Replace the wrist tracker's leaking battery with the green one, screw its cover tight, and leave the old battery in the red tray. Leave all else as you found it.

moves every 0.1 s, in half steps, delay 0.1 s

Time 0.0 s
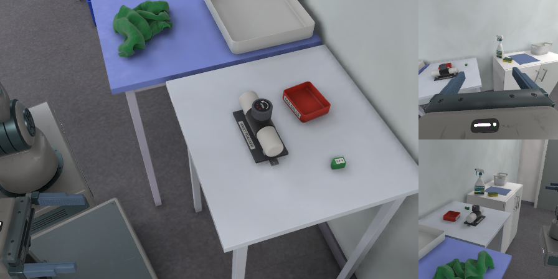C552 R443653324599512509510497401110e386576371

hold
B505500496
B518500487
B534499476
B544499468
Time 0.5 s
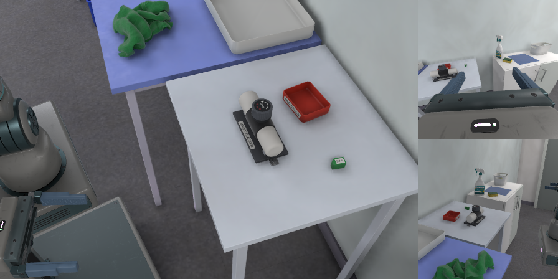C552 R447653325599511506507497400110e391576374

B544499469
B533499477
B516500488
hold
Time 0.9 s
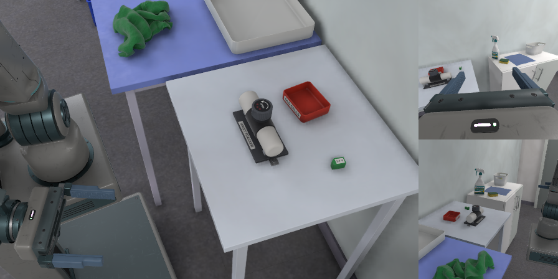C552 R456653327599512499500497400110e403576379

hold
hold
hold
hold
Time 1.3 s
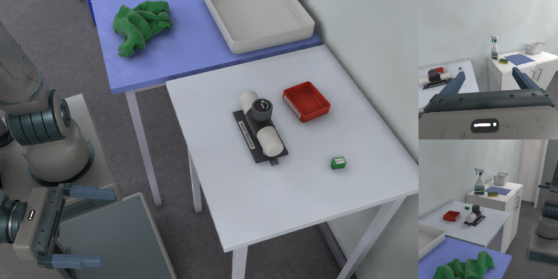C552 R455653327599512500500497400110e402576379

hold
R500488500500500500472
R500472500
R500450502
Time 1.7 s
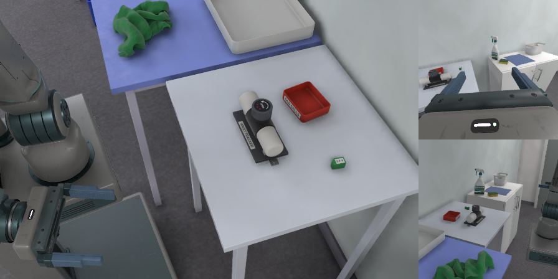C552 R455652327599512500500497400091e402576380

R504438504500500504500
R521438520501500510500
R543450542503500516500
R564484559504502524500
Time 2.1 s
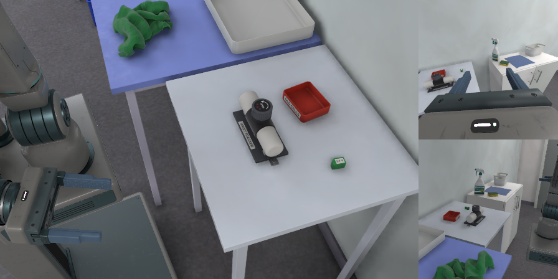C552 R457641329599517500501497400082e400574393

R573518570506502531500
R576536574507502535500
R578538576507504537500e485510569
R578536578505504539500e489510559
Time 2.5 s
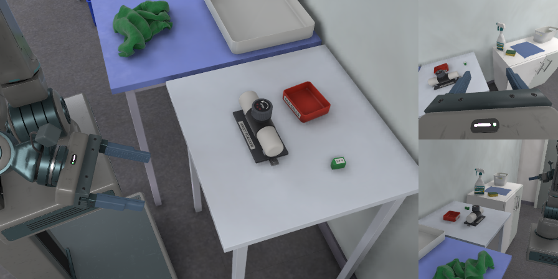C552 R474645345591541500499502400082e394575415

R576536578505504539500e493508542
R574536578505502539500e496506526
R572536578505504537500e505504512
R570536582505504537500e516500503
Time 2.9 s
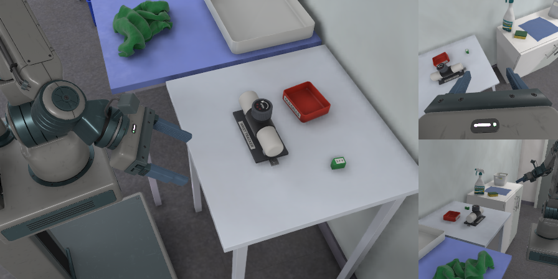C552 R490653361576565500496505400082e394577422

R568536584505504537500e527496494
R563538585507506537500e537496489
R559536587507506537500
R552532580505506533500
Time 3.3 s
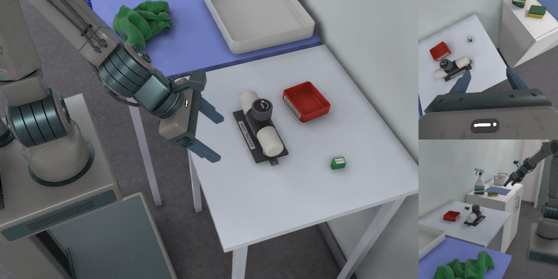C552 R501660376559581500491506401082e399576420

R543530572504504528500
R535526563504504526500
R526518548502502520500
R517508535501502512500
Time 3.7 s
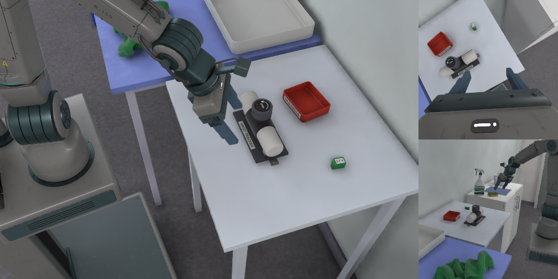C552 R510666390540592499486505401082e409575410

R512506529501500508500
R512508529501500508500
R514512525501502510500
R514512529501502510500
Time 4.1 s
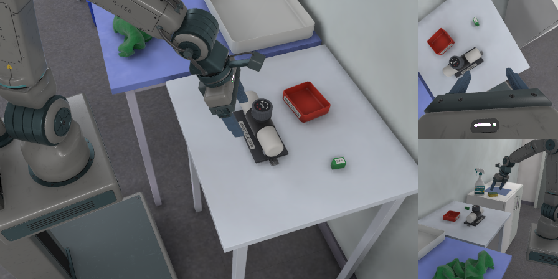C552 R513668395534594499485505401082e415576413

R514512531501502512500
R520518548502502520500e557532587
R532528577502504530500e586560629
R540538599501504534500e599586644
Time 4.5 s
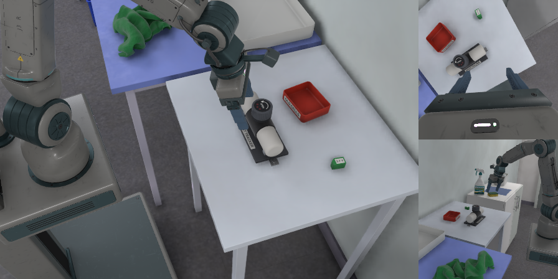C552 R516670403523597500482504402082e422579423

R542540602501504532500e594600632
R539538589500504524500e578602610
R538538583501502518500e561600591
R529538564e541584569
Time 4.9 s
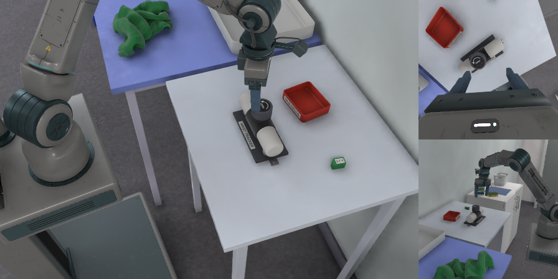C552 R526679424501600500478500402082e443603455

R519538542e524564550
R508530521500500500500e513544533
R503524508e508530521
R502514500e505516510
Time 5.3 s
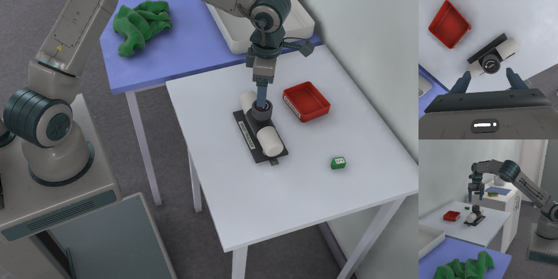C552 R528686430500600500478500402082e447614463

R500506498
hold
hold
R497506492500500500494
R495514486
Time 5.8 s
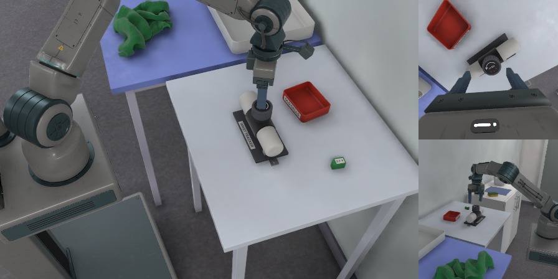C552 R528687430500600500478500402082e447615463

R497532486
R499546492
R500550498
R500544500
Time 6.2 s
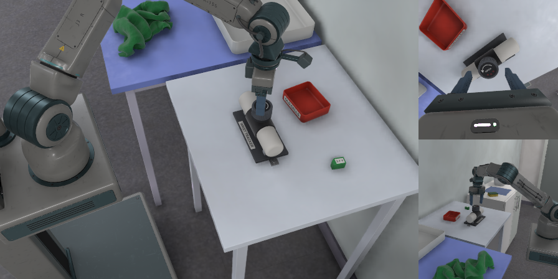C552 R528694428500600500478500402076e449618464

R500534500
R500522500
R500510500
hold
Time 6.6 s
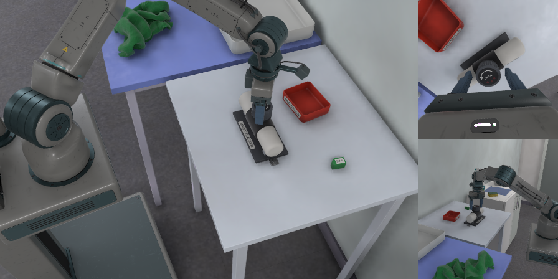C552 R528700428500600500478500402076e450620465

hold
hold
R500498500500500500460
R500500500500500500460
R500500500500500500460
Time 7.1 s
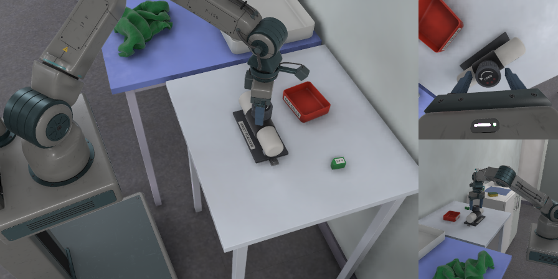C552 R528700428500600500478500402052e450620465

R500500500500500500490
R500500500500488500490
R500500500500468500490
R500500500500438500500
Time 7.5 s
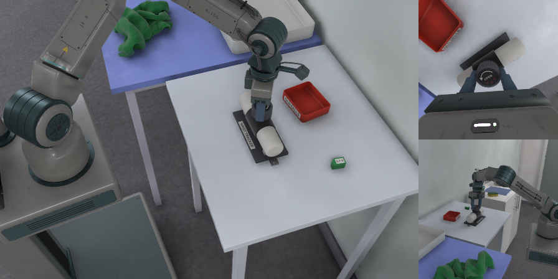C552 R528700428500600500481500402051e450620465

R500500500498408500500e498466474
R502500500498390498500
R502498500498384498500
R502498500496384498500
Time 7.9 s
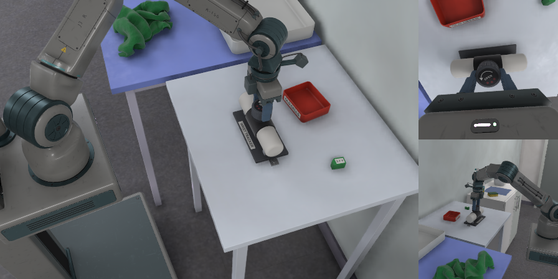C552 R528700428499600501546501411051e450612458

R502498500496384498500e497464464
R502498500496384496500e496476476
R502498500496384496500e495486488
R500498500496384496500e494494500
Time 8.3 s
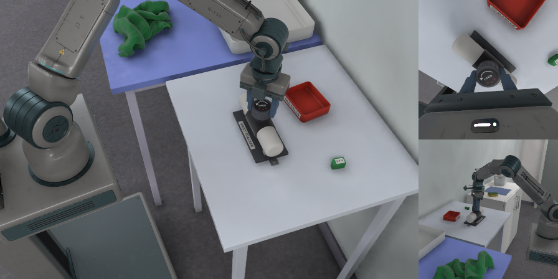C552 R528700428498600501593502464051e451608453

R500498500496384494500e492498505
R500498500498384494500e491500507
R500498502498384494500e492496505
R500498502498384494500e492496505
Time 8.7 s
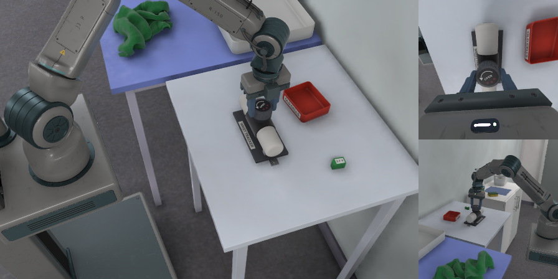C552 R528700428498600500590502544051e451608453

R500498502498384494500e490492499
R498498500500384494500e490492497
R498498500500384494500e492494499
R498498500500384494500e492496503
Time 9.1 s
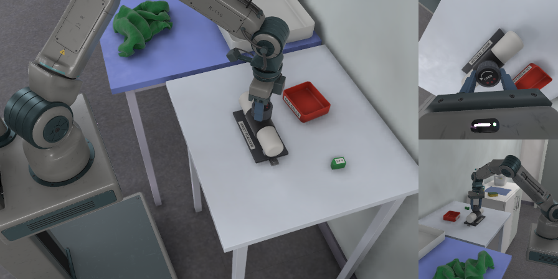C552 R528700428498600500519501598051e451608453

R498498500500384496500e494492498
R498498500500384496500e494492496
R498498500500384496500e494494500
R498496500500384496500e494498502
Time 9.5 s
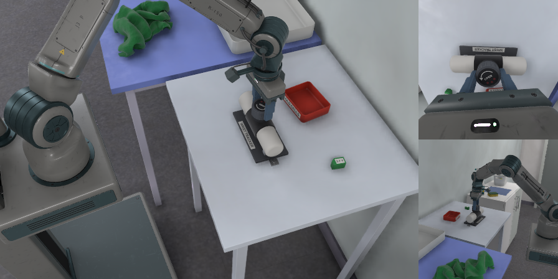C552 R528700428499600500441499581051e451608453

R498496498498384496500e494494498
R498496498498384496500e494494498
R498496498498384496500e496494500
R500496498498384496500e494492498
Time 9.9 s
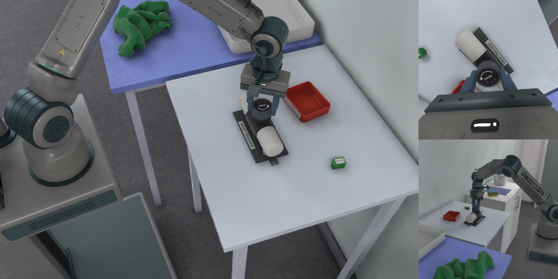C552 R528700428498600500401498512051e451607453

R500496498498386494500
R500496498498386496500
R500496498500384496500
R502496498500396494500
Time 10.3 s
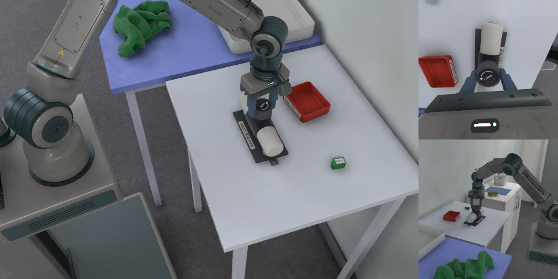C552 R528700428498600500423498436051e451604448

R502496498500418496500e497472462
R502496498500448496500e497470456
hold
R502496498502494496500
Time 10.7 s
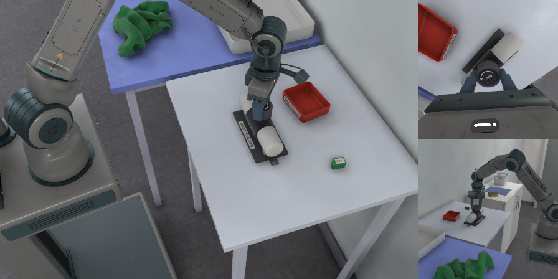C552 R527700428498600500465499406051e451599441

hold
hold
hold
R500500500500500500500
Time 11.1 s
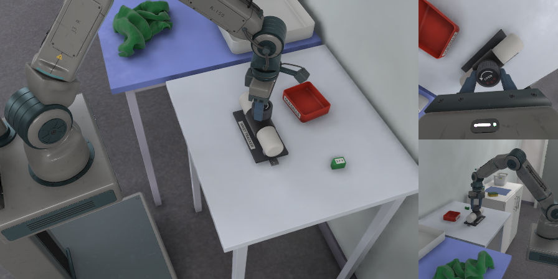C552 R527700428498600499466499406051e451599441

hold
hold
hold
R500500498500500500515
hold
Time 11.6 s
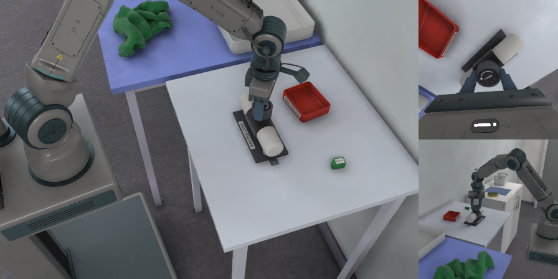C552 R527700428498600499466499406051e451599441

hold
hold
R500498502500510498500
R500498500502532496500e492510525
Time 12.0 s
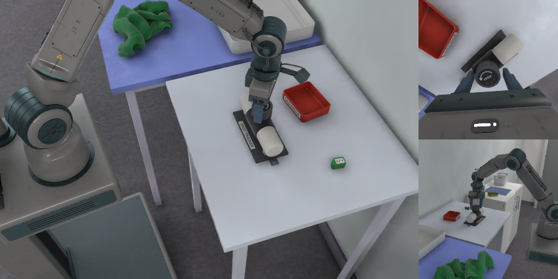C552 R528700428498600499466499406066e452599441

R500498500502556498500e492526552
R502500500502582500500
R502500502502600500500
R500500498502610500500
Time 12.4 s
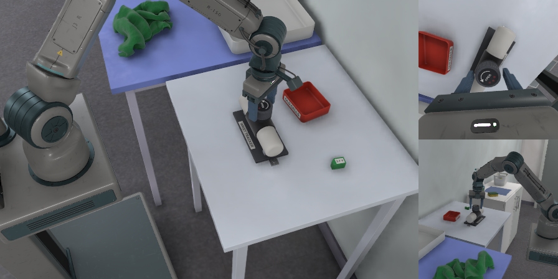C552 R528700428500600500428500431066e450603448

R498500500502610502500
R500502500502610502500
R500500500502610500500
R500500500502610500500
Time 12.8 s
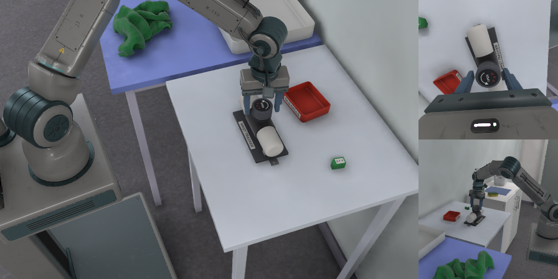C552 R528700428500600501400500502066e450609456

R500500500502610502500
R500502500502610502500e503542534
R500502500502610500500
R498502500502610500500
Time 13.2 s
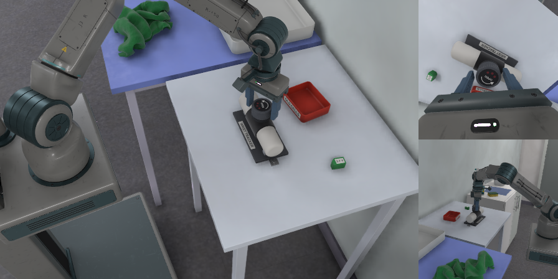C552 R528700428500600500431500572066e450616463

R500500500502610502500
R500500498502610502500
R500500500502610500500
R498500500502610500500
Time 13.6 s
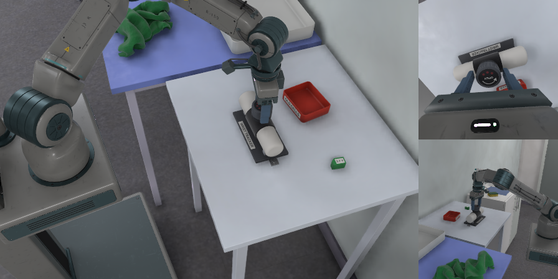C552 R528700428500600500501500600066e451624468

R500500500502610500500
R500502500502610500500
R500502500502610500500
R500500500502610500500
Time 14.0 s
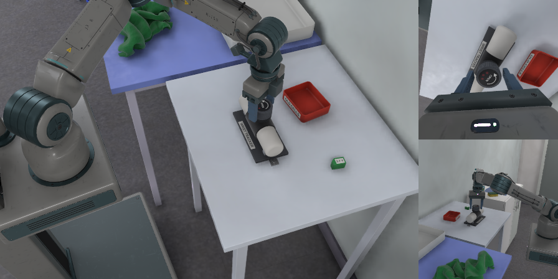C552 R528700428500600500578500563066e451631472

R500500500502610500500
R500500500502610500500
R500500500502610500500e502506500
R500500498502610500500
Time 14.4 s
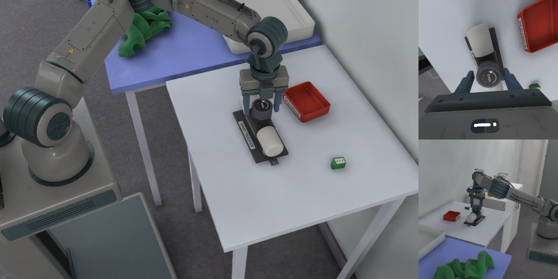C552 R528700428500600500600500499066e452635473

R500500498502602500500e502504500
R500502500502582500500
R500500502502556500500
R500500500500528500500
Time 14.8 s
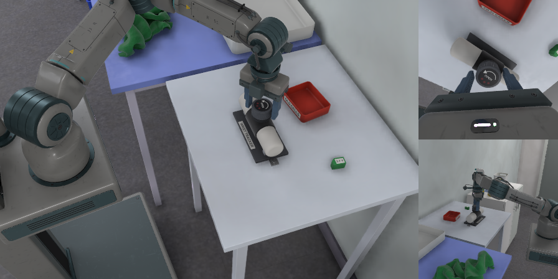C552 R528700428500600500579500439066e452636473

R500500500500510500500
hold
hold
R500500498500498500460
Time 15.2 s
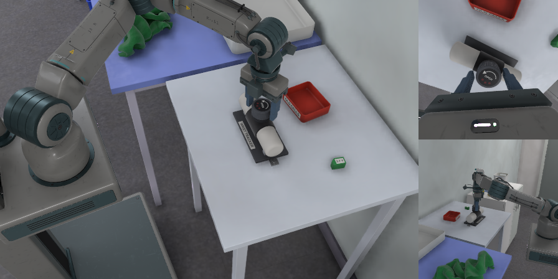C552 R528700428500600500574500432066e452637474

R500500498500498500460
R500500500500500500460
R498500500500500500490
R500498500500492500490
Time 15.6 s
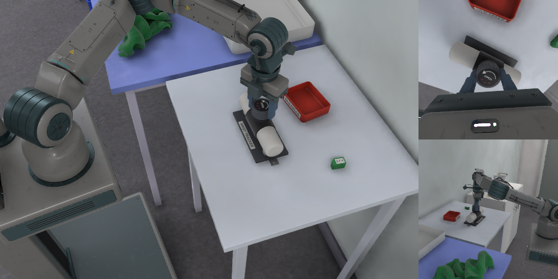C552 R528700428500600500574500433051e452637474

R500498500500472500490
R500498500498446500500
R500498500498416500500
R498498500498398500500
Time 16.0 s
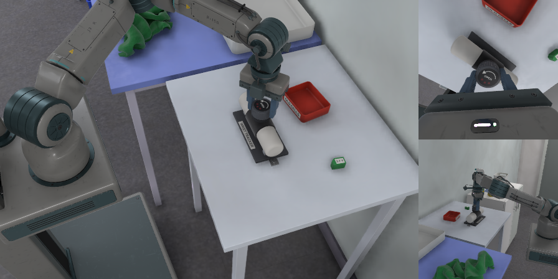C552 R528700428500600501593500463051e452634472

R498498500498390500500
R498498500496390498500
R498496500496390498500
R498496500496390498500
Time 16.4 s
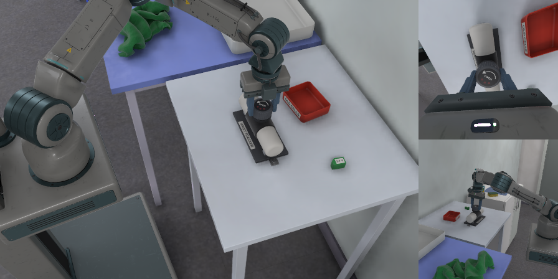C552 R528700428499600501596500529051e452628470

R498496500496388498500
R498496500496388496500
R498496500496390496500e491468483
R498496500496390496500
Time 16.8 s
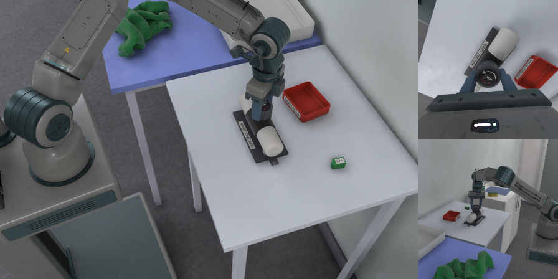C552 R528700428498600501547500588051e451621465

R498494500498390496500
R498494498498390496500
R498494498498390494500
R498494498498390494500
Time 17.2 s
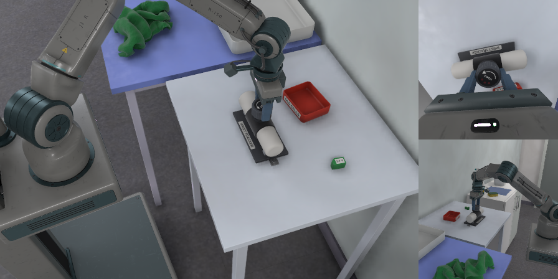C552 R528700428498600501471499596051e451615460

R498494498498390494500
R498494498498388494500
R498492498498388494500e489476481
R498492498498390494500e489482489
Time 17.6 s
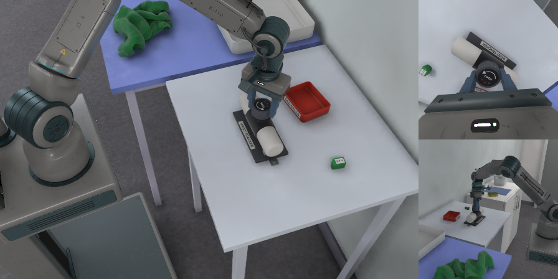C552 R528700428497600500412498547051e451608454

R500492498500390494500e490488497
R500492498500390494500e490494503
R500492498500390494500e491486493
R500492498500390494500e492474475
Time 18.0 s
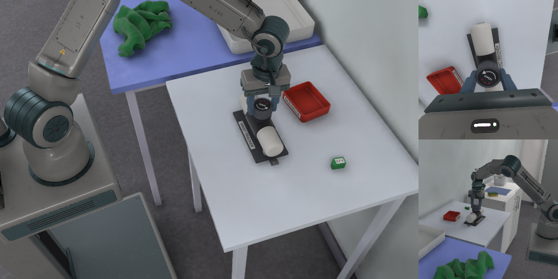C552 R528700428497600499408497462051e451607453

R500492498500390494500
R500492498502398494500
R500492498502416494500e496464454
R502492498502442494500e499460438
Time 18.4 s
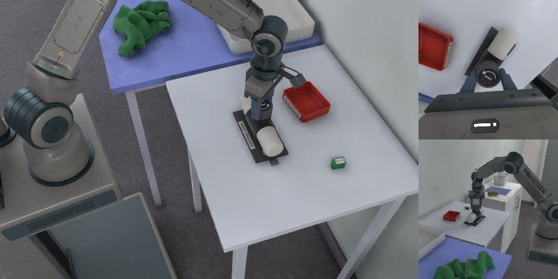C552 R528700428498600498449498414051e451604448

R502490498504472494500e498468450
R502490498504492496500e496482474
hold
hold
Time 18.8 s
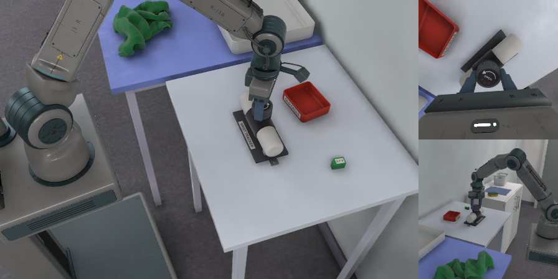C552 R527700428498600498467498406051e451599440

R498498498500500500500
hold
hold
hold
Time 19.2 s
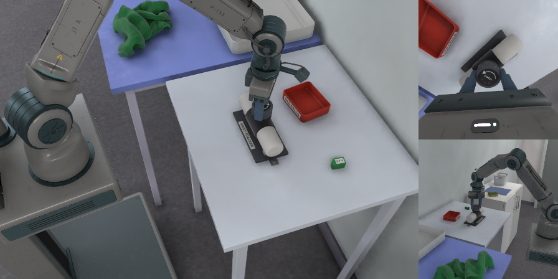C552 R527700428498600498467498406051e451599440

R500500500500500500500
hold
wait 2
R500500498500500500515
hold
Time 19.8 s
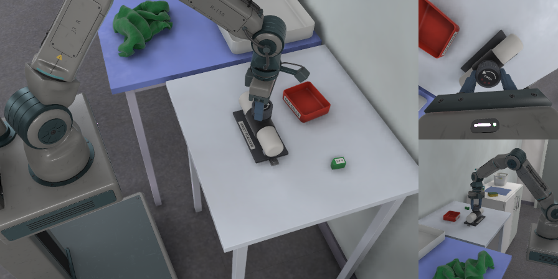C552 R527700428498600498467498405051e451599440

hold
hold
R498498502500504500500
R500496500504522496500e493504515
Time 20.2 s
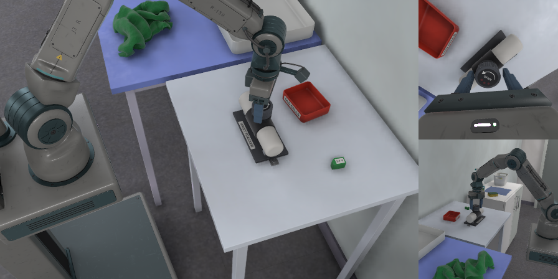C552 R528700428498600498467498406066e451599440

R502494500504546496500e491516537
R502494500502574498500e494530554
R502498502502594500500
R500500500502606500500
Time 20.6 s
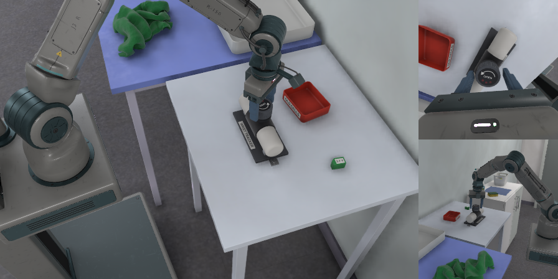C552 R528699428500600500434500425066e450602447

R500500498502610502500
R500500500502610502500
R500502500502610502500
R498502500502610500500
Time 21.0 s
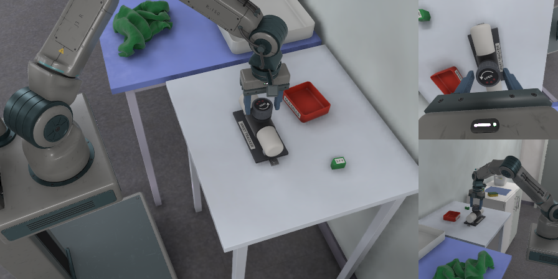C552 R528699428500600500400500493066e450608455

R500502500500610500500
R500500500502608500500
R500500500502608502500
R500500498502610502500
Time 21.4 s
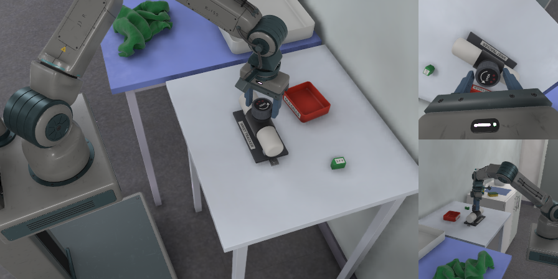C552 R528699428500600500424500565066e450615462

R500502500502610500500
R500502500502610500500
R500500498502610500500e504540524
R500500500502610500500e505532518
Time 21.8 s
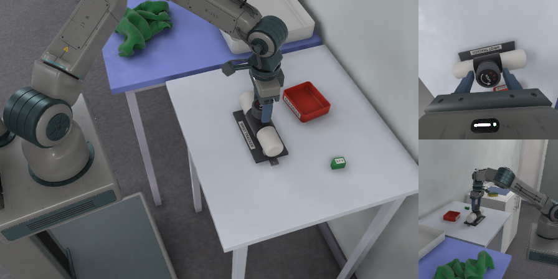C552 R528699428500600500501500600066e451624468

R500502502502610500500
R500502500502610500500
R500502498502610500500
R500500500502610500500
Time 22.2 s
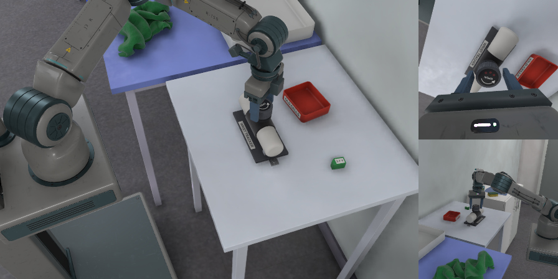C552 R528699428500600500571500570066e451630471

R500500500502610500500
R500500500502610502500
R500502500502610500500
R500500498502610500500e500504502
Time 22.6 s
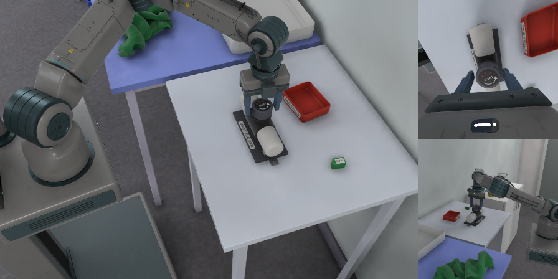C552 R528699428500600500600500499066e452635473

R500502500502608500500
R500500500502590500500
R500500500500568500500e500504502
R500498500500538500500
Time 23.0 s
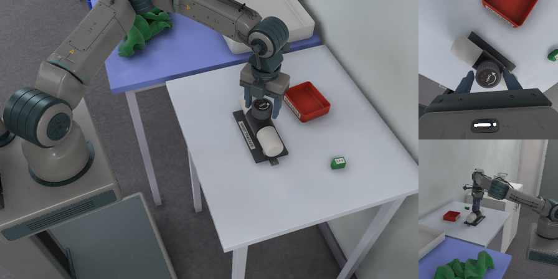C552 R528700428500600500580500440066e452636474

R500498498500516500500
hold
hold
R500500500500498500460
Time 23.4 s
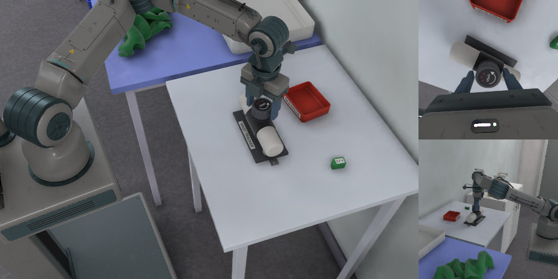C552 R528699428500600500575500434066e452636473

R500500500500500500460
R500500500500500500460
R500500500500500500490
R500500500500496500490
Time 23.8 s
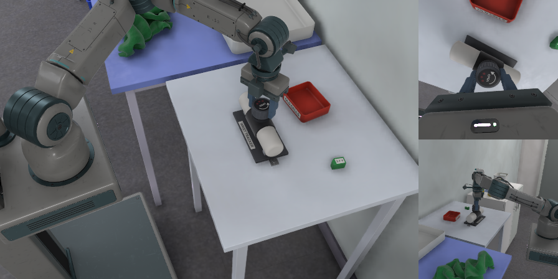C552 R528700428500600500575500434051e452636473

R500500500500480500490
R500500500500456500500
R500500500500428500500
R500500500500406500500
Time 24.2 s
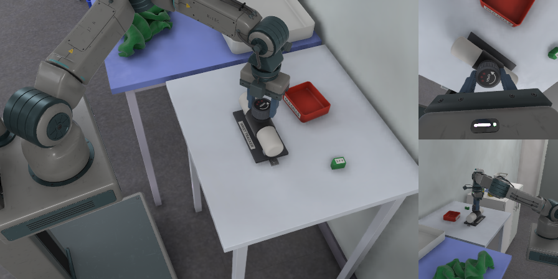C552 R528700428500600500591500459051e452633472

R500498500498394500500
R500498500498390498500
R500498500498390498500
R500498500498390498500e495472486
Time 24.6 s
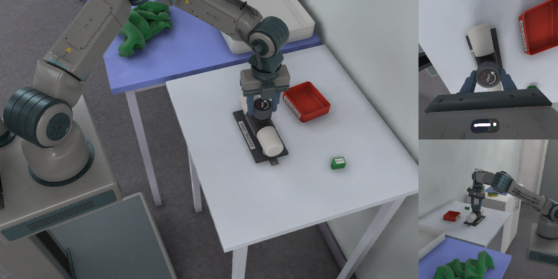C552 R528700428499600501597500524051e451628470

R500498500498390498500
R500498500498390496500
R500496500498390496500
R500496500498390496500
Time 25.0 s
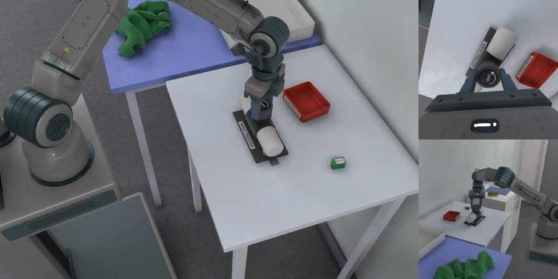C552 R528700428499600501544500590051e451620464

R500496500498390496500
R500496500498390496500
R502496500498390494500
R502496500498392494500
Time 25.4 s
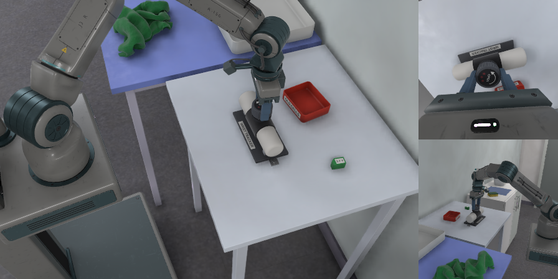C552 R528700428498600501478499597051e451615460

R502494500498392494500
R502494500498390494500
R502494500498390494500e491476481
R502494500498390494500e491482487
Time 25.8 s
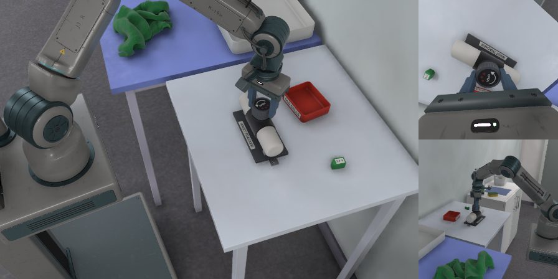C552 R528700428497600500411498545051e451608453

R502494500498390494500e490490497
R502494500498390494500e490496505
R502494500500390494500e490490497
R502494500501390492500
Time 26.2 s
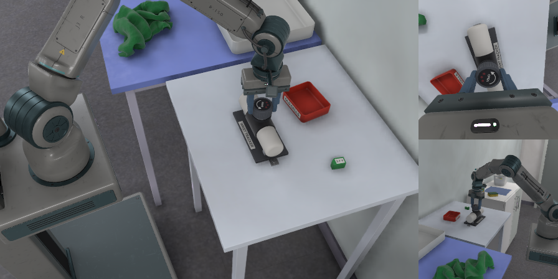C552 R528699428497600500405497470051e451607452

R502492500500390494500
R502492500500392494500
R502492500502410494500
R502492500502432494500e496464450
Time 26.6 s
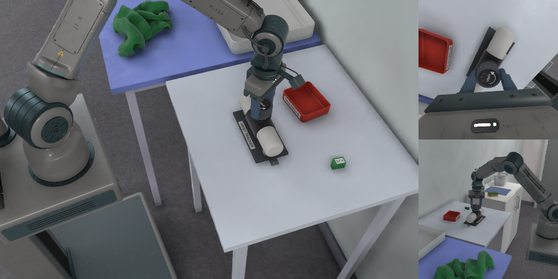C552 R528699428498600499444498417051e451604448

R502492500502462494500e498466450
hold
hold
hold
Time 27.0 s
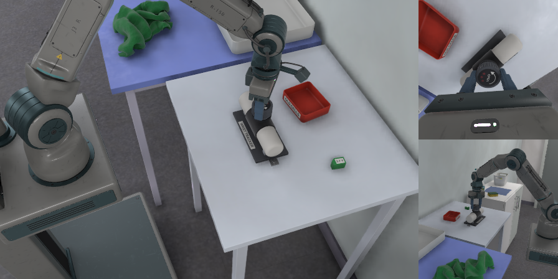C552 R528700428498600499465498406051e451599441

R500500500500500500500
hold
hold
hold
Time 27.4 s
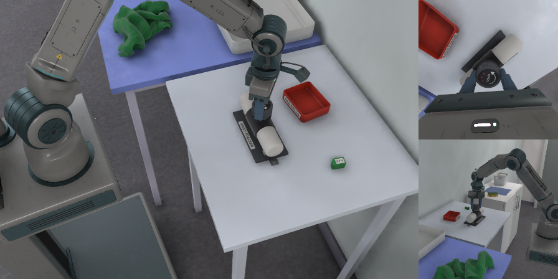C552 R528700428498600499465498406051e451599441

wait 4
R500500500500500500515
hold
hold
hold
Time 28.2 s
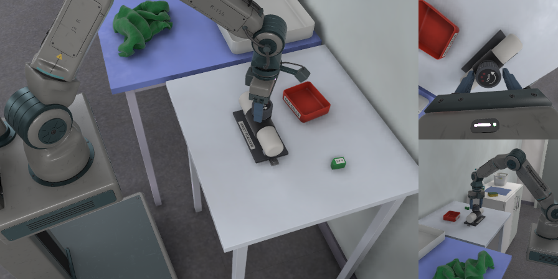C552 R528700428498600499465498406066e451600441

R500500500500504500500
R500496500504522496500e493504515
R502494500504546496500
R500496500502576498500e493522540
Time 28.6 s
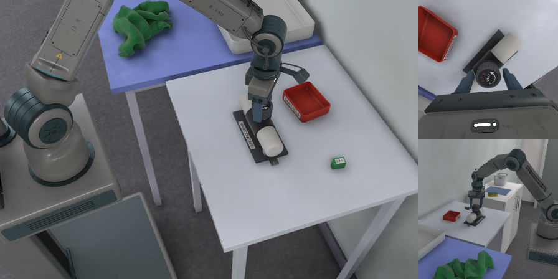C552 R528699428500600500456500410066e451600442

R500500500502596500500e495538558
R500500502502608500500
R500500502502610500500
R500500498502610502500
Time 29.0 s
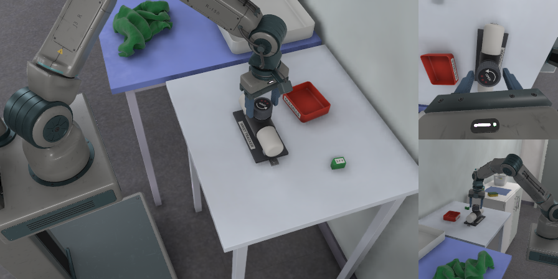C552 R528699428501600500405501468066e449607454

R500502498502610502500
R500500502502610502500
R500500500502610500500
R500500500502610500500
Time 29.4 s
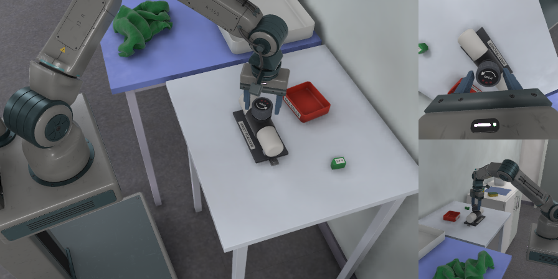C552 R528699428500600500410500544066e450614461

R500502498502610500500
R500502500502610502500
R500502500502610502500
R500502500502610500500
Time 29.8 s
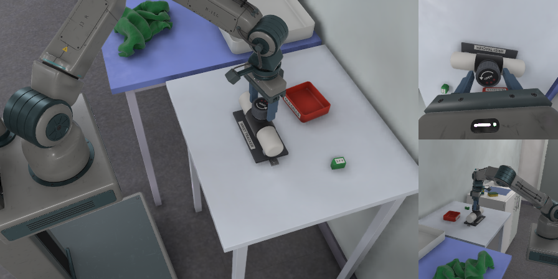C552 R528699428500600500458500591066e450619465

R500502500502610500500
R498500500502610500500
R500500500502610500500
R500500500502610500500
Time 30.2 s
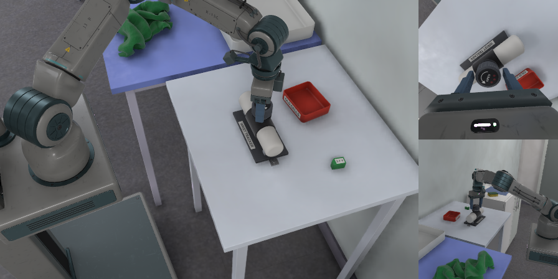C552 R528699428500600500534500594066e451626469

R500502500502610500500
R500500498502610500500
R498502500502610500500
R500500498502610500500
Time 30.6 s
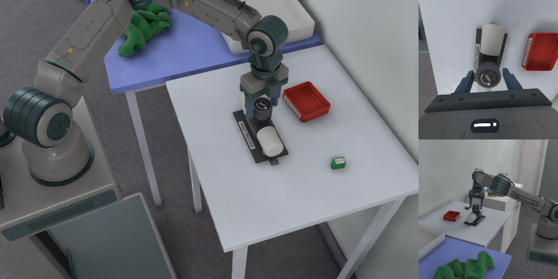C552 R528699428500600500590500543066e451632472

R500502500502610500500e504510502
R500500498502610500500
R500500500502608500500
R500500500502590500500e502504500
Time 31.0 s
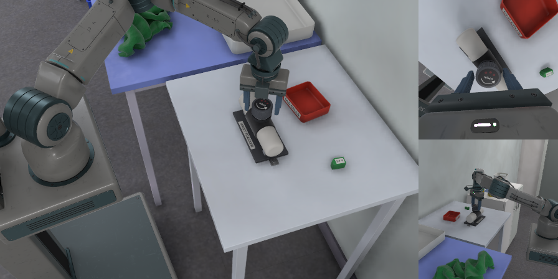C552 R528699428500600500594500467066e452635473

R500500500502566500500
R500498498502536500500
R500500500
hold
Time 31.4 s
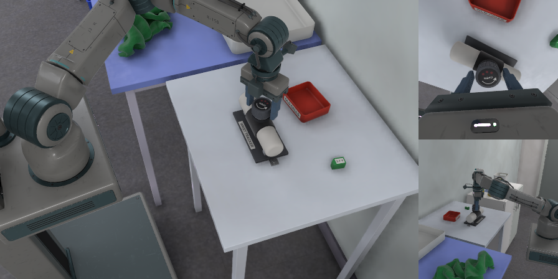C552 R528699428500600501574500432066e452636473

hold
R500500500500500500460
R500500500500500500460
R500500500500500500460
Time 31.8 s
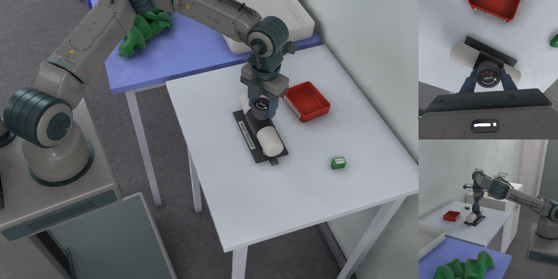C552 R528699428500600501574500432051e452636473

R500500500500500500490
R500500500500496500490
R500500500498478500490
R500500500498454500500
R500500500498424500500
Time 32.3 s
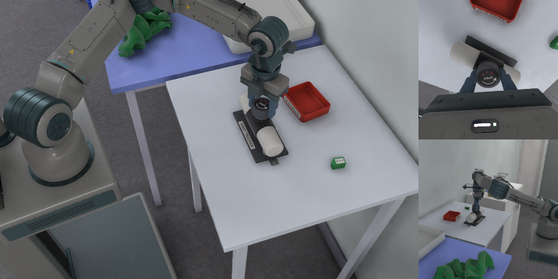C552 R528699428500600501577500437051e452636473

R500498500498402500500
R500498500496392498500
R500498500496390498500e493474491
R500498500496388498500
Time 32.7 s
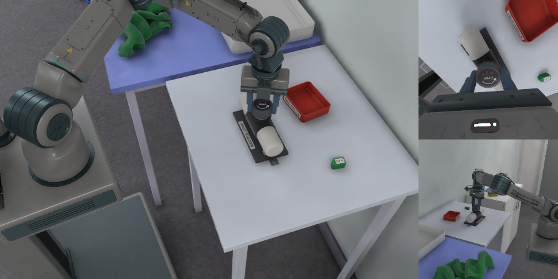C552 R528699428499600501600501494051e452630470

R500498500496388498500
R500498500496390496500
R500496500496390496500
R500496500496388496500
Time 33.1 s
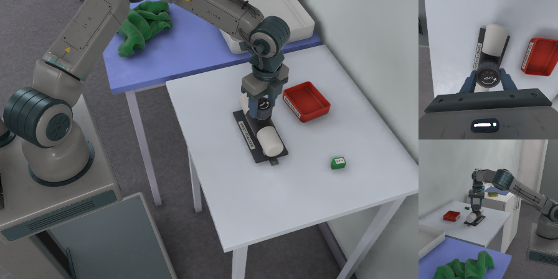C552 R528699428499600501575501567051e451624467

R500496500498388498500
R500500500498390500500
R500498500498390500500
R500498500498390500500
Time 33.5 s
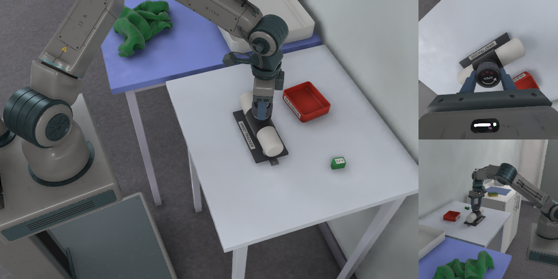C552 R528699428500600500505500600051e450616462

R500498500498390500500
R500498500498390500500
R500498500498388500500
R502498498498388500500e502476470
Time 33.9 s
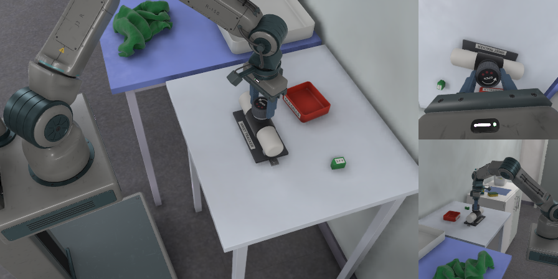C552 R528699428500600500433500574051e449609456

R502498500498390500500e501488484
R500498500498390498500e498498500
R500500500498390500500e499504508
R500500500498388500500e500498500
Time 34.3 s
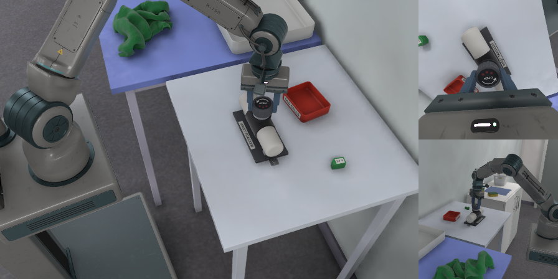C552 R528698428500600500400500495051e450606453

R500500500498388500500
R500498498498390500500
R500498498498394500500
R500498500500410500500e501474460
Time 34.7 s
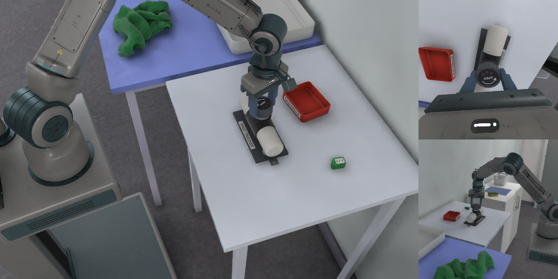C552 R528698428500600500433500426051e450603448

R500500500500434500500e505466440
R500498500500464498500e502470446
hold
hold
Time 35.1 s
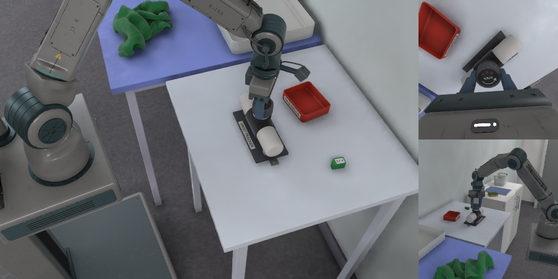C552 R528698428500600500466500406051e451598439

hold
R500490498
R500476500
R500458500e486492505
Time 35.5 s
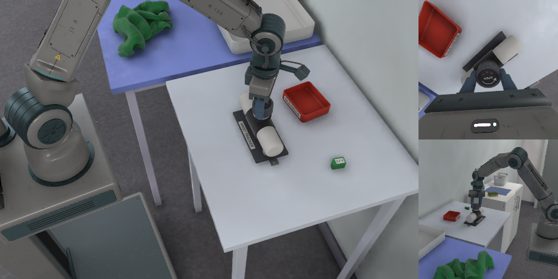C552 R528698428500600500467500406051e450597439

R494448498500504500500e479490508
R471462486500514502500e467488515
R446484472500524502500e457482511
R427514460500532500500
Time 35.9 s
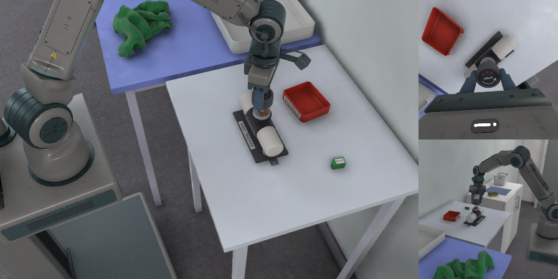C552 R524689426500600500461500408051e443594441

R419534456500536500500
R419550455500536502500
R425560460500534502500
R442572469500528500500
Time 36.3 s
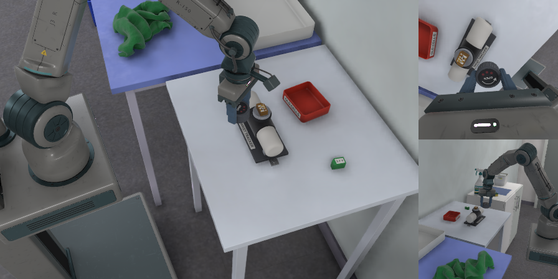C552 R510695419500600500442500418051e437590440

R462580479500518500500
R481576488
R494564496
R498546498
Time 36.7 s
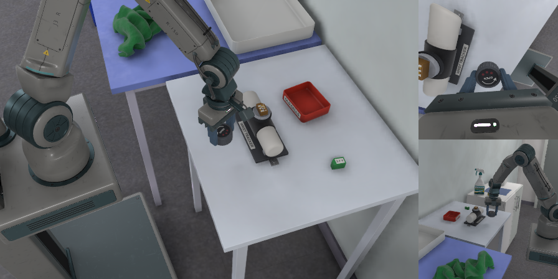C552 R501711414500600500431500427051e442594441

R500532500
R500516500500500500500
hold
hold
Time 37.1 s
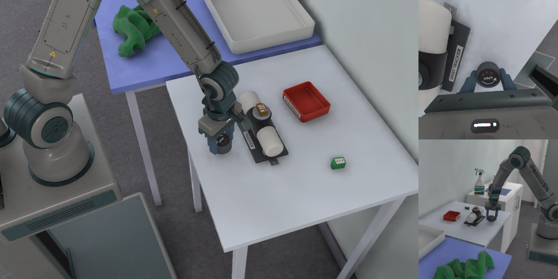C552 R501717414500600500431500427051e445596442

hold
R500508500
R500514500
R500520500
R500520500
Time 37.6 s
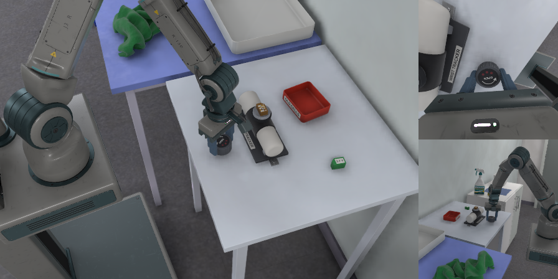C552 R501719414500600500431500427051e446597442

R500518500
R502514500
hold
hold
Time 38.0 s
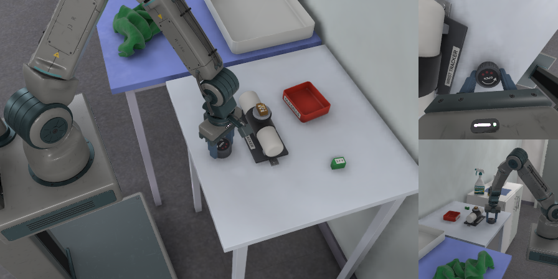C552 R501722414499600500431500427051e448599443

R502500500500500500500
hold
hold
hold
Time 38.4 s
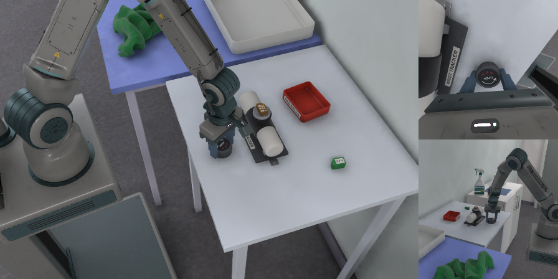C552 R501722414499600500431499427051e448599443

R500500500500500500519
hold
hold
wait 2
R500494500
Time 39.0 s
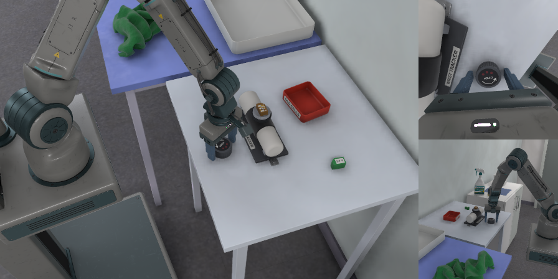C552 R501722414499600500431499427070e448599443

R500486498500500498500
R498468498
R498452500
R500440500498500498500
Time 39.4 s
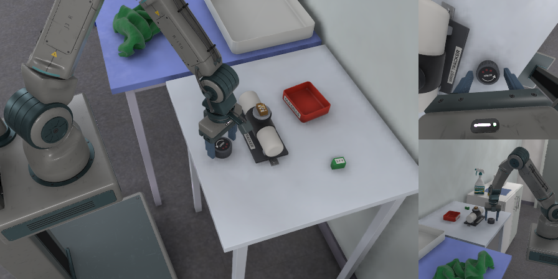C552 R501716414500600500431500427070e444595442

R502440498494502494500
R502450498494502494500
R500464500494500496500
R500480500496500498500
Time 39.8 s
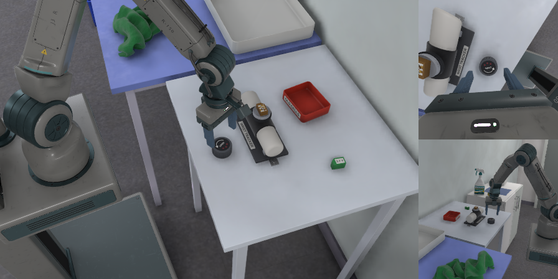C552 R501706413504600497431500428070e437591442

R500492500
hold
hold
hold
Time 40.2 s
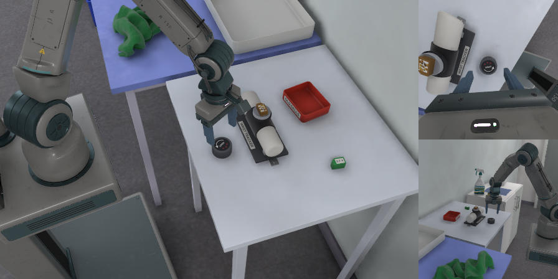C552 R501705413505600496431500428070e435591442

hold
R502496500500500498500
R504492498498498496500
R506486496496496494500
R508482497496496494500
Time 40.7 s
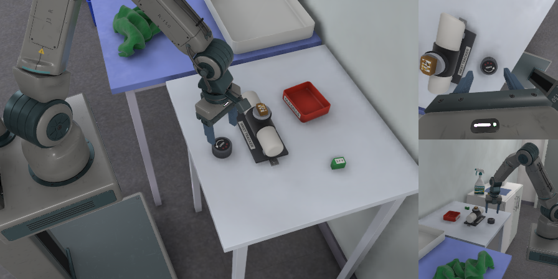C552 R502704413506600495432501427070e434590442

R510478497495496492500
R512472497495494490500e474492502
R512466497493492485500e468490501
R514460497493492483500e464486497
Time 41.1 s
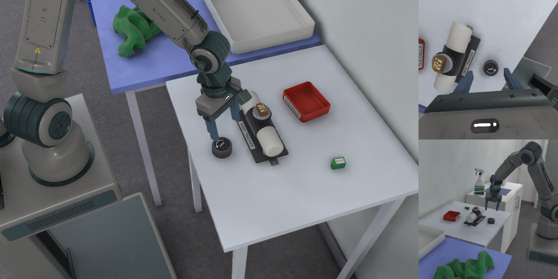C552 R504699413513599492434503425070e430589441

R516458495493490483500e462484495
R518454495493490481500
R518450495493490481500
R516446497494490479500
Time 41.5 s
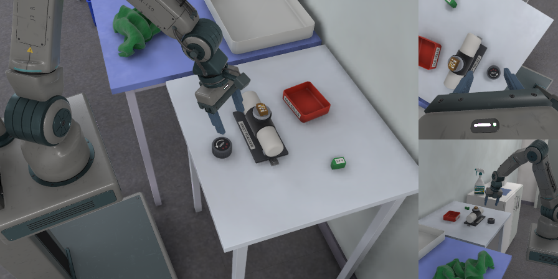C552 R508690412526596488441507420070e422585440

R518444495494488477500
R518444495494488477500
R516444495494488477500
R516444495494488477500
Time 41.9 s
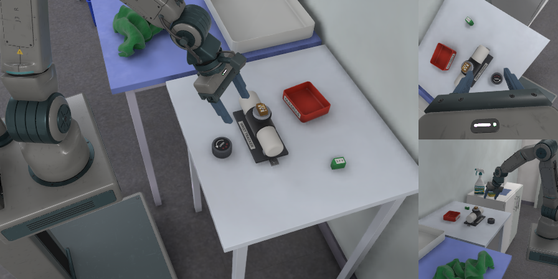C552 R511678411542590487449512415070e413581435

R516444495496488478500
R519448493498488478500
R517454493498488478500e471484456
R517460491498488478500e476484450
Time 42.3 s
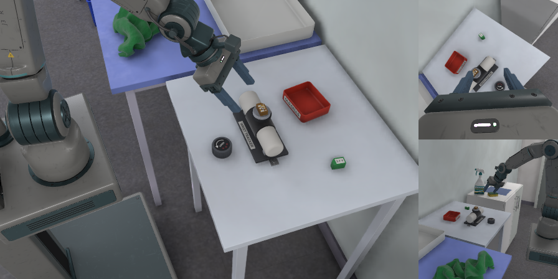C552 R515667410557582489459517410070e405578429

R517466493498488480500e482486448
R519472493499488482500e490490447
R518478495499488484500e496490448
R518486495499488486500e502492450
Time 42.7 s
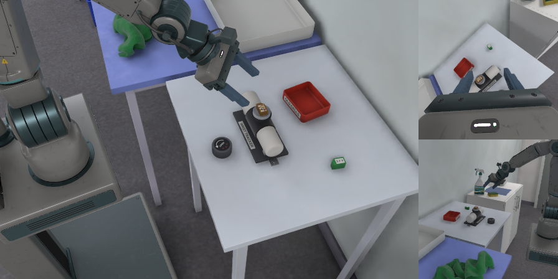C552 R518660409568573494470521407070e401576418

R518496497499486486500e510494453
R518504499499486488500e516496453
R518510503497486490500e524496456
R519516508497486490500e529498462
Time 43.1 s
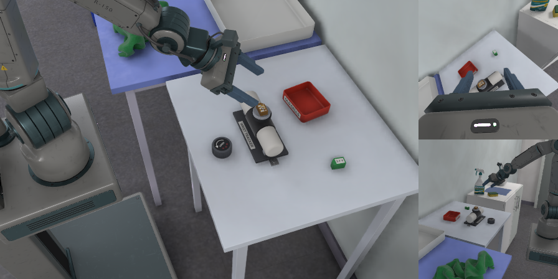C552 R522660408575567501481522404070e403574408

R519522510497486492500
R517528511496486494500
R515532513494486494500
R513536517494486494500e539506485
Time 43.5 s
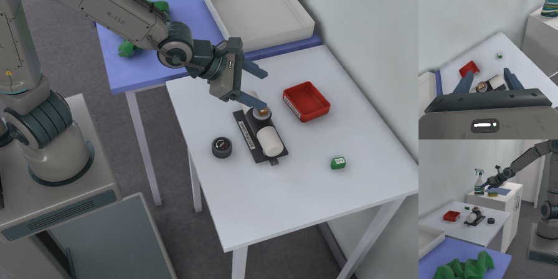C552 R526665411578562507493520402070e412574400

R510538521494486496500e541506495
R508540525492484495500e542508501
R508540525492484495500e542508503
R504538522492486497500e540508507
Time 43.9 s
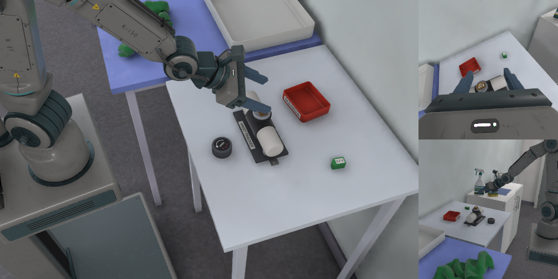C552 R528672414579560512503516401070e418575399

R502538524492486497500e537508511
R500536524492486497500e535508515
R500534524492486497500e531510516
R498530524492486497500e529508518
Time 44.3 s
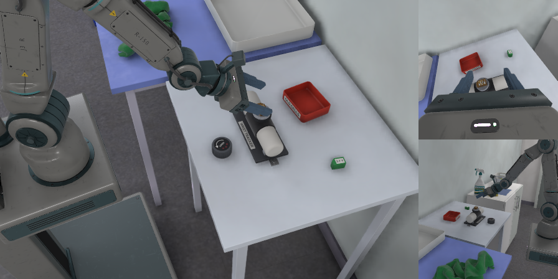C552 R528680419579559517513511401070e426577401

R498528522492486497500e525510520
R496524520494488498500e523508520
R495522518494490498500e519508520
R495520516494490498500e517506519
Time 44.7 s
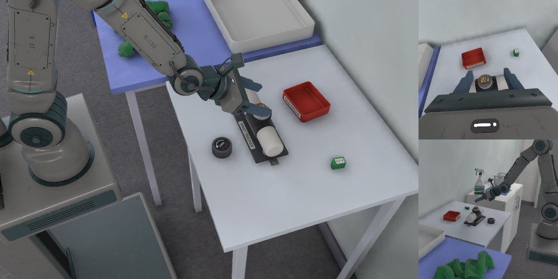C552 R528685424578559521523505403070e431579405

R497518516494490498500e513506517
R497514514496492498500e511506515
R497510510496494500500e507504513
R498508506496496500500e505502510
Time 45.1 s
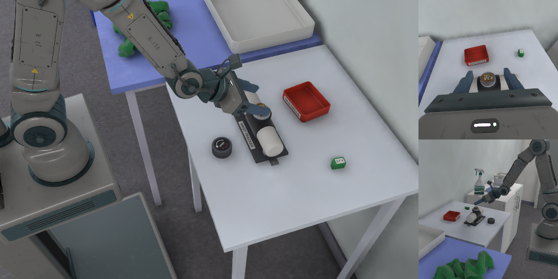C552 R527689427577558524529502404070e434580409

R498506506e503502508
R498504504500498500500e502502504
hold
hold
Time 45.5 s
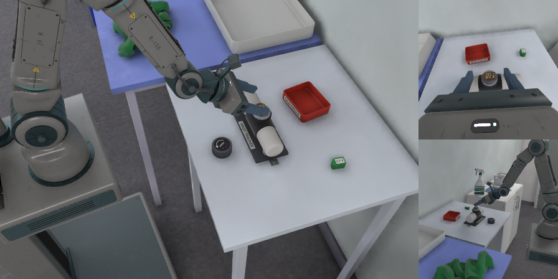C552 R527690428577559525531500405070e435581410

hold
R504508502500500500482
R508516503
R510526505e528514526
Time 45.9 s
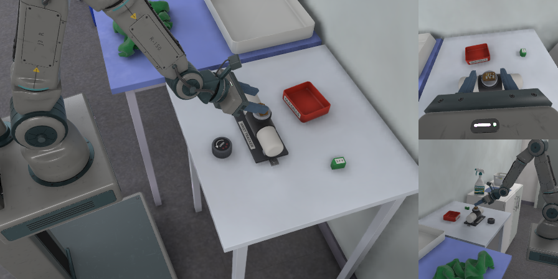C552 R527691428577559525531500405052e436581411

R510528505498500498500e529518534
R509524507e526516532
R508518503e518514522
Re509506511
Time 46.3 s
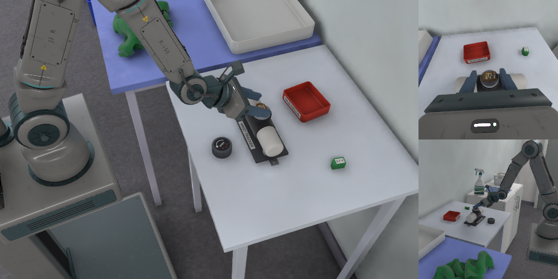C552 R530696429577558525530500405052e442585417

R500504500
hold
hold
R500500500500498500460
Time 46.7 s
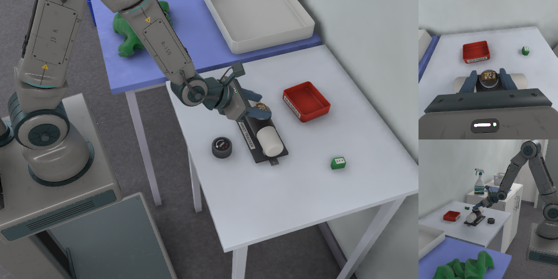C552 R530697429577558525531499405052e442585417

R500498500500498500460
R500498500500500500460
R500498500500500500490
R500498500500500500490
R500492500500500500490
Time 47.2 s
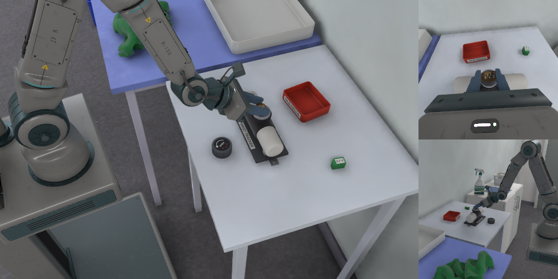C552 R530697429577559525531499405032e442585417

R500482500
R500474500
R500470502
R506468504
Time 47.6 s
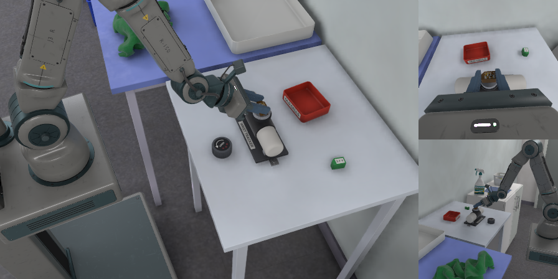C552 R530693429577558525531499405032e439583416

R513464511
R536482527
R559510543e539526539
R580534556e562544559
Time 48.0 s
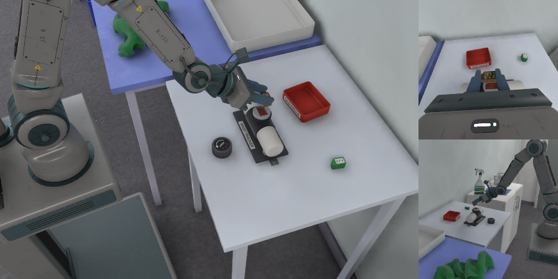C552 R533688431577558525531499405032e437582415

R583538561e565552567
R585536563e561558567
R585536561e560560557
R580538556e557558543
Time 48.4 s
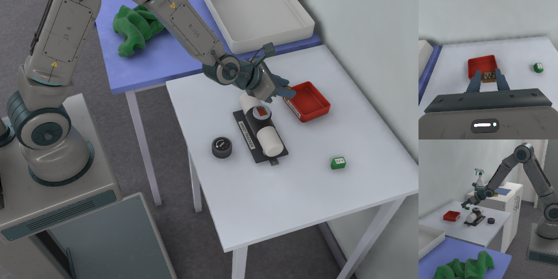C552 R550695443577559525531499405032e450592428

R570534550502500500500e552554532
R555532538
R538528529
R521524516
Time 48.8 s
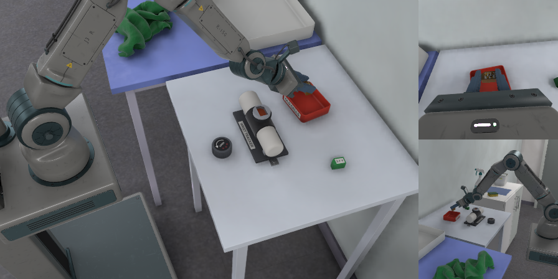C552 R566703454577559525531500405032e461605436

R508520507
R502512500
hold
hold
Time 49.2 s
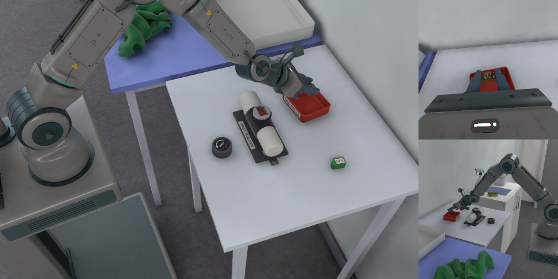C552 R568706455577559525531500405032e463607438

R498510498500498500500
R498522498500494500500
R498536498500492500500
R498542500500492500500
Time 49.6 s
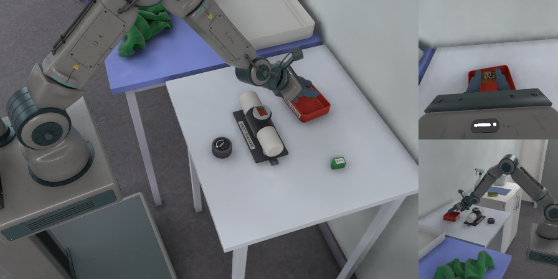C552 R567709455576559527533500406032e464608437

R498540500
R500532500500498500500
R500524500
R500518500
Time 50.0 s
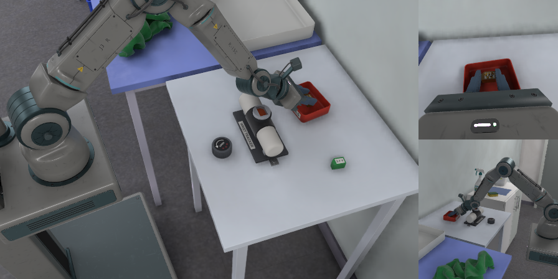C552 R567717455576559529536500407032e468613438

hold
hold
R502502500500500500500
hold
hold
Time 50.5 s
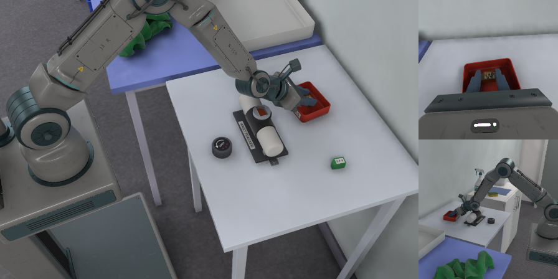C552 R567717455576558529536499407032e468614439

hold
hold
R500500500
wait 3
R500500500500500500520
hold
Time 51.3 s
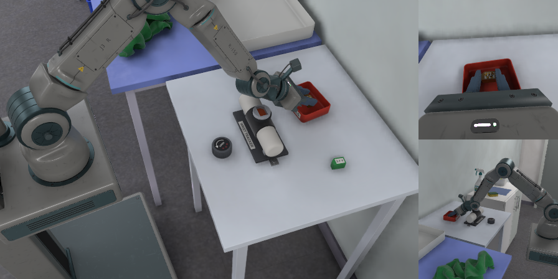C552 R568717455576558529536499407032e468614439

hold
hold
hold
R496496498
R490488497500500502500
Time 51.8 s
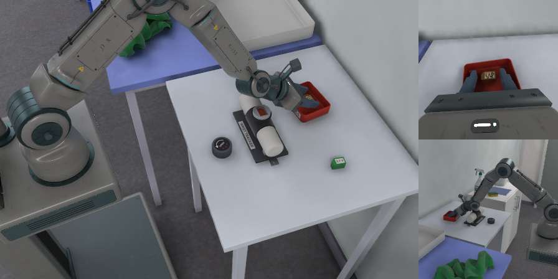C552 R568717455576558529536499407052e468614439

R487470493
R487454485500500504500
R495456467497502514500
R502470450496504526500
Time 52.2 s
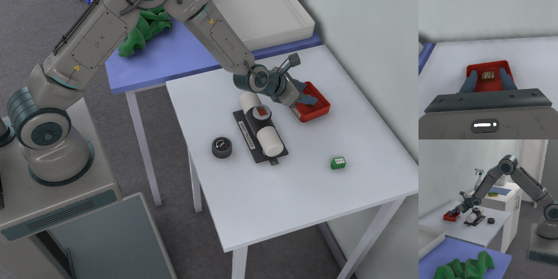C552 R565709452574561529536500407052e465607433

R507482442494504530500
R508490446494504528500
R510498455494504524500
R513500457494504522500
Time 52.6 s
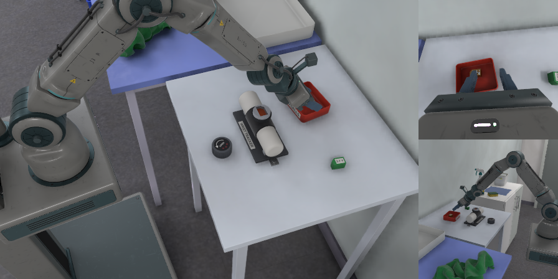C552 R566707441562575523533502405052e470603407

R511498459494504522500
R509496459494504524500
R513500441491506535500e528552422
R521504415486510549500e539568441
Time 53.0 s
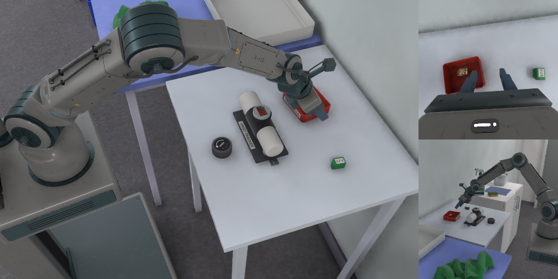C552 R568707433551584518529502404052e474609389

R522504397483512557500
R520502395481512559500
R518502405484510547500
R519504415490506531500
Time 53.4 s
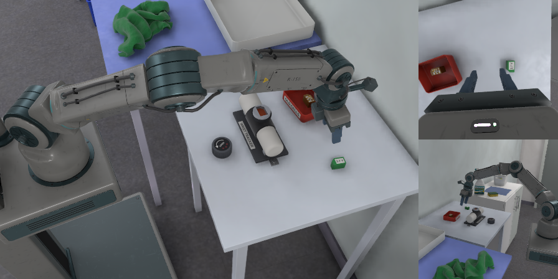C552 R573706413516599505521502402052e483624381

R515510431e525554492
R514516451496502504500e514544479
R508520475e508530481
R505518490500500500500
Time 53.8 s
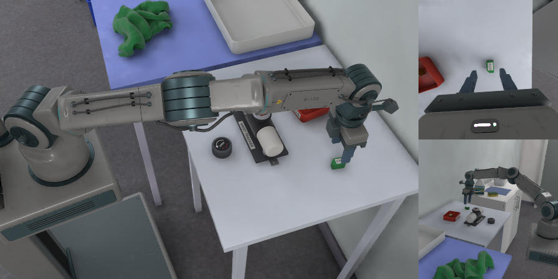C552 R576709400506600501518500402052e488636381

R500512500
R500506500500500500500
hold
hold
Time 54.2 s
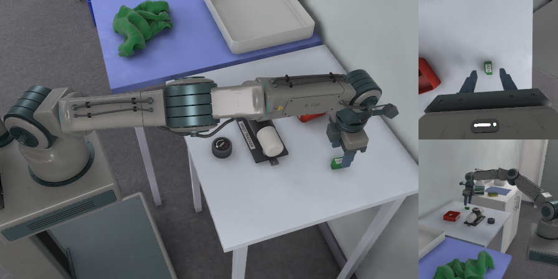C552 R576711400506600501518500402052e489639379

R500510500500500500492
R500520500
R500532500500502500500
R500534500
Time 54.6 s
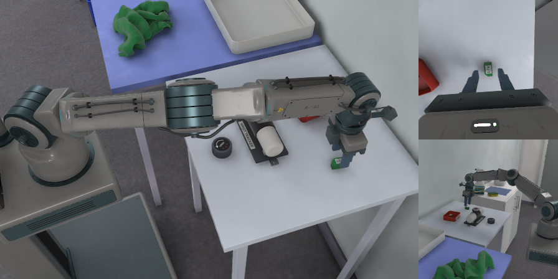C552 R577715400506600501518500402044e489641379

R500530500
R502520502
R500510500
R500504500
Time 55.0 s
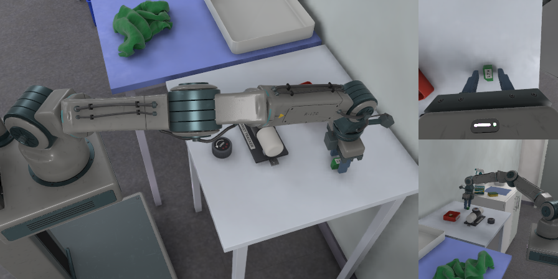C552 R577719400506600501518500402044e490642379

hold
hold
R500500500500500500460
R500498500500500500460
R500498500500500500460
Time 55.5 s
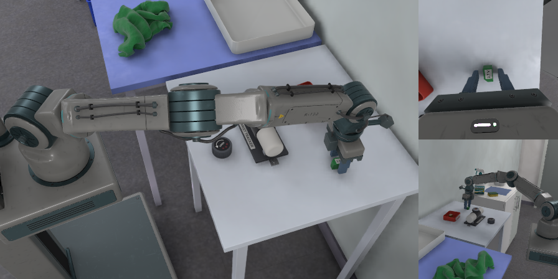C552 R577720400506600501518500402041e490643379

hold
R500498500
R500488500
R498474500500502500500
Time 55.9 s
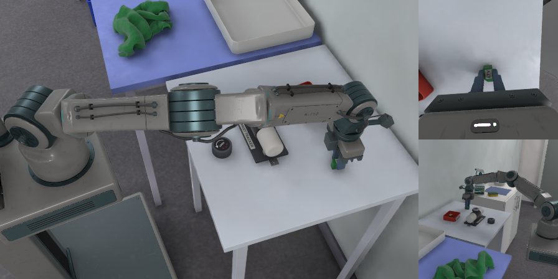C552 R577719400506600501518500402019e490643379

R494454504500508500500
R483440509500520502500
R460436525500546502500
R435440537502572502500
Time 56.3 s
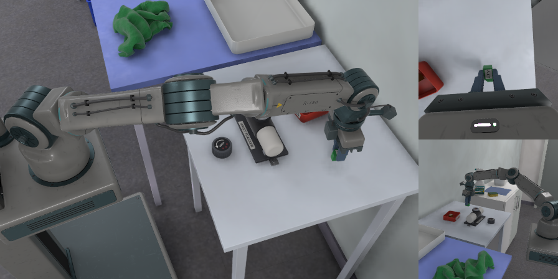C552 R575709401506600500507500400019e488637380

R416448548502586502500
R408456551502592504500
R405462555502594504500e446412524
R406460553500594502500e443416530
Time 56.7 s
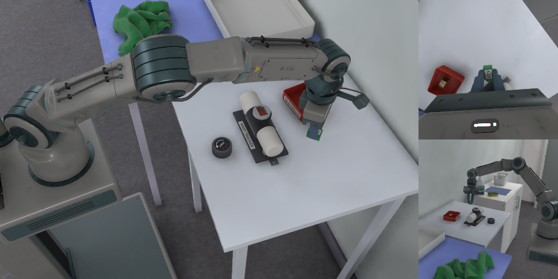C552 R557700411504600498449500414019e478617381

R408458553500592502500
R410460553500586500500
R416466550500562500500
R424472542500534500500
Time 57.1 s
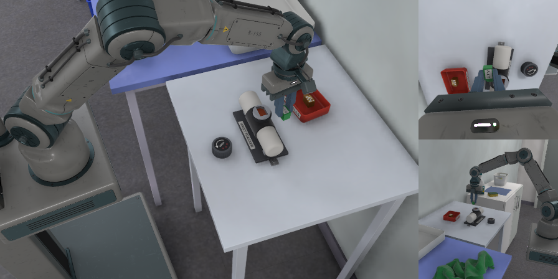C552 R536691423503600494407501463019e463598390

R445492532500514502500
R464510521
R483520511
R494518502
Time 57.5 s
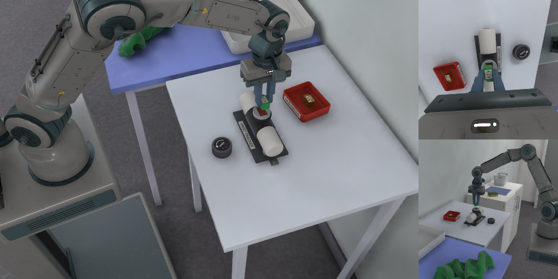C552 R528691428502600494405500469019e459594393

R500516500
R502514500
R500508500
hold
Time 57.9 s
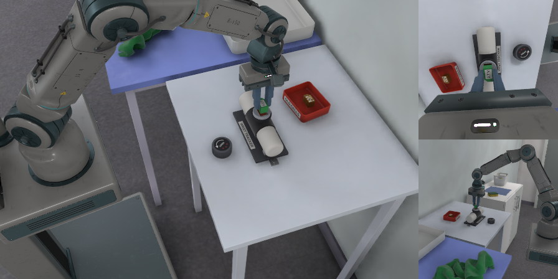C552 R528694428502600494405500469019e460594393

hold
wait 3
R502498500500502500500
R502502500
R500506500
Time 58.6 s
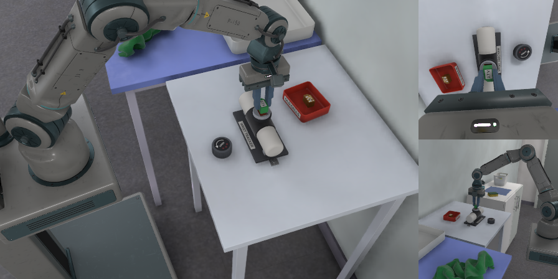C552 R528694428502600494405500470019e460595393

R500510500
R500508500
R500508500
R500508500
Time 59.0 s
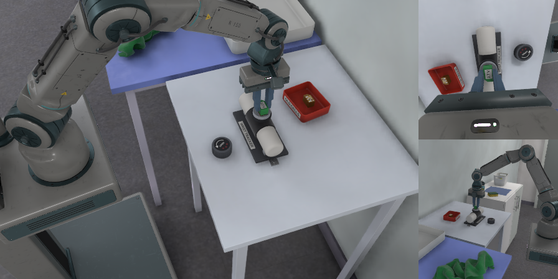C552 R528696428502600494405500470019e461595393

hold
hold
hold
R500502500
R500504500
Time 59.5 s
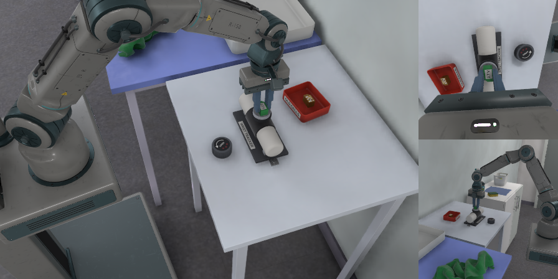C552 R528697428502600494405500470019e461596393

R500510500
R500512500
R500514500
R500516500
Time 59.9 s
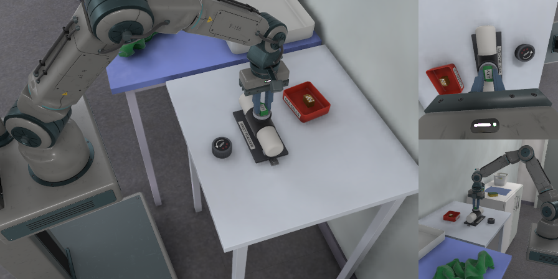C552 R528698428502600494405500470019e462596393

R500518500
R500522500
hold
hold
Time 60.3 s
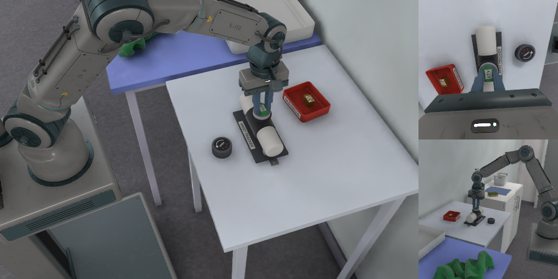C552 R528698428502600493405500470019e462596394

R500516500
R500508500
R500504500
R500500500
R500498500
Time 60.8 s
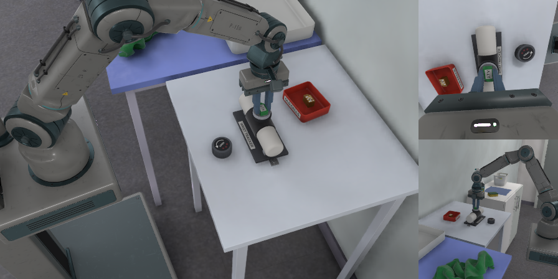C552 R528698428502600493405500470019e462596393

hold
hold
R500502500
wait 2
R500510500
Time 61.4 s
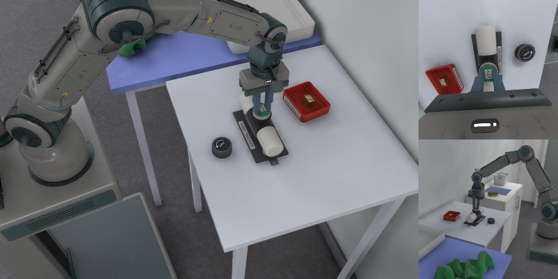C552 R528698428502600494405500470019e462596393

R498520500
R500528500
R500534500
R500540500
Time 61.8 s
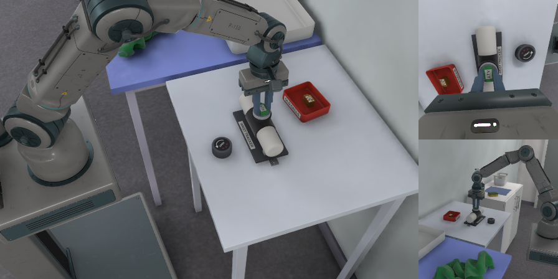C552 R528698428503600493405500470019e462596394

R500542500
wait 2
R500532500
R498522500
R498512500
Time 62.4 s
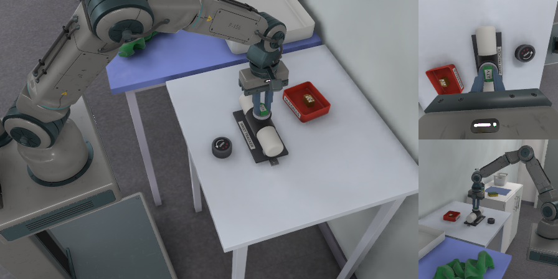C552 R528698428503600493405500470019e462596394

R498504500
R498502500
hold
hold
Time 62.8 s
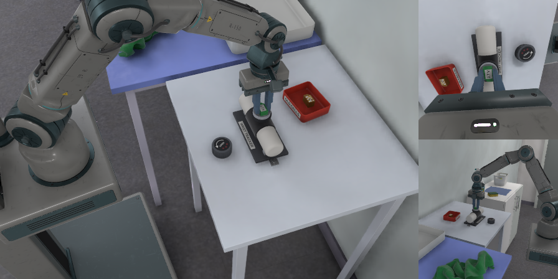C552 R528698428502600494405500470019e461596393

R500502500500500500540
R500502500500500500540
R500500500500500500539
hold
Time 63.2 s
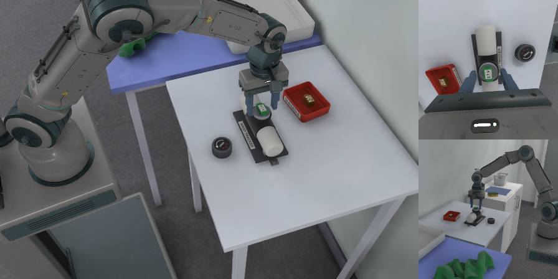C552 R528699428502600494405500470059e461596394

hold
hold
R500494500
R500482500
R492468495500496500500
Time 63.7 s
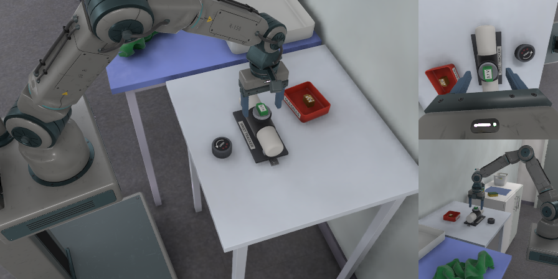C552 R528698428502600494405500470080e461595393

R479460486500492500500
R454464474502472502500
R427480462504440504500
R409498453504416504500e430464450
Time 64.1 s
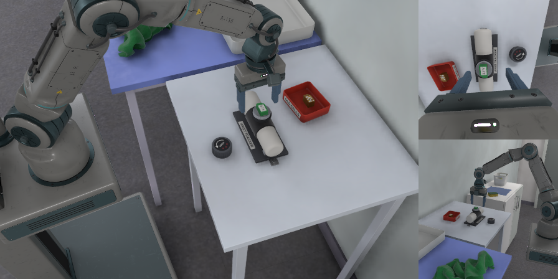C552 R524691425502600494408500462080e455591391

R404512448504406504500
R417534457502408504500
R442560471502416502500
R469572486504436502500
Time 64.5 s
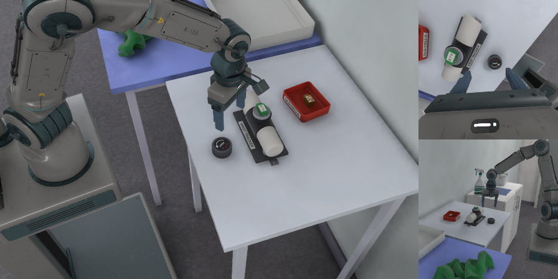C552 R505693416501600498447499415080e442585382

R489566493502464502500
R496550500500486500500
R500534502500496500500
R500520500
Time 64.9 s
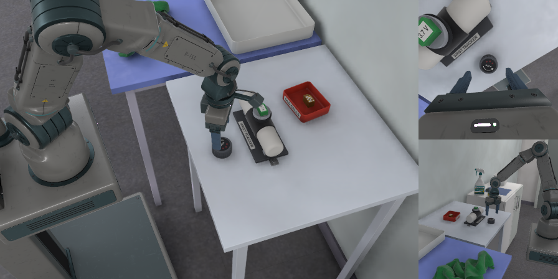C552 R501707414500600500476500403080e448590377

hold
R500502500
hold
hold
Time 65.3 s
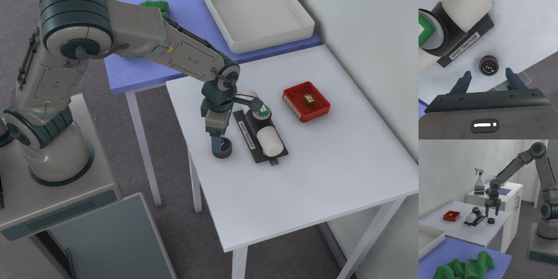C552 R501709414500600500476500403080e449590377

hold
R500508500500500500496
R502518498
R502530498
R504538498
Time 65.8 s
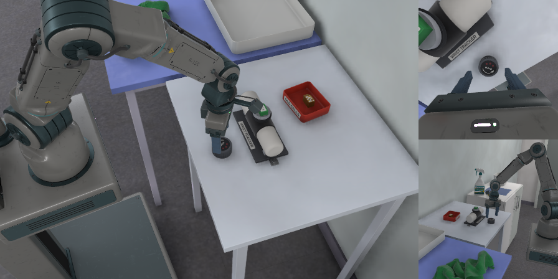C552 R501711414500600500476500403076e451592377

R502538498
R502532498
R500524498
R500518500
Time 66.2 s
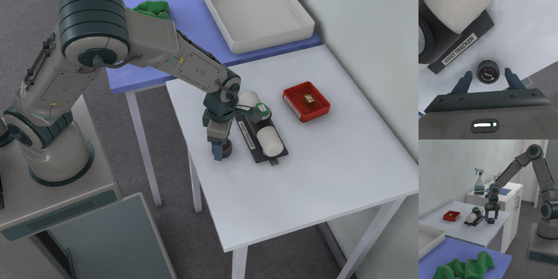C552 R502718413500600500476500403076e455594377

R500510500
hold
hold
R500500500500500500460
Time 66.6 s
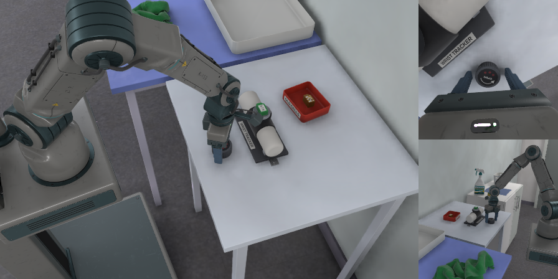C552 R502720413500600500476500403076e457596377

R500500500500500500460
R500500500500500500460
R500500500500500500490
R500498500500500500490
R500490500500500500490
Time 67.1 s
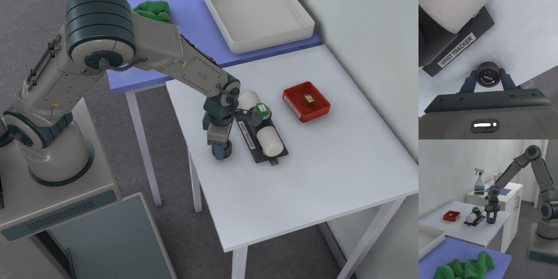C552 R502720413500600500476500403052e457596377

R500476500
R500460500500494500500
R500444500500484500500
R502426502500464500500
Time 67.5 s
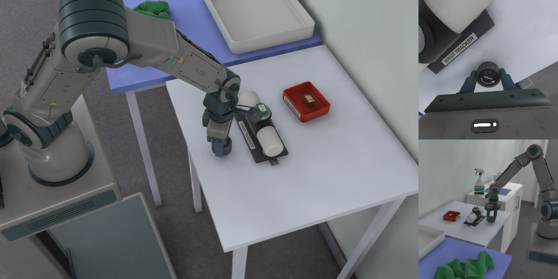C552 R502716413500600500478500403052e454594377

R508412505500444500500
R525412514500432500500
R546420524500428500500
R565438537500428500500e538534477
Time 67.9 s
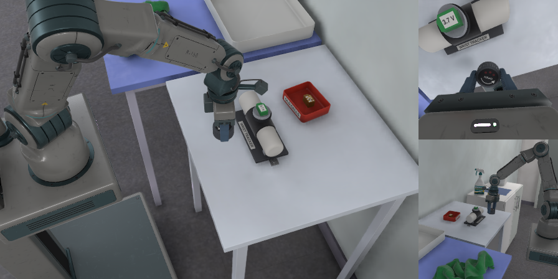C552 R505697415500600500519500402052e447590372

R575452542500428500500e567558467
R573466540500438500500e575568470
R565472537500450500500e579580466
R556484532500466498500e579594464
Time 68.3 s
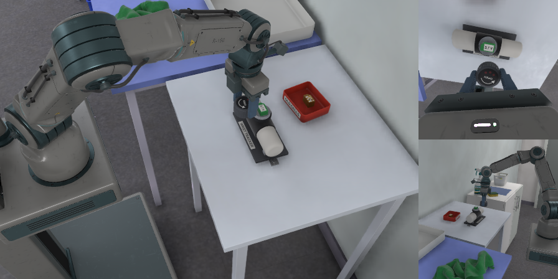C552 R518688422499600500558500418052e457599368

R546508524500482498500e568584479
R533528515e542554497
R513532511
R504526504
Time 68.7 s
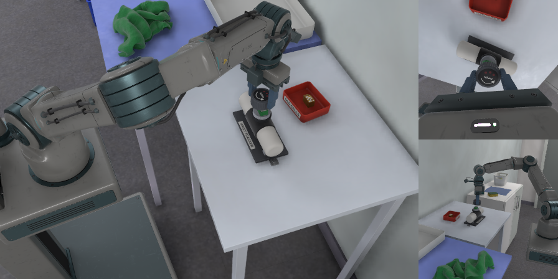C552 R528689427500600500570500429052e470615363

R500522500
R500516500
hold
hold
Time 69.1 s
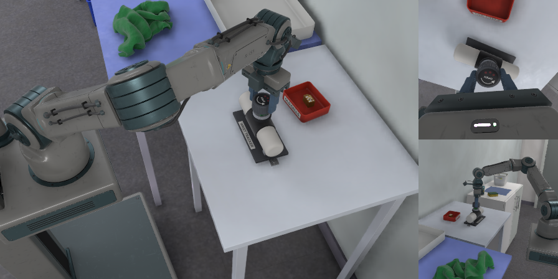C552 R528694428500600500570500429052e472617364

hold
R500510500
R500518500
R500522500
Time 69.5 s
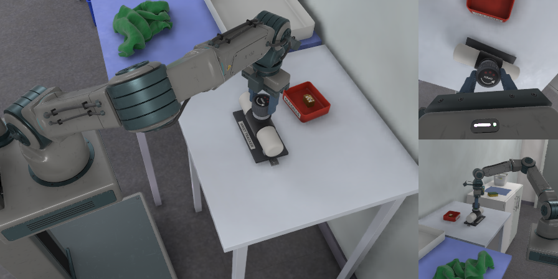C552 R528695428500600500570500429052e472617364

R500516500
R500514500
R500512500
hold
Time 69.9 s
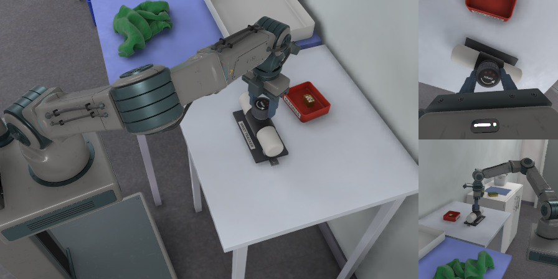C552 R528698428500600501570500429052e473619364

hold
R500508498498522500500
R500508498498548500500
R500508498498580502500
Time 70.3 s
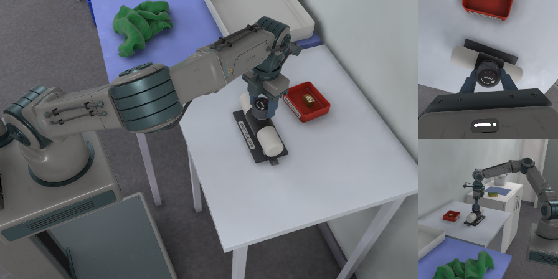C552 R528698428500600500559500419052e472617365

R500508498498602502500e490474521
R500508498500614502500
R498508498500618504500
R498508498500618504500
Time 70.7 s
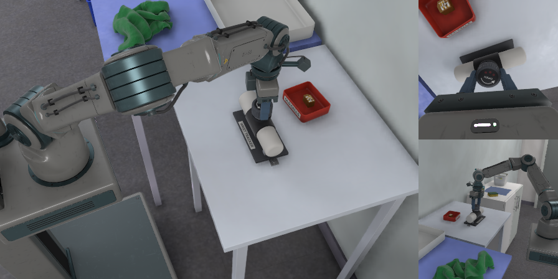C552 R528698428501600500498500400052e470612368

R498508498502618504500
R498508498502618504500e491476531
R498508498502618504500e492480529
R498508500504618504500e491480531
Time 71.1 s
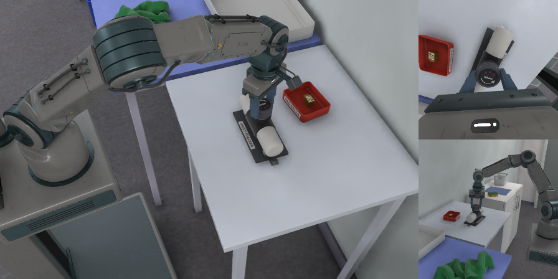C552 R528698428501600499419500442052e466604377

R498508500504618504500e491482531
R500508500504618504500
R500508500504618502500
R500508500504618502500
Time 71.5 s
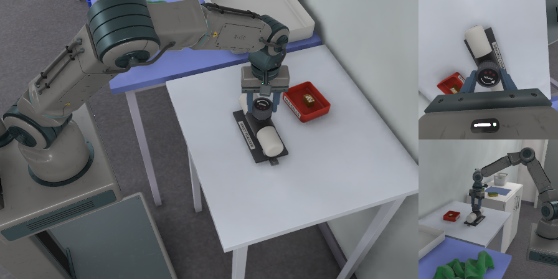C552 R528698428501600498401501510052e464600383

R500508500504618502500
R500508500506618502500e492490525
R500508500506618500500e492490523
R500508500506618500500e492492525
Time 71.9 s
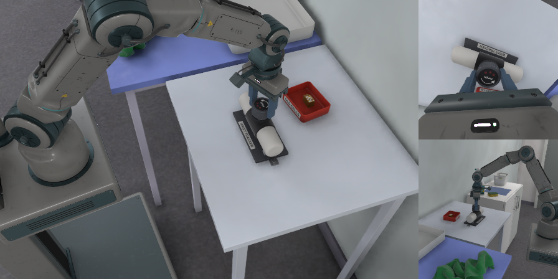C552 R528698428500600498448502586052e461596393

R502506500506620500500e492492527
R502506500506618500500
R502506500506618498500
R502506500506618498500
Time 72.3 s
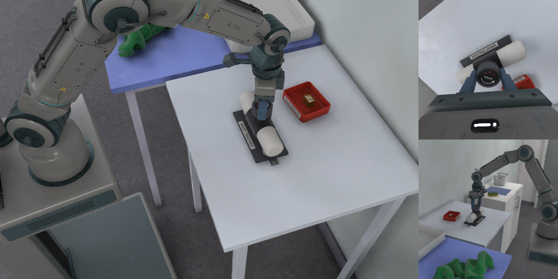C552 R528698428499600498518502598052e460595398

R502506500506618496500
R502506498504618496500e492494521
R502506498504618496500
R502506498504618496500
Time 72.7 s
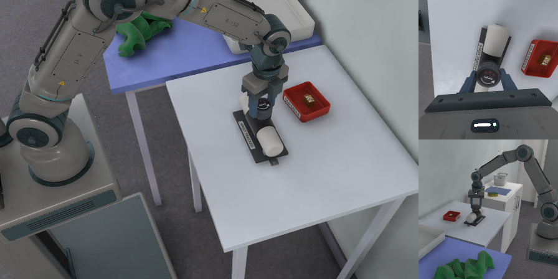C552 R528698428498600499589502545052e458593406

R502506498502620496500
R502506496502620496500
R502506496500618496500
R502506496500618496500e492498525
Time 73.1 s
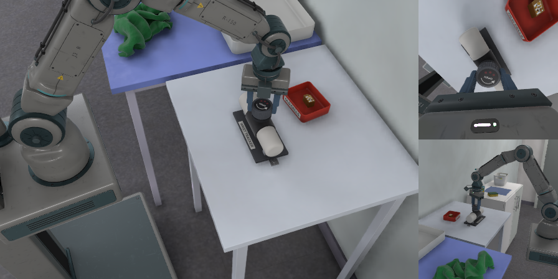C552 R528698428498600500597502474052e457593411

R502506496500618496500
R502506496498618496500
R502506496498614498500e489502543
R500506496498594498500e487506557
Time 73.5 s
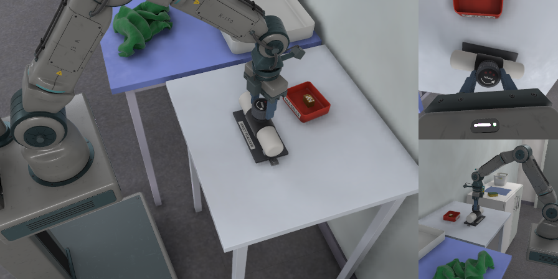C552 R528698428499600501538501408052e455593418

R500506494498568498500e486514581
R500506496498538498500
hold
hold
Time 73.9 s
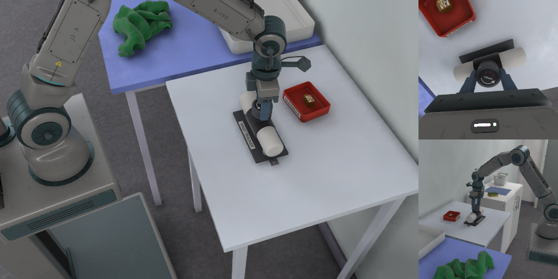C552 R528698428499600501507501400052e453595428

R500500500500500500500
hold
hold
hold
R500500498500500500514
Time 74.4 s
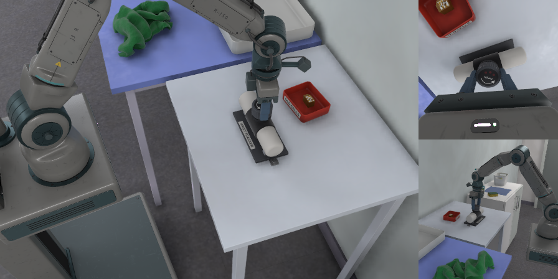C552 R528698428499600501507501400052e453595428

hold
hold
hold
hold
R500502500498486500500e499502508
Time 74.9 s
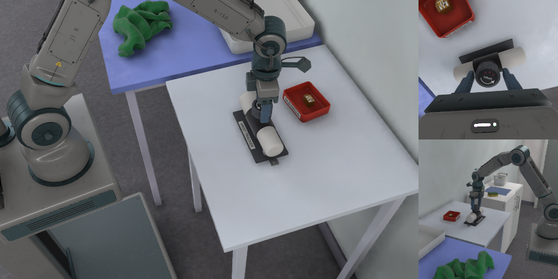C552 R528698428499600501507501400066e453595428

R500504498496464498500e499504510
R500504498498432498500
R500502498500406500500
R502500498500392500500
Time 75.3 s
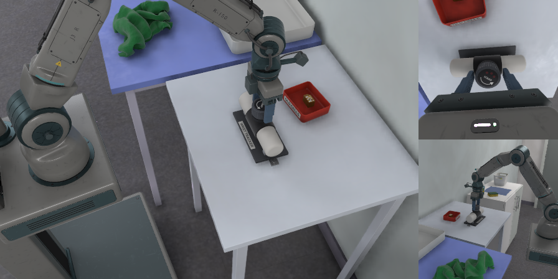C552 R528699428500600500540500408066e453595429

R500500502498386500500
R500498502498386500500
R500498500500386500500
R500500498500386500500
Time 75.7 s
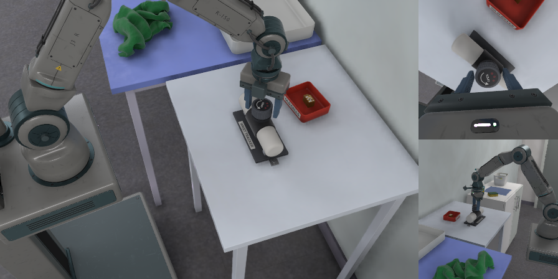C552 R528699428500600500593500465066e454594423

R500502500500386500500
R500500502500386500500
R500500500500386500500
R500500500498386500500
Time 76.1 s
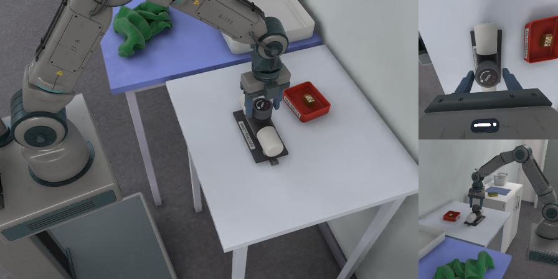C552 R528699428500600500585500552066e456593415

R500500500498388500500
R500500502500388500500
R500500500500386500500
R500500500500386500500
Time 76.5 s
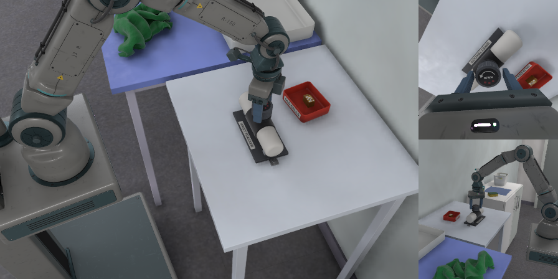C552 R528699428500600500521500598066e457593409

R500500500500386500500
R498500500500386498500
R498500500500386498500e509504465
R500500500498386498500
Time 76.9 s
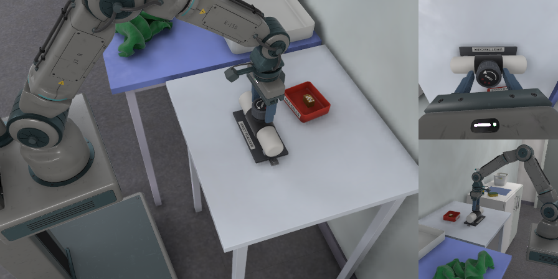C552 R528699428500600500452500588066e458593405

R502500500498388500500
R500500500500388500500
R500500500500386500500
R500500500500386498500
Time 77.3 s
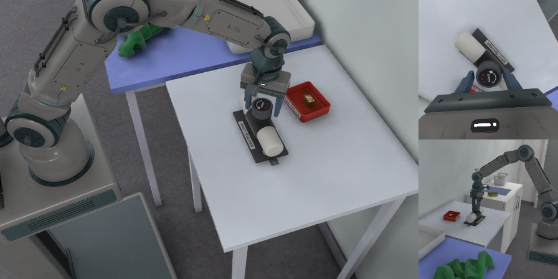C552 R528699428500600500404500527066e460595398

R500500502500386498500
R498500500500386498500
R498500498498386500500
R500500500498388500500e513518461
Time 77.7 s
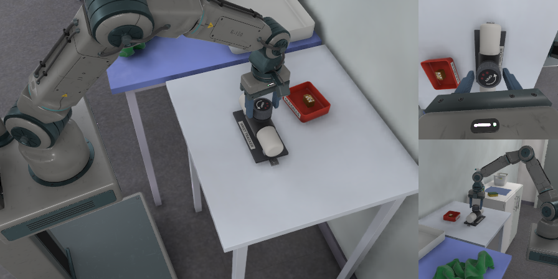C552 R528699428500600500414500449066e462596391

R502500502500388498500
R500500500500386498500
R498500500500386500500e515524457
R498500500500386500500
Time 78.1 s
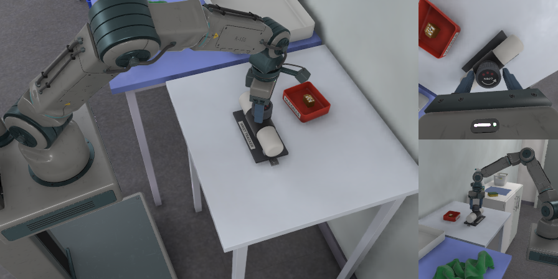C552 R528699428500600500478500402066e464600384

R500502498500388500500
R500500500500404498500
R500500502500426498500
R500500500500454500500
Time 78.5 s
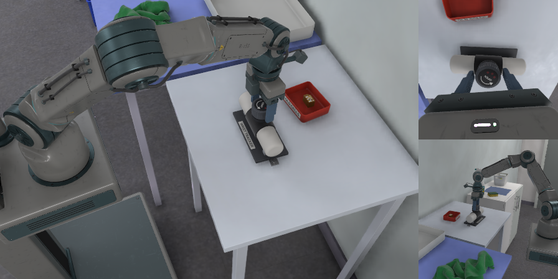C552 R528699428500600500553500415066e468606375

hold
hold
R500500500500500500460
R500500500500500500460
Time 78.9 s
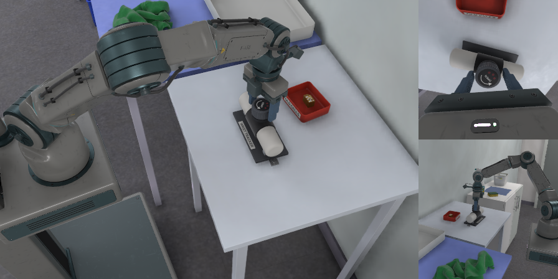C552 R528699428500600500560500420064e468607374

R500500500500500500490
R500500500500500500490
R500500500500502500490
R500500500500516500500e500500498
R500500500500538500500
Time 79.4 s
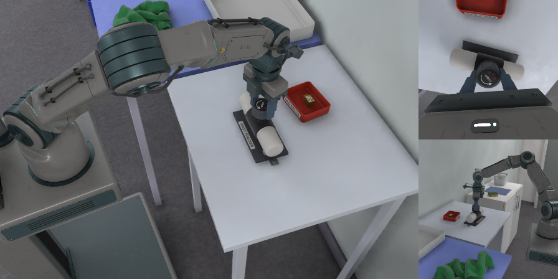C552 R528699428500600500559500420051e468607374

R500500500502568500500
R500500500500592500500
R500500500502606502500
R500500500502610502500
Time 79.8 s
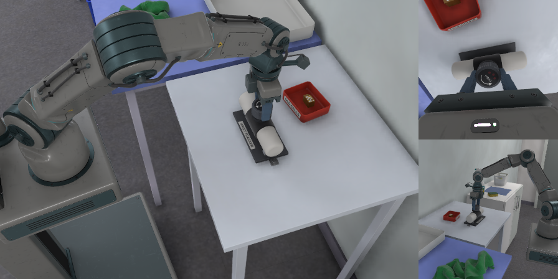C552 R528699428500600500512500401051e467604378

R500500500502612502500
R500500500502612502500
R500500500502612502500
R500500500504610502500
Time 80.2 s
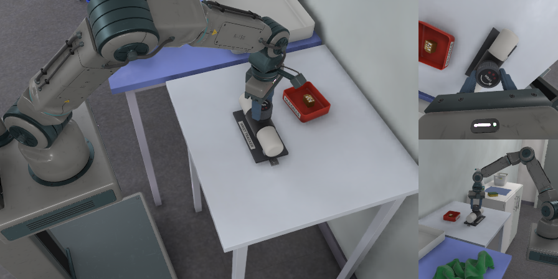C552 R528699428500600499438499422051e464599386

R500500500504610502500
R500500500504612500500e490492523
R502500500504612500500
R502500500504610500500
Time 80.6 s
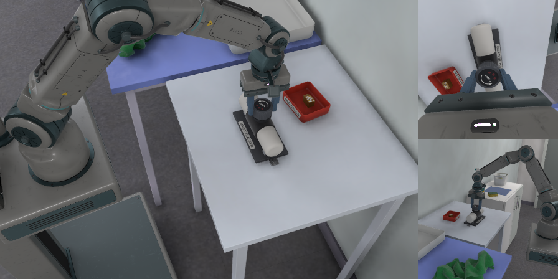C552 R528699428500600499401500490051e462596393

R502500500504610500500
R502498500504612500500
R502498500504612498500
R502498500504610498500
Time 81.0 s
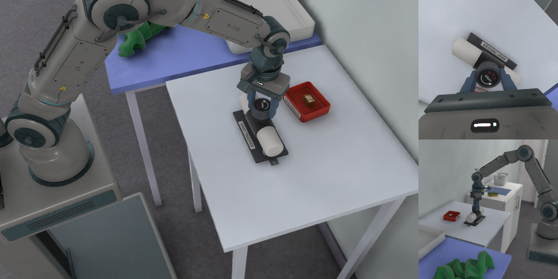C552 R528699428499600498423501563051e460595399

R502498500504610498500
R502498500504610498500
R502498500504612498500
R502498498504612498500
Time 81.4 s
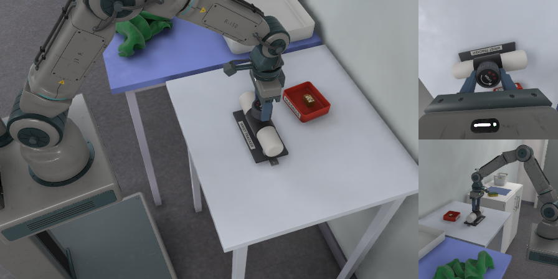C552 R528699428499600498490501599051e458594406

R502498498504612496500
R502498498504610496500e493494517
R502498498502610496500
R502498498502610496500
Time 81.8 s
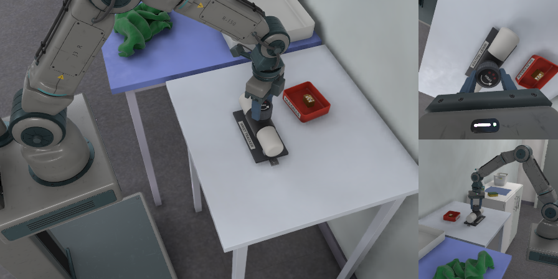C552 R528699428498600499564502577051e457593412

R502498498502612496500
R502498498502612496500
R502498498502610496500
R502498496500610496500
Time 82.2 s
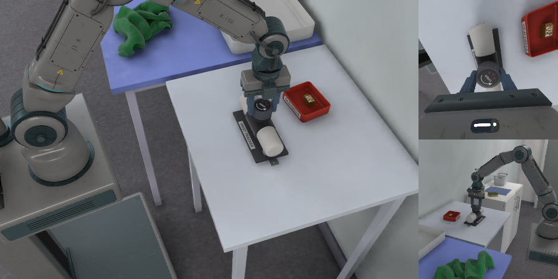C552 R528699428498600500600502509051e456593417

R502498496500612496500
R502498496500612496500
R502498496500610496500e490500523
R502496496500610498500
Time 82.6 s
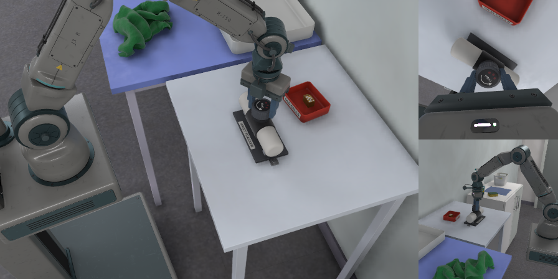C552 R528699428499600500577501436051e455594424

R502496496500596498500
R502496496498574498500
R502496496498544498500
hold
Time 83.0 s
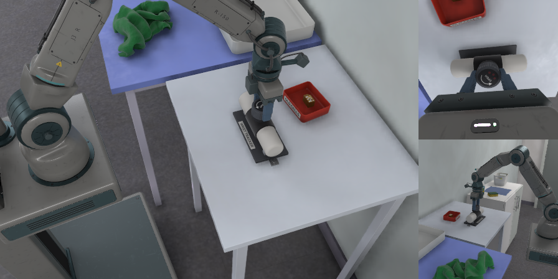C552 R528699428499600501525501403051e454595428

R502496496498504498500
hold
R500500500500500500500
hold
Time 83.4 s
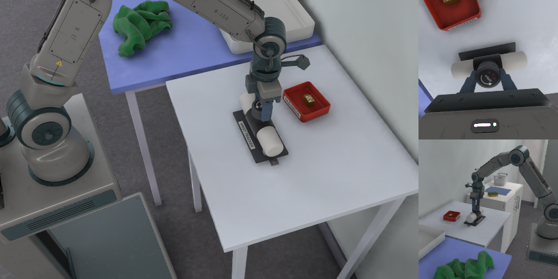C552 R528699428499600501521501402051e453595429

hold
hold
hold
R500500500500500500500
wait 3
R500500500500500500515
hold
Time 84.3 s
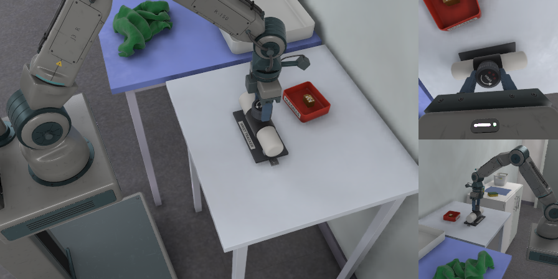C552 R528699428499600501520501402051e453595429

hold
hold
R500500498500490498500
R500498498498470498500
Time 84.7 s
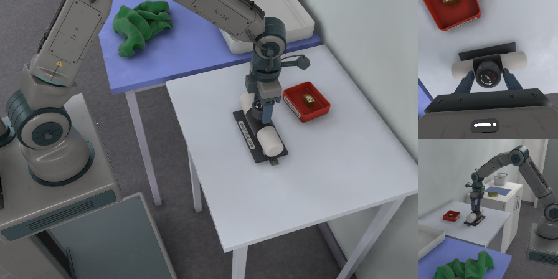C552 R528699428499600501520501402066e453595429

R500496496498444498500
R502498498498416500500
R500500498500396500500
R500500500500388500500
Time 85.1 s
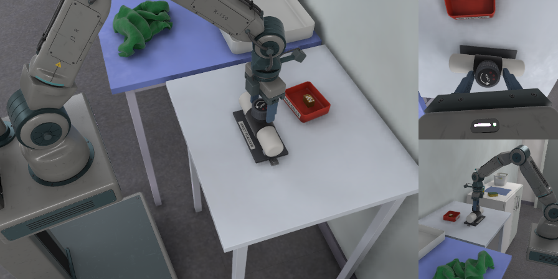C552 R528699428500600500554500416066e454594426

R500498500500388500500
R500500502498388500500
R500500500498388500500
R500500500500388500500
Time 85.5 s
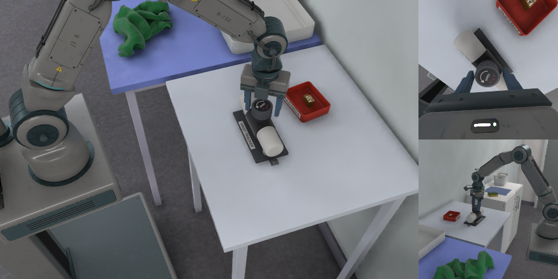C552 R528699428500600500599500490066e455593419

R500500500500388500500
R500500500500388500500
R500500500500388498500
R500500500500388498500
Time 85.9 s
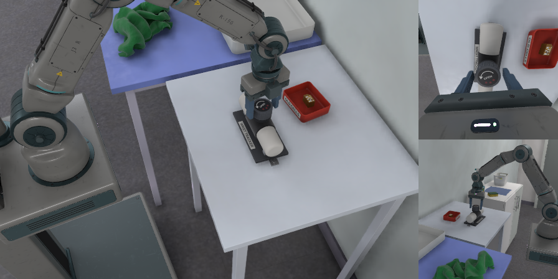C552 R528699428500600500577500564066e456593413

R500500500498388500500
R500500500498388500500e509502465
R500500500498388500500
R498500498500388500500
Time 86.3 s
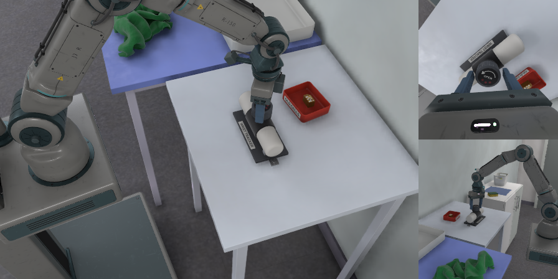C552 R528699428500600500508500600066e458593406

R500500502500388500500
R500502500500388498500
R500500500500388498500
R500500500498388498500
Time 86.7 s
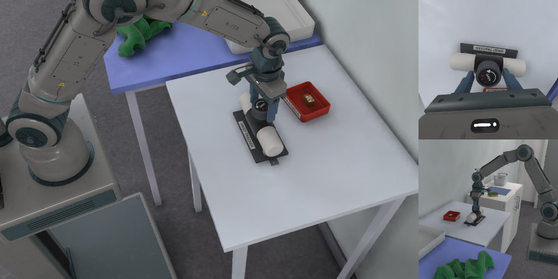C552 R528699428500600500442500581066e459594402

R500500500498388498500
R500502500498388500500
R500500500500388500500
R500500500500388500500
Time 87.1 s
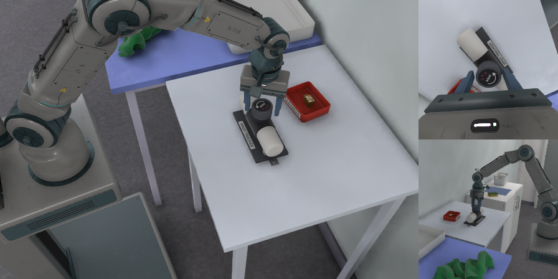C552 R528699428500600500401500515066e461595396

R500500500500388498500e511514461
R500500500500388498500
R500500500500396498500
R500500500500416498500
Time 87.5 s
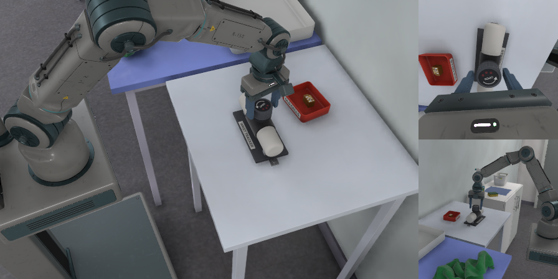C552 R528699428500600500426500432066e464599386

R498500502498442500500
R498500500500472500500
R500500502500492500500
hold
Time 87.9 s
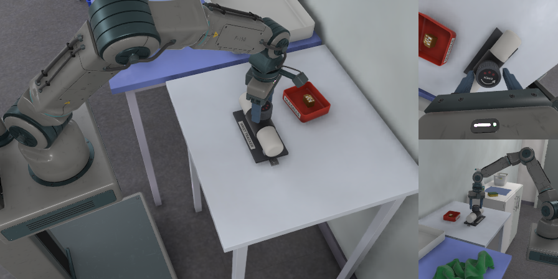C552 R528699428500600500454500411066e464600384

hold
R500500500500500500460
R500500498500500500460
R500500500500500500460
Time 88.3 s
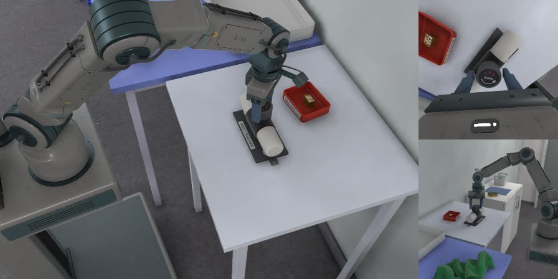C552 R528699428500600500454500411057e464600385

R500500500500500500490
R500500500500508500490
R500500500500530500490
R500500500500556500500
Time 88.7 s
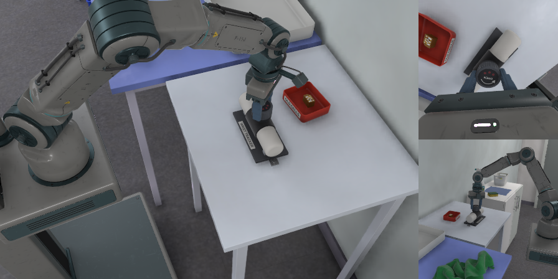C552 R528699428500600500447500415051e464599385

R500500500500584500500
R500500500502604500500
R500500500502612502500
R500500500502614502500
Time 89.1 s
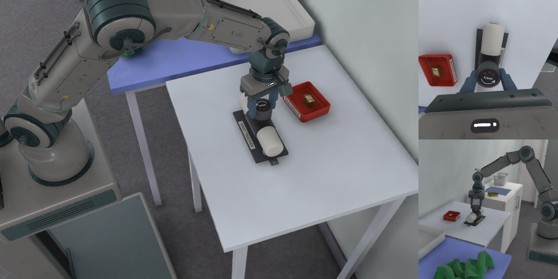C552 R528699428500600500409500458051e462597390

R502500500502614502500e492492525
R502500500502612502500
R502500500504612500500
R502500500504614500500
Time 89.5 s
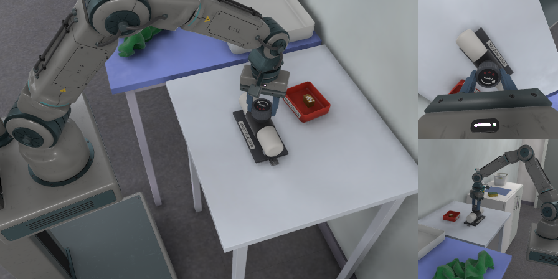C552 R528699428500600499407501536051e461595397

R502500500504614500500
R502500500504614500500
R502500500504614500500
R502498500504612500500
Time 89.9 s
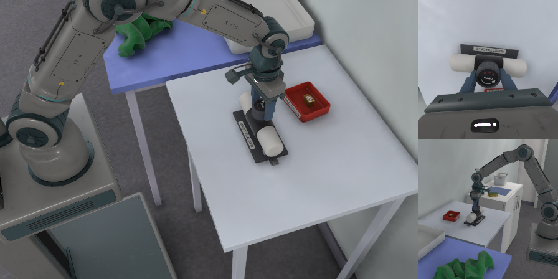C552 R528699428500600498462501592051e459593404

R502498500504612498500
R502498500504614498500
R502498500504614498500e493496517
R502498500504608498500
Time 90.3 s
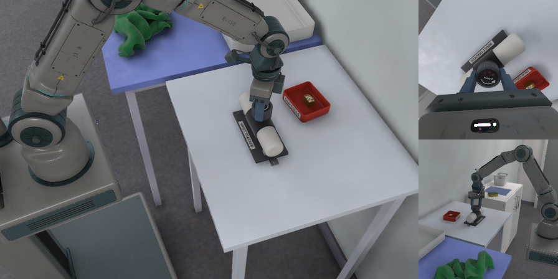C552 R528699428499600498549502587051e457593412

R502498500504598496500
R502498500504590496500
R502498498504586496500
R502498498504584496500
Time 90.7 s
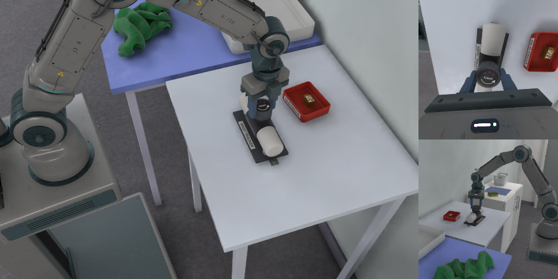C552 R528699428498600499589502545051e457593415

R502498498502584496500
R502498498502576494500
R500500500500484500500
R500500500500456500500
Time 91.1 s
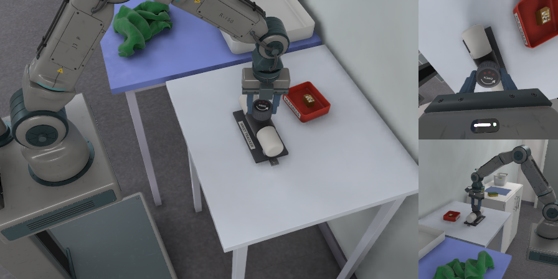C552 R528699428498600499600502506051e456594419

hold
hold
hold
R500500498500510500500
R500500498500524500500
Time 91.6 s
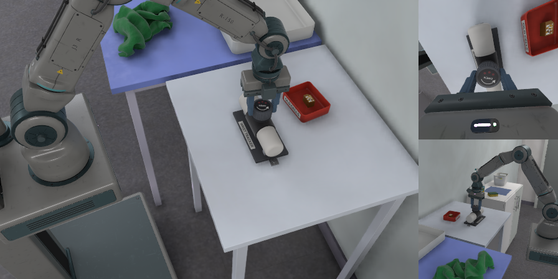C552 R528699428498600499599502517051e456593418

R500500498500528502500
R500500500500524502500
R500500500500520500500
R500500500500520500500
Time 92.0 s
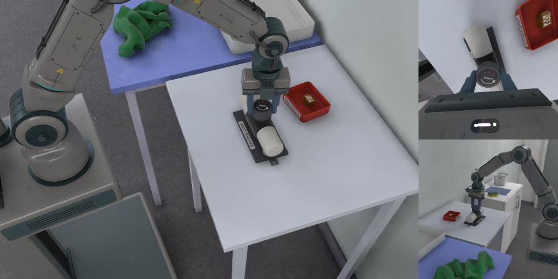C552 R528699428498600500600502501051e456594419

R500500500500520502500
R500500500500500500500
hold
hold
hold
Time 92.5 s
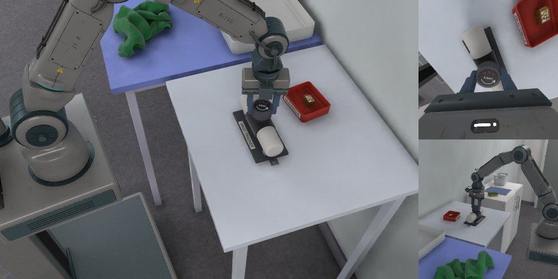C552 R528699428498600500600502497051e456594420

hold
R500500500500502500500
R500500500500510500500
R500500500500518500500
R500500500500526500500
R500500500500500500500
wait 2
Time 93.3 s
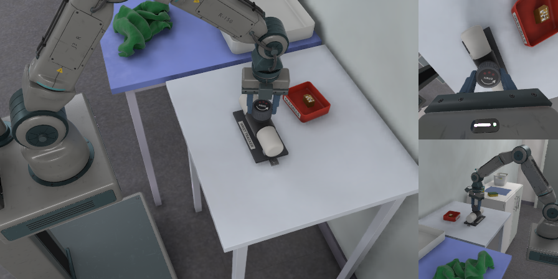C552 R528699428498600500600502496051e456594420

hold
hold
R500500500500500500539
hold
hold
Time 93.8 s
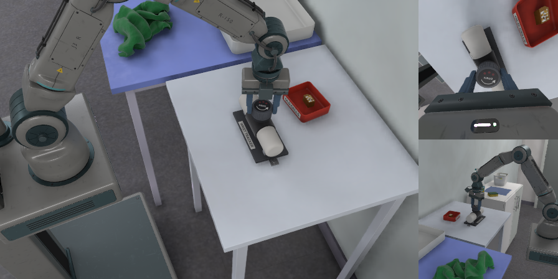C552 R528700428498600500600502497085e456594420

hold
R500496500
R500486500
R498470500
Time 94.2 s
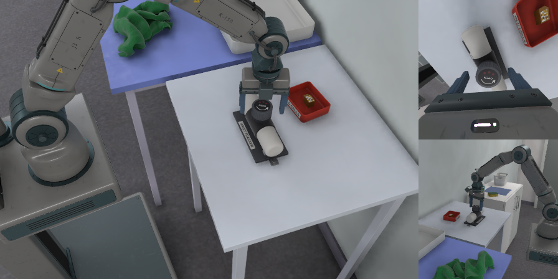C552 R528698428498600500600502497090e455593420

R496452500
R492438497
R476430494500500498500
R463434491
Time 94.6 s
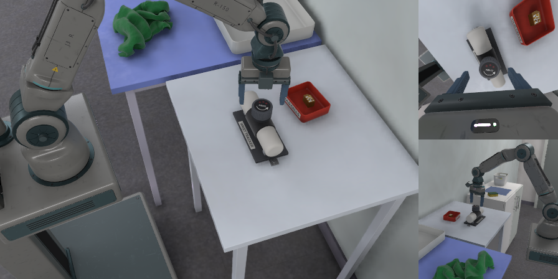C552 R526687427499600500600501497090e449589418

R457448491500500498500
R463468491
R472480494
R482488497
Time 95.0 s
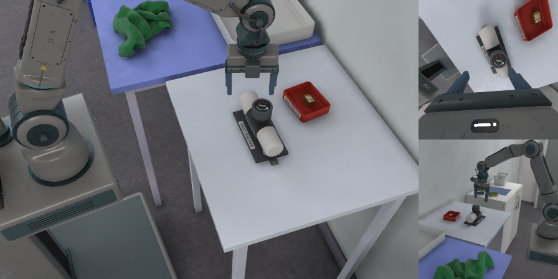C552 R519679426500600500600500497090e441584415

hold
R498498500
hold
hold
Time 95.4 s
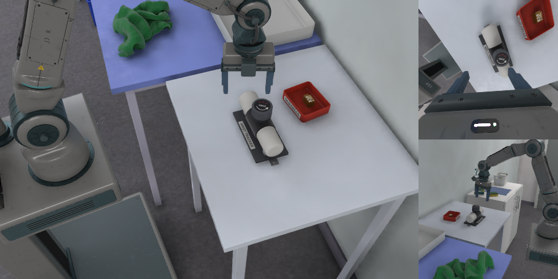C552 R517678426500600500600500497090e438583414

hold
hold
hold
hold
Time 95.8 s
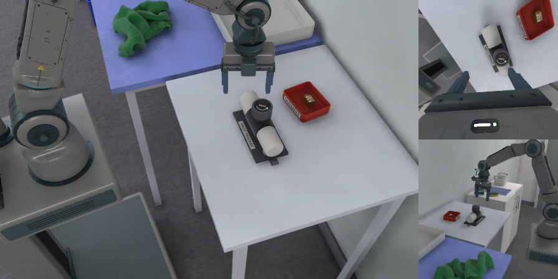C552 R517678426500600500600500497090e438583415

hold
hold
hold
hold
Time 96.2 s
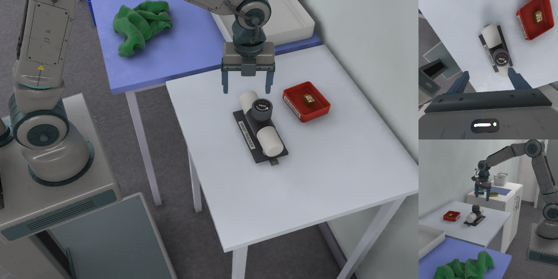C552 R517678426500600500600500497090e438583415

done
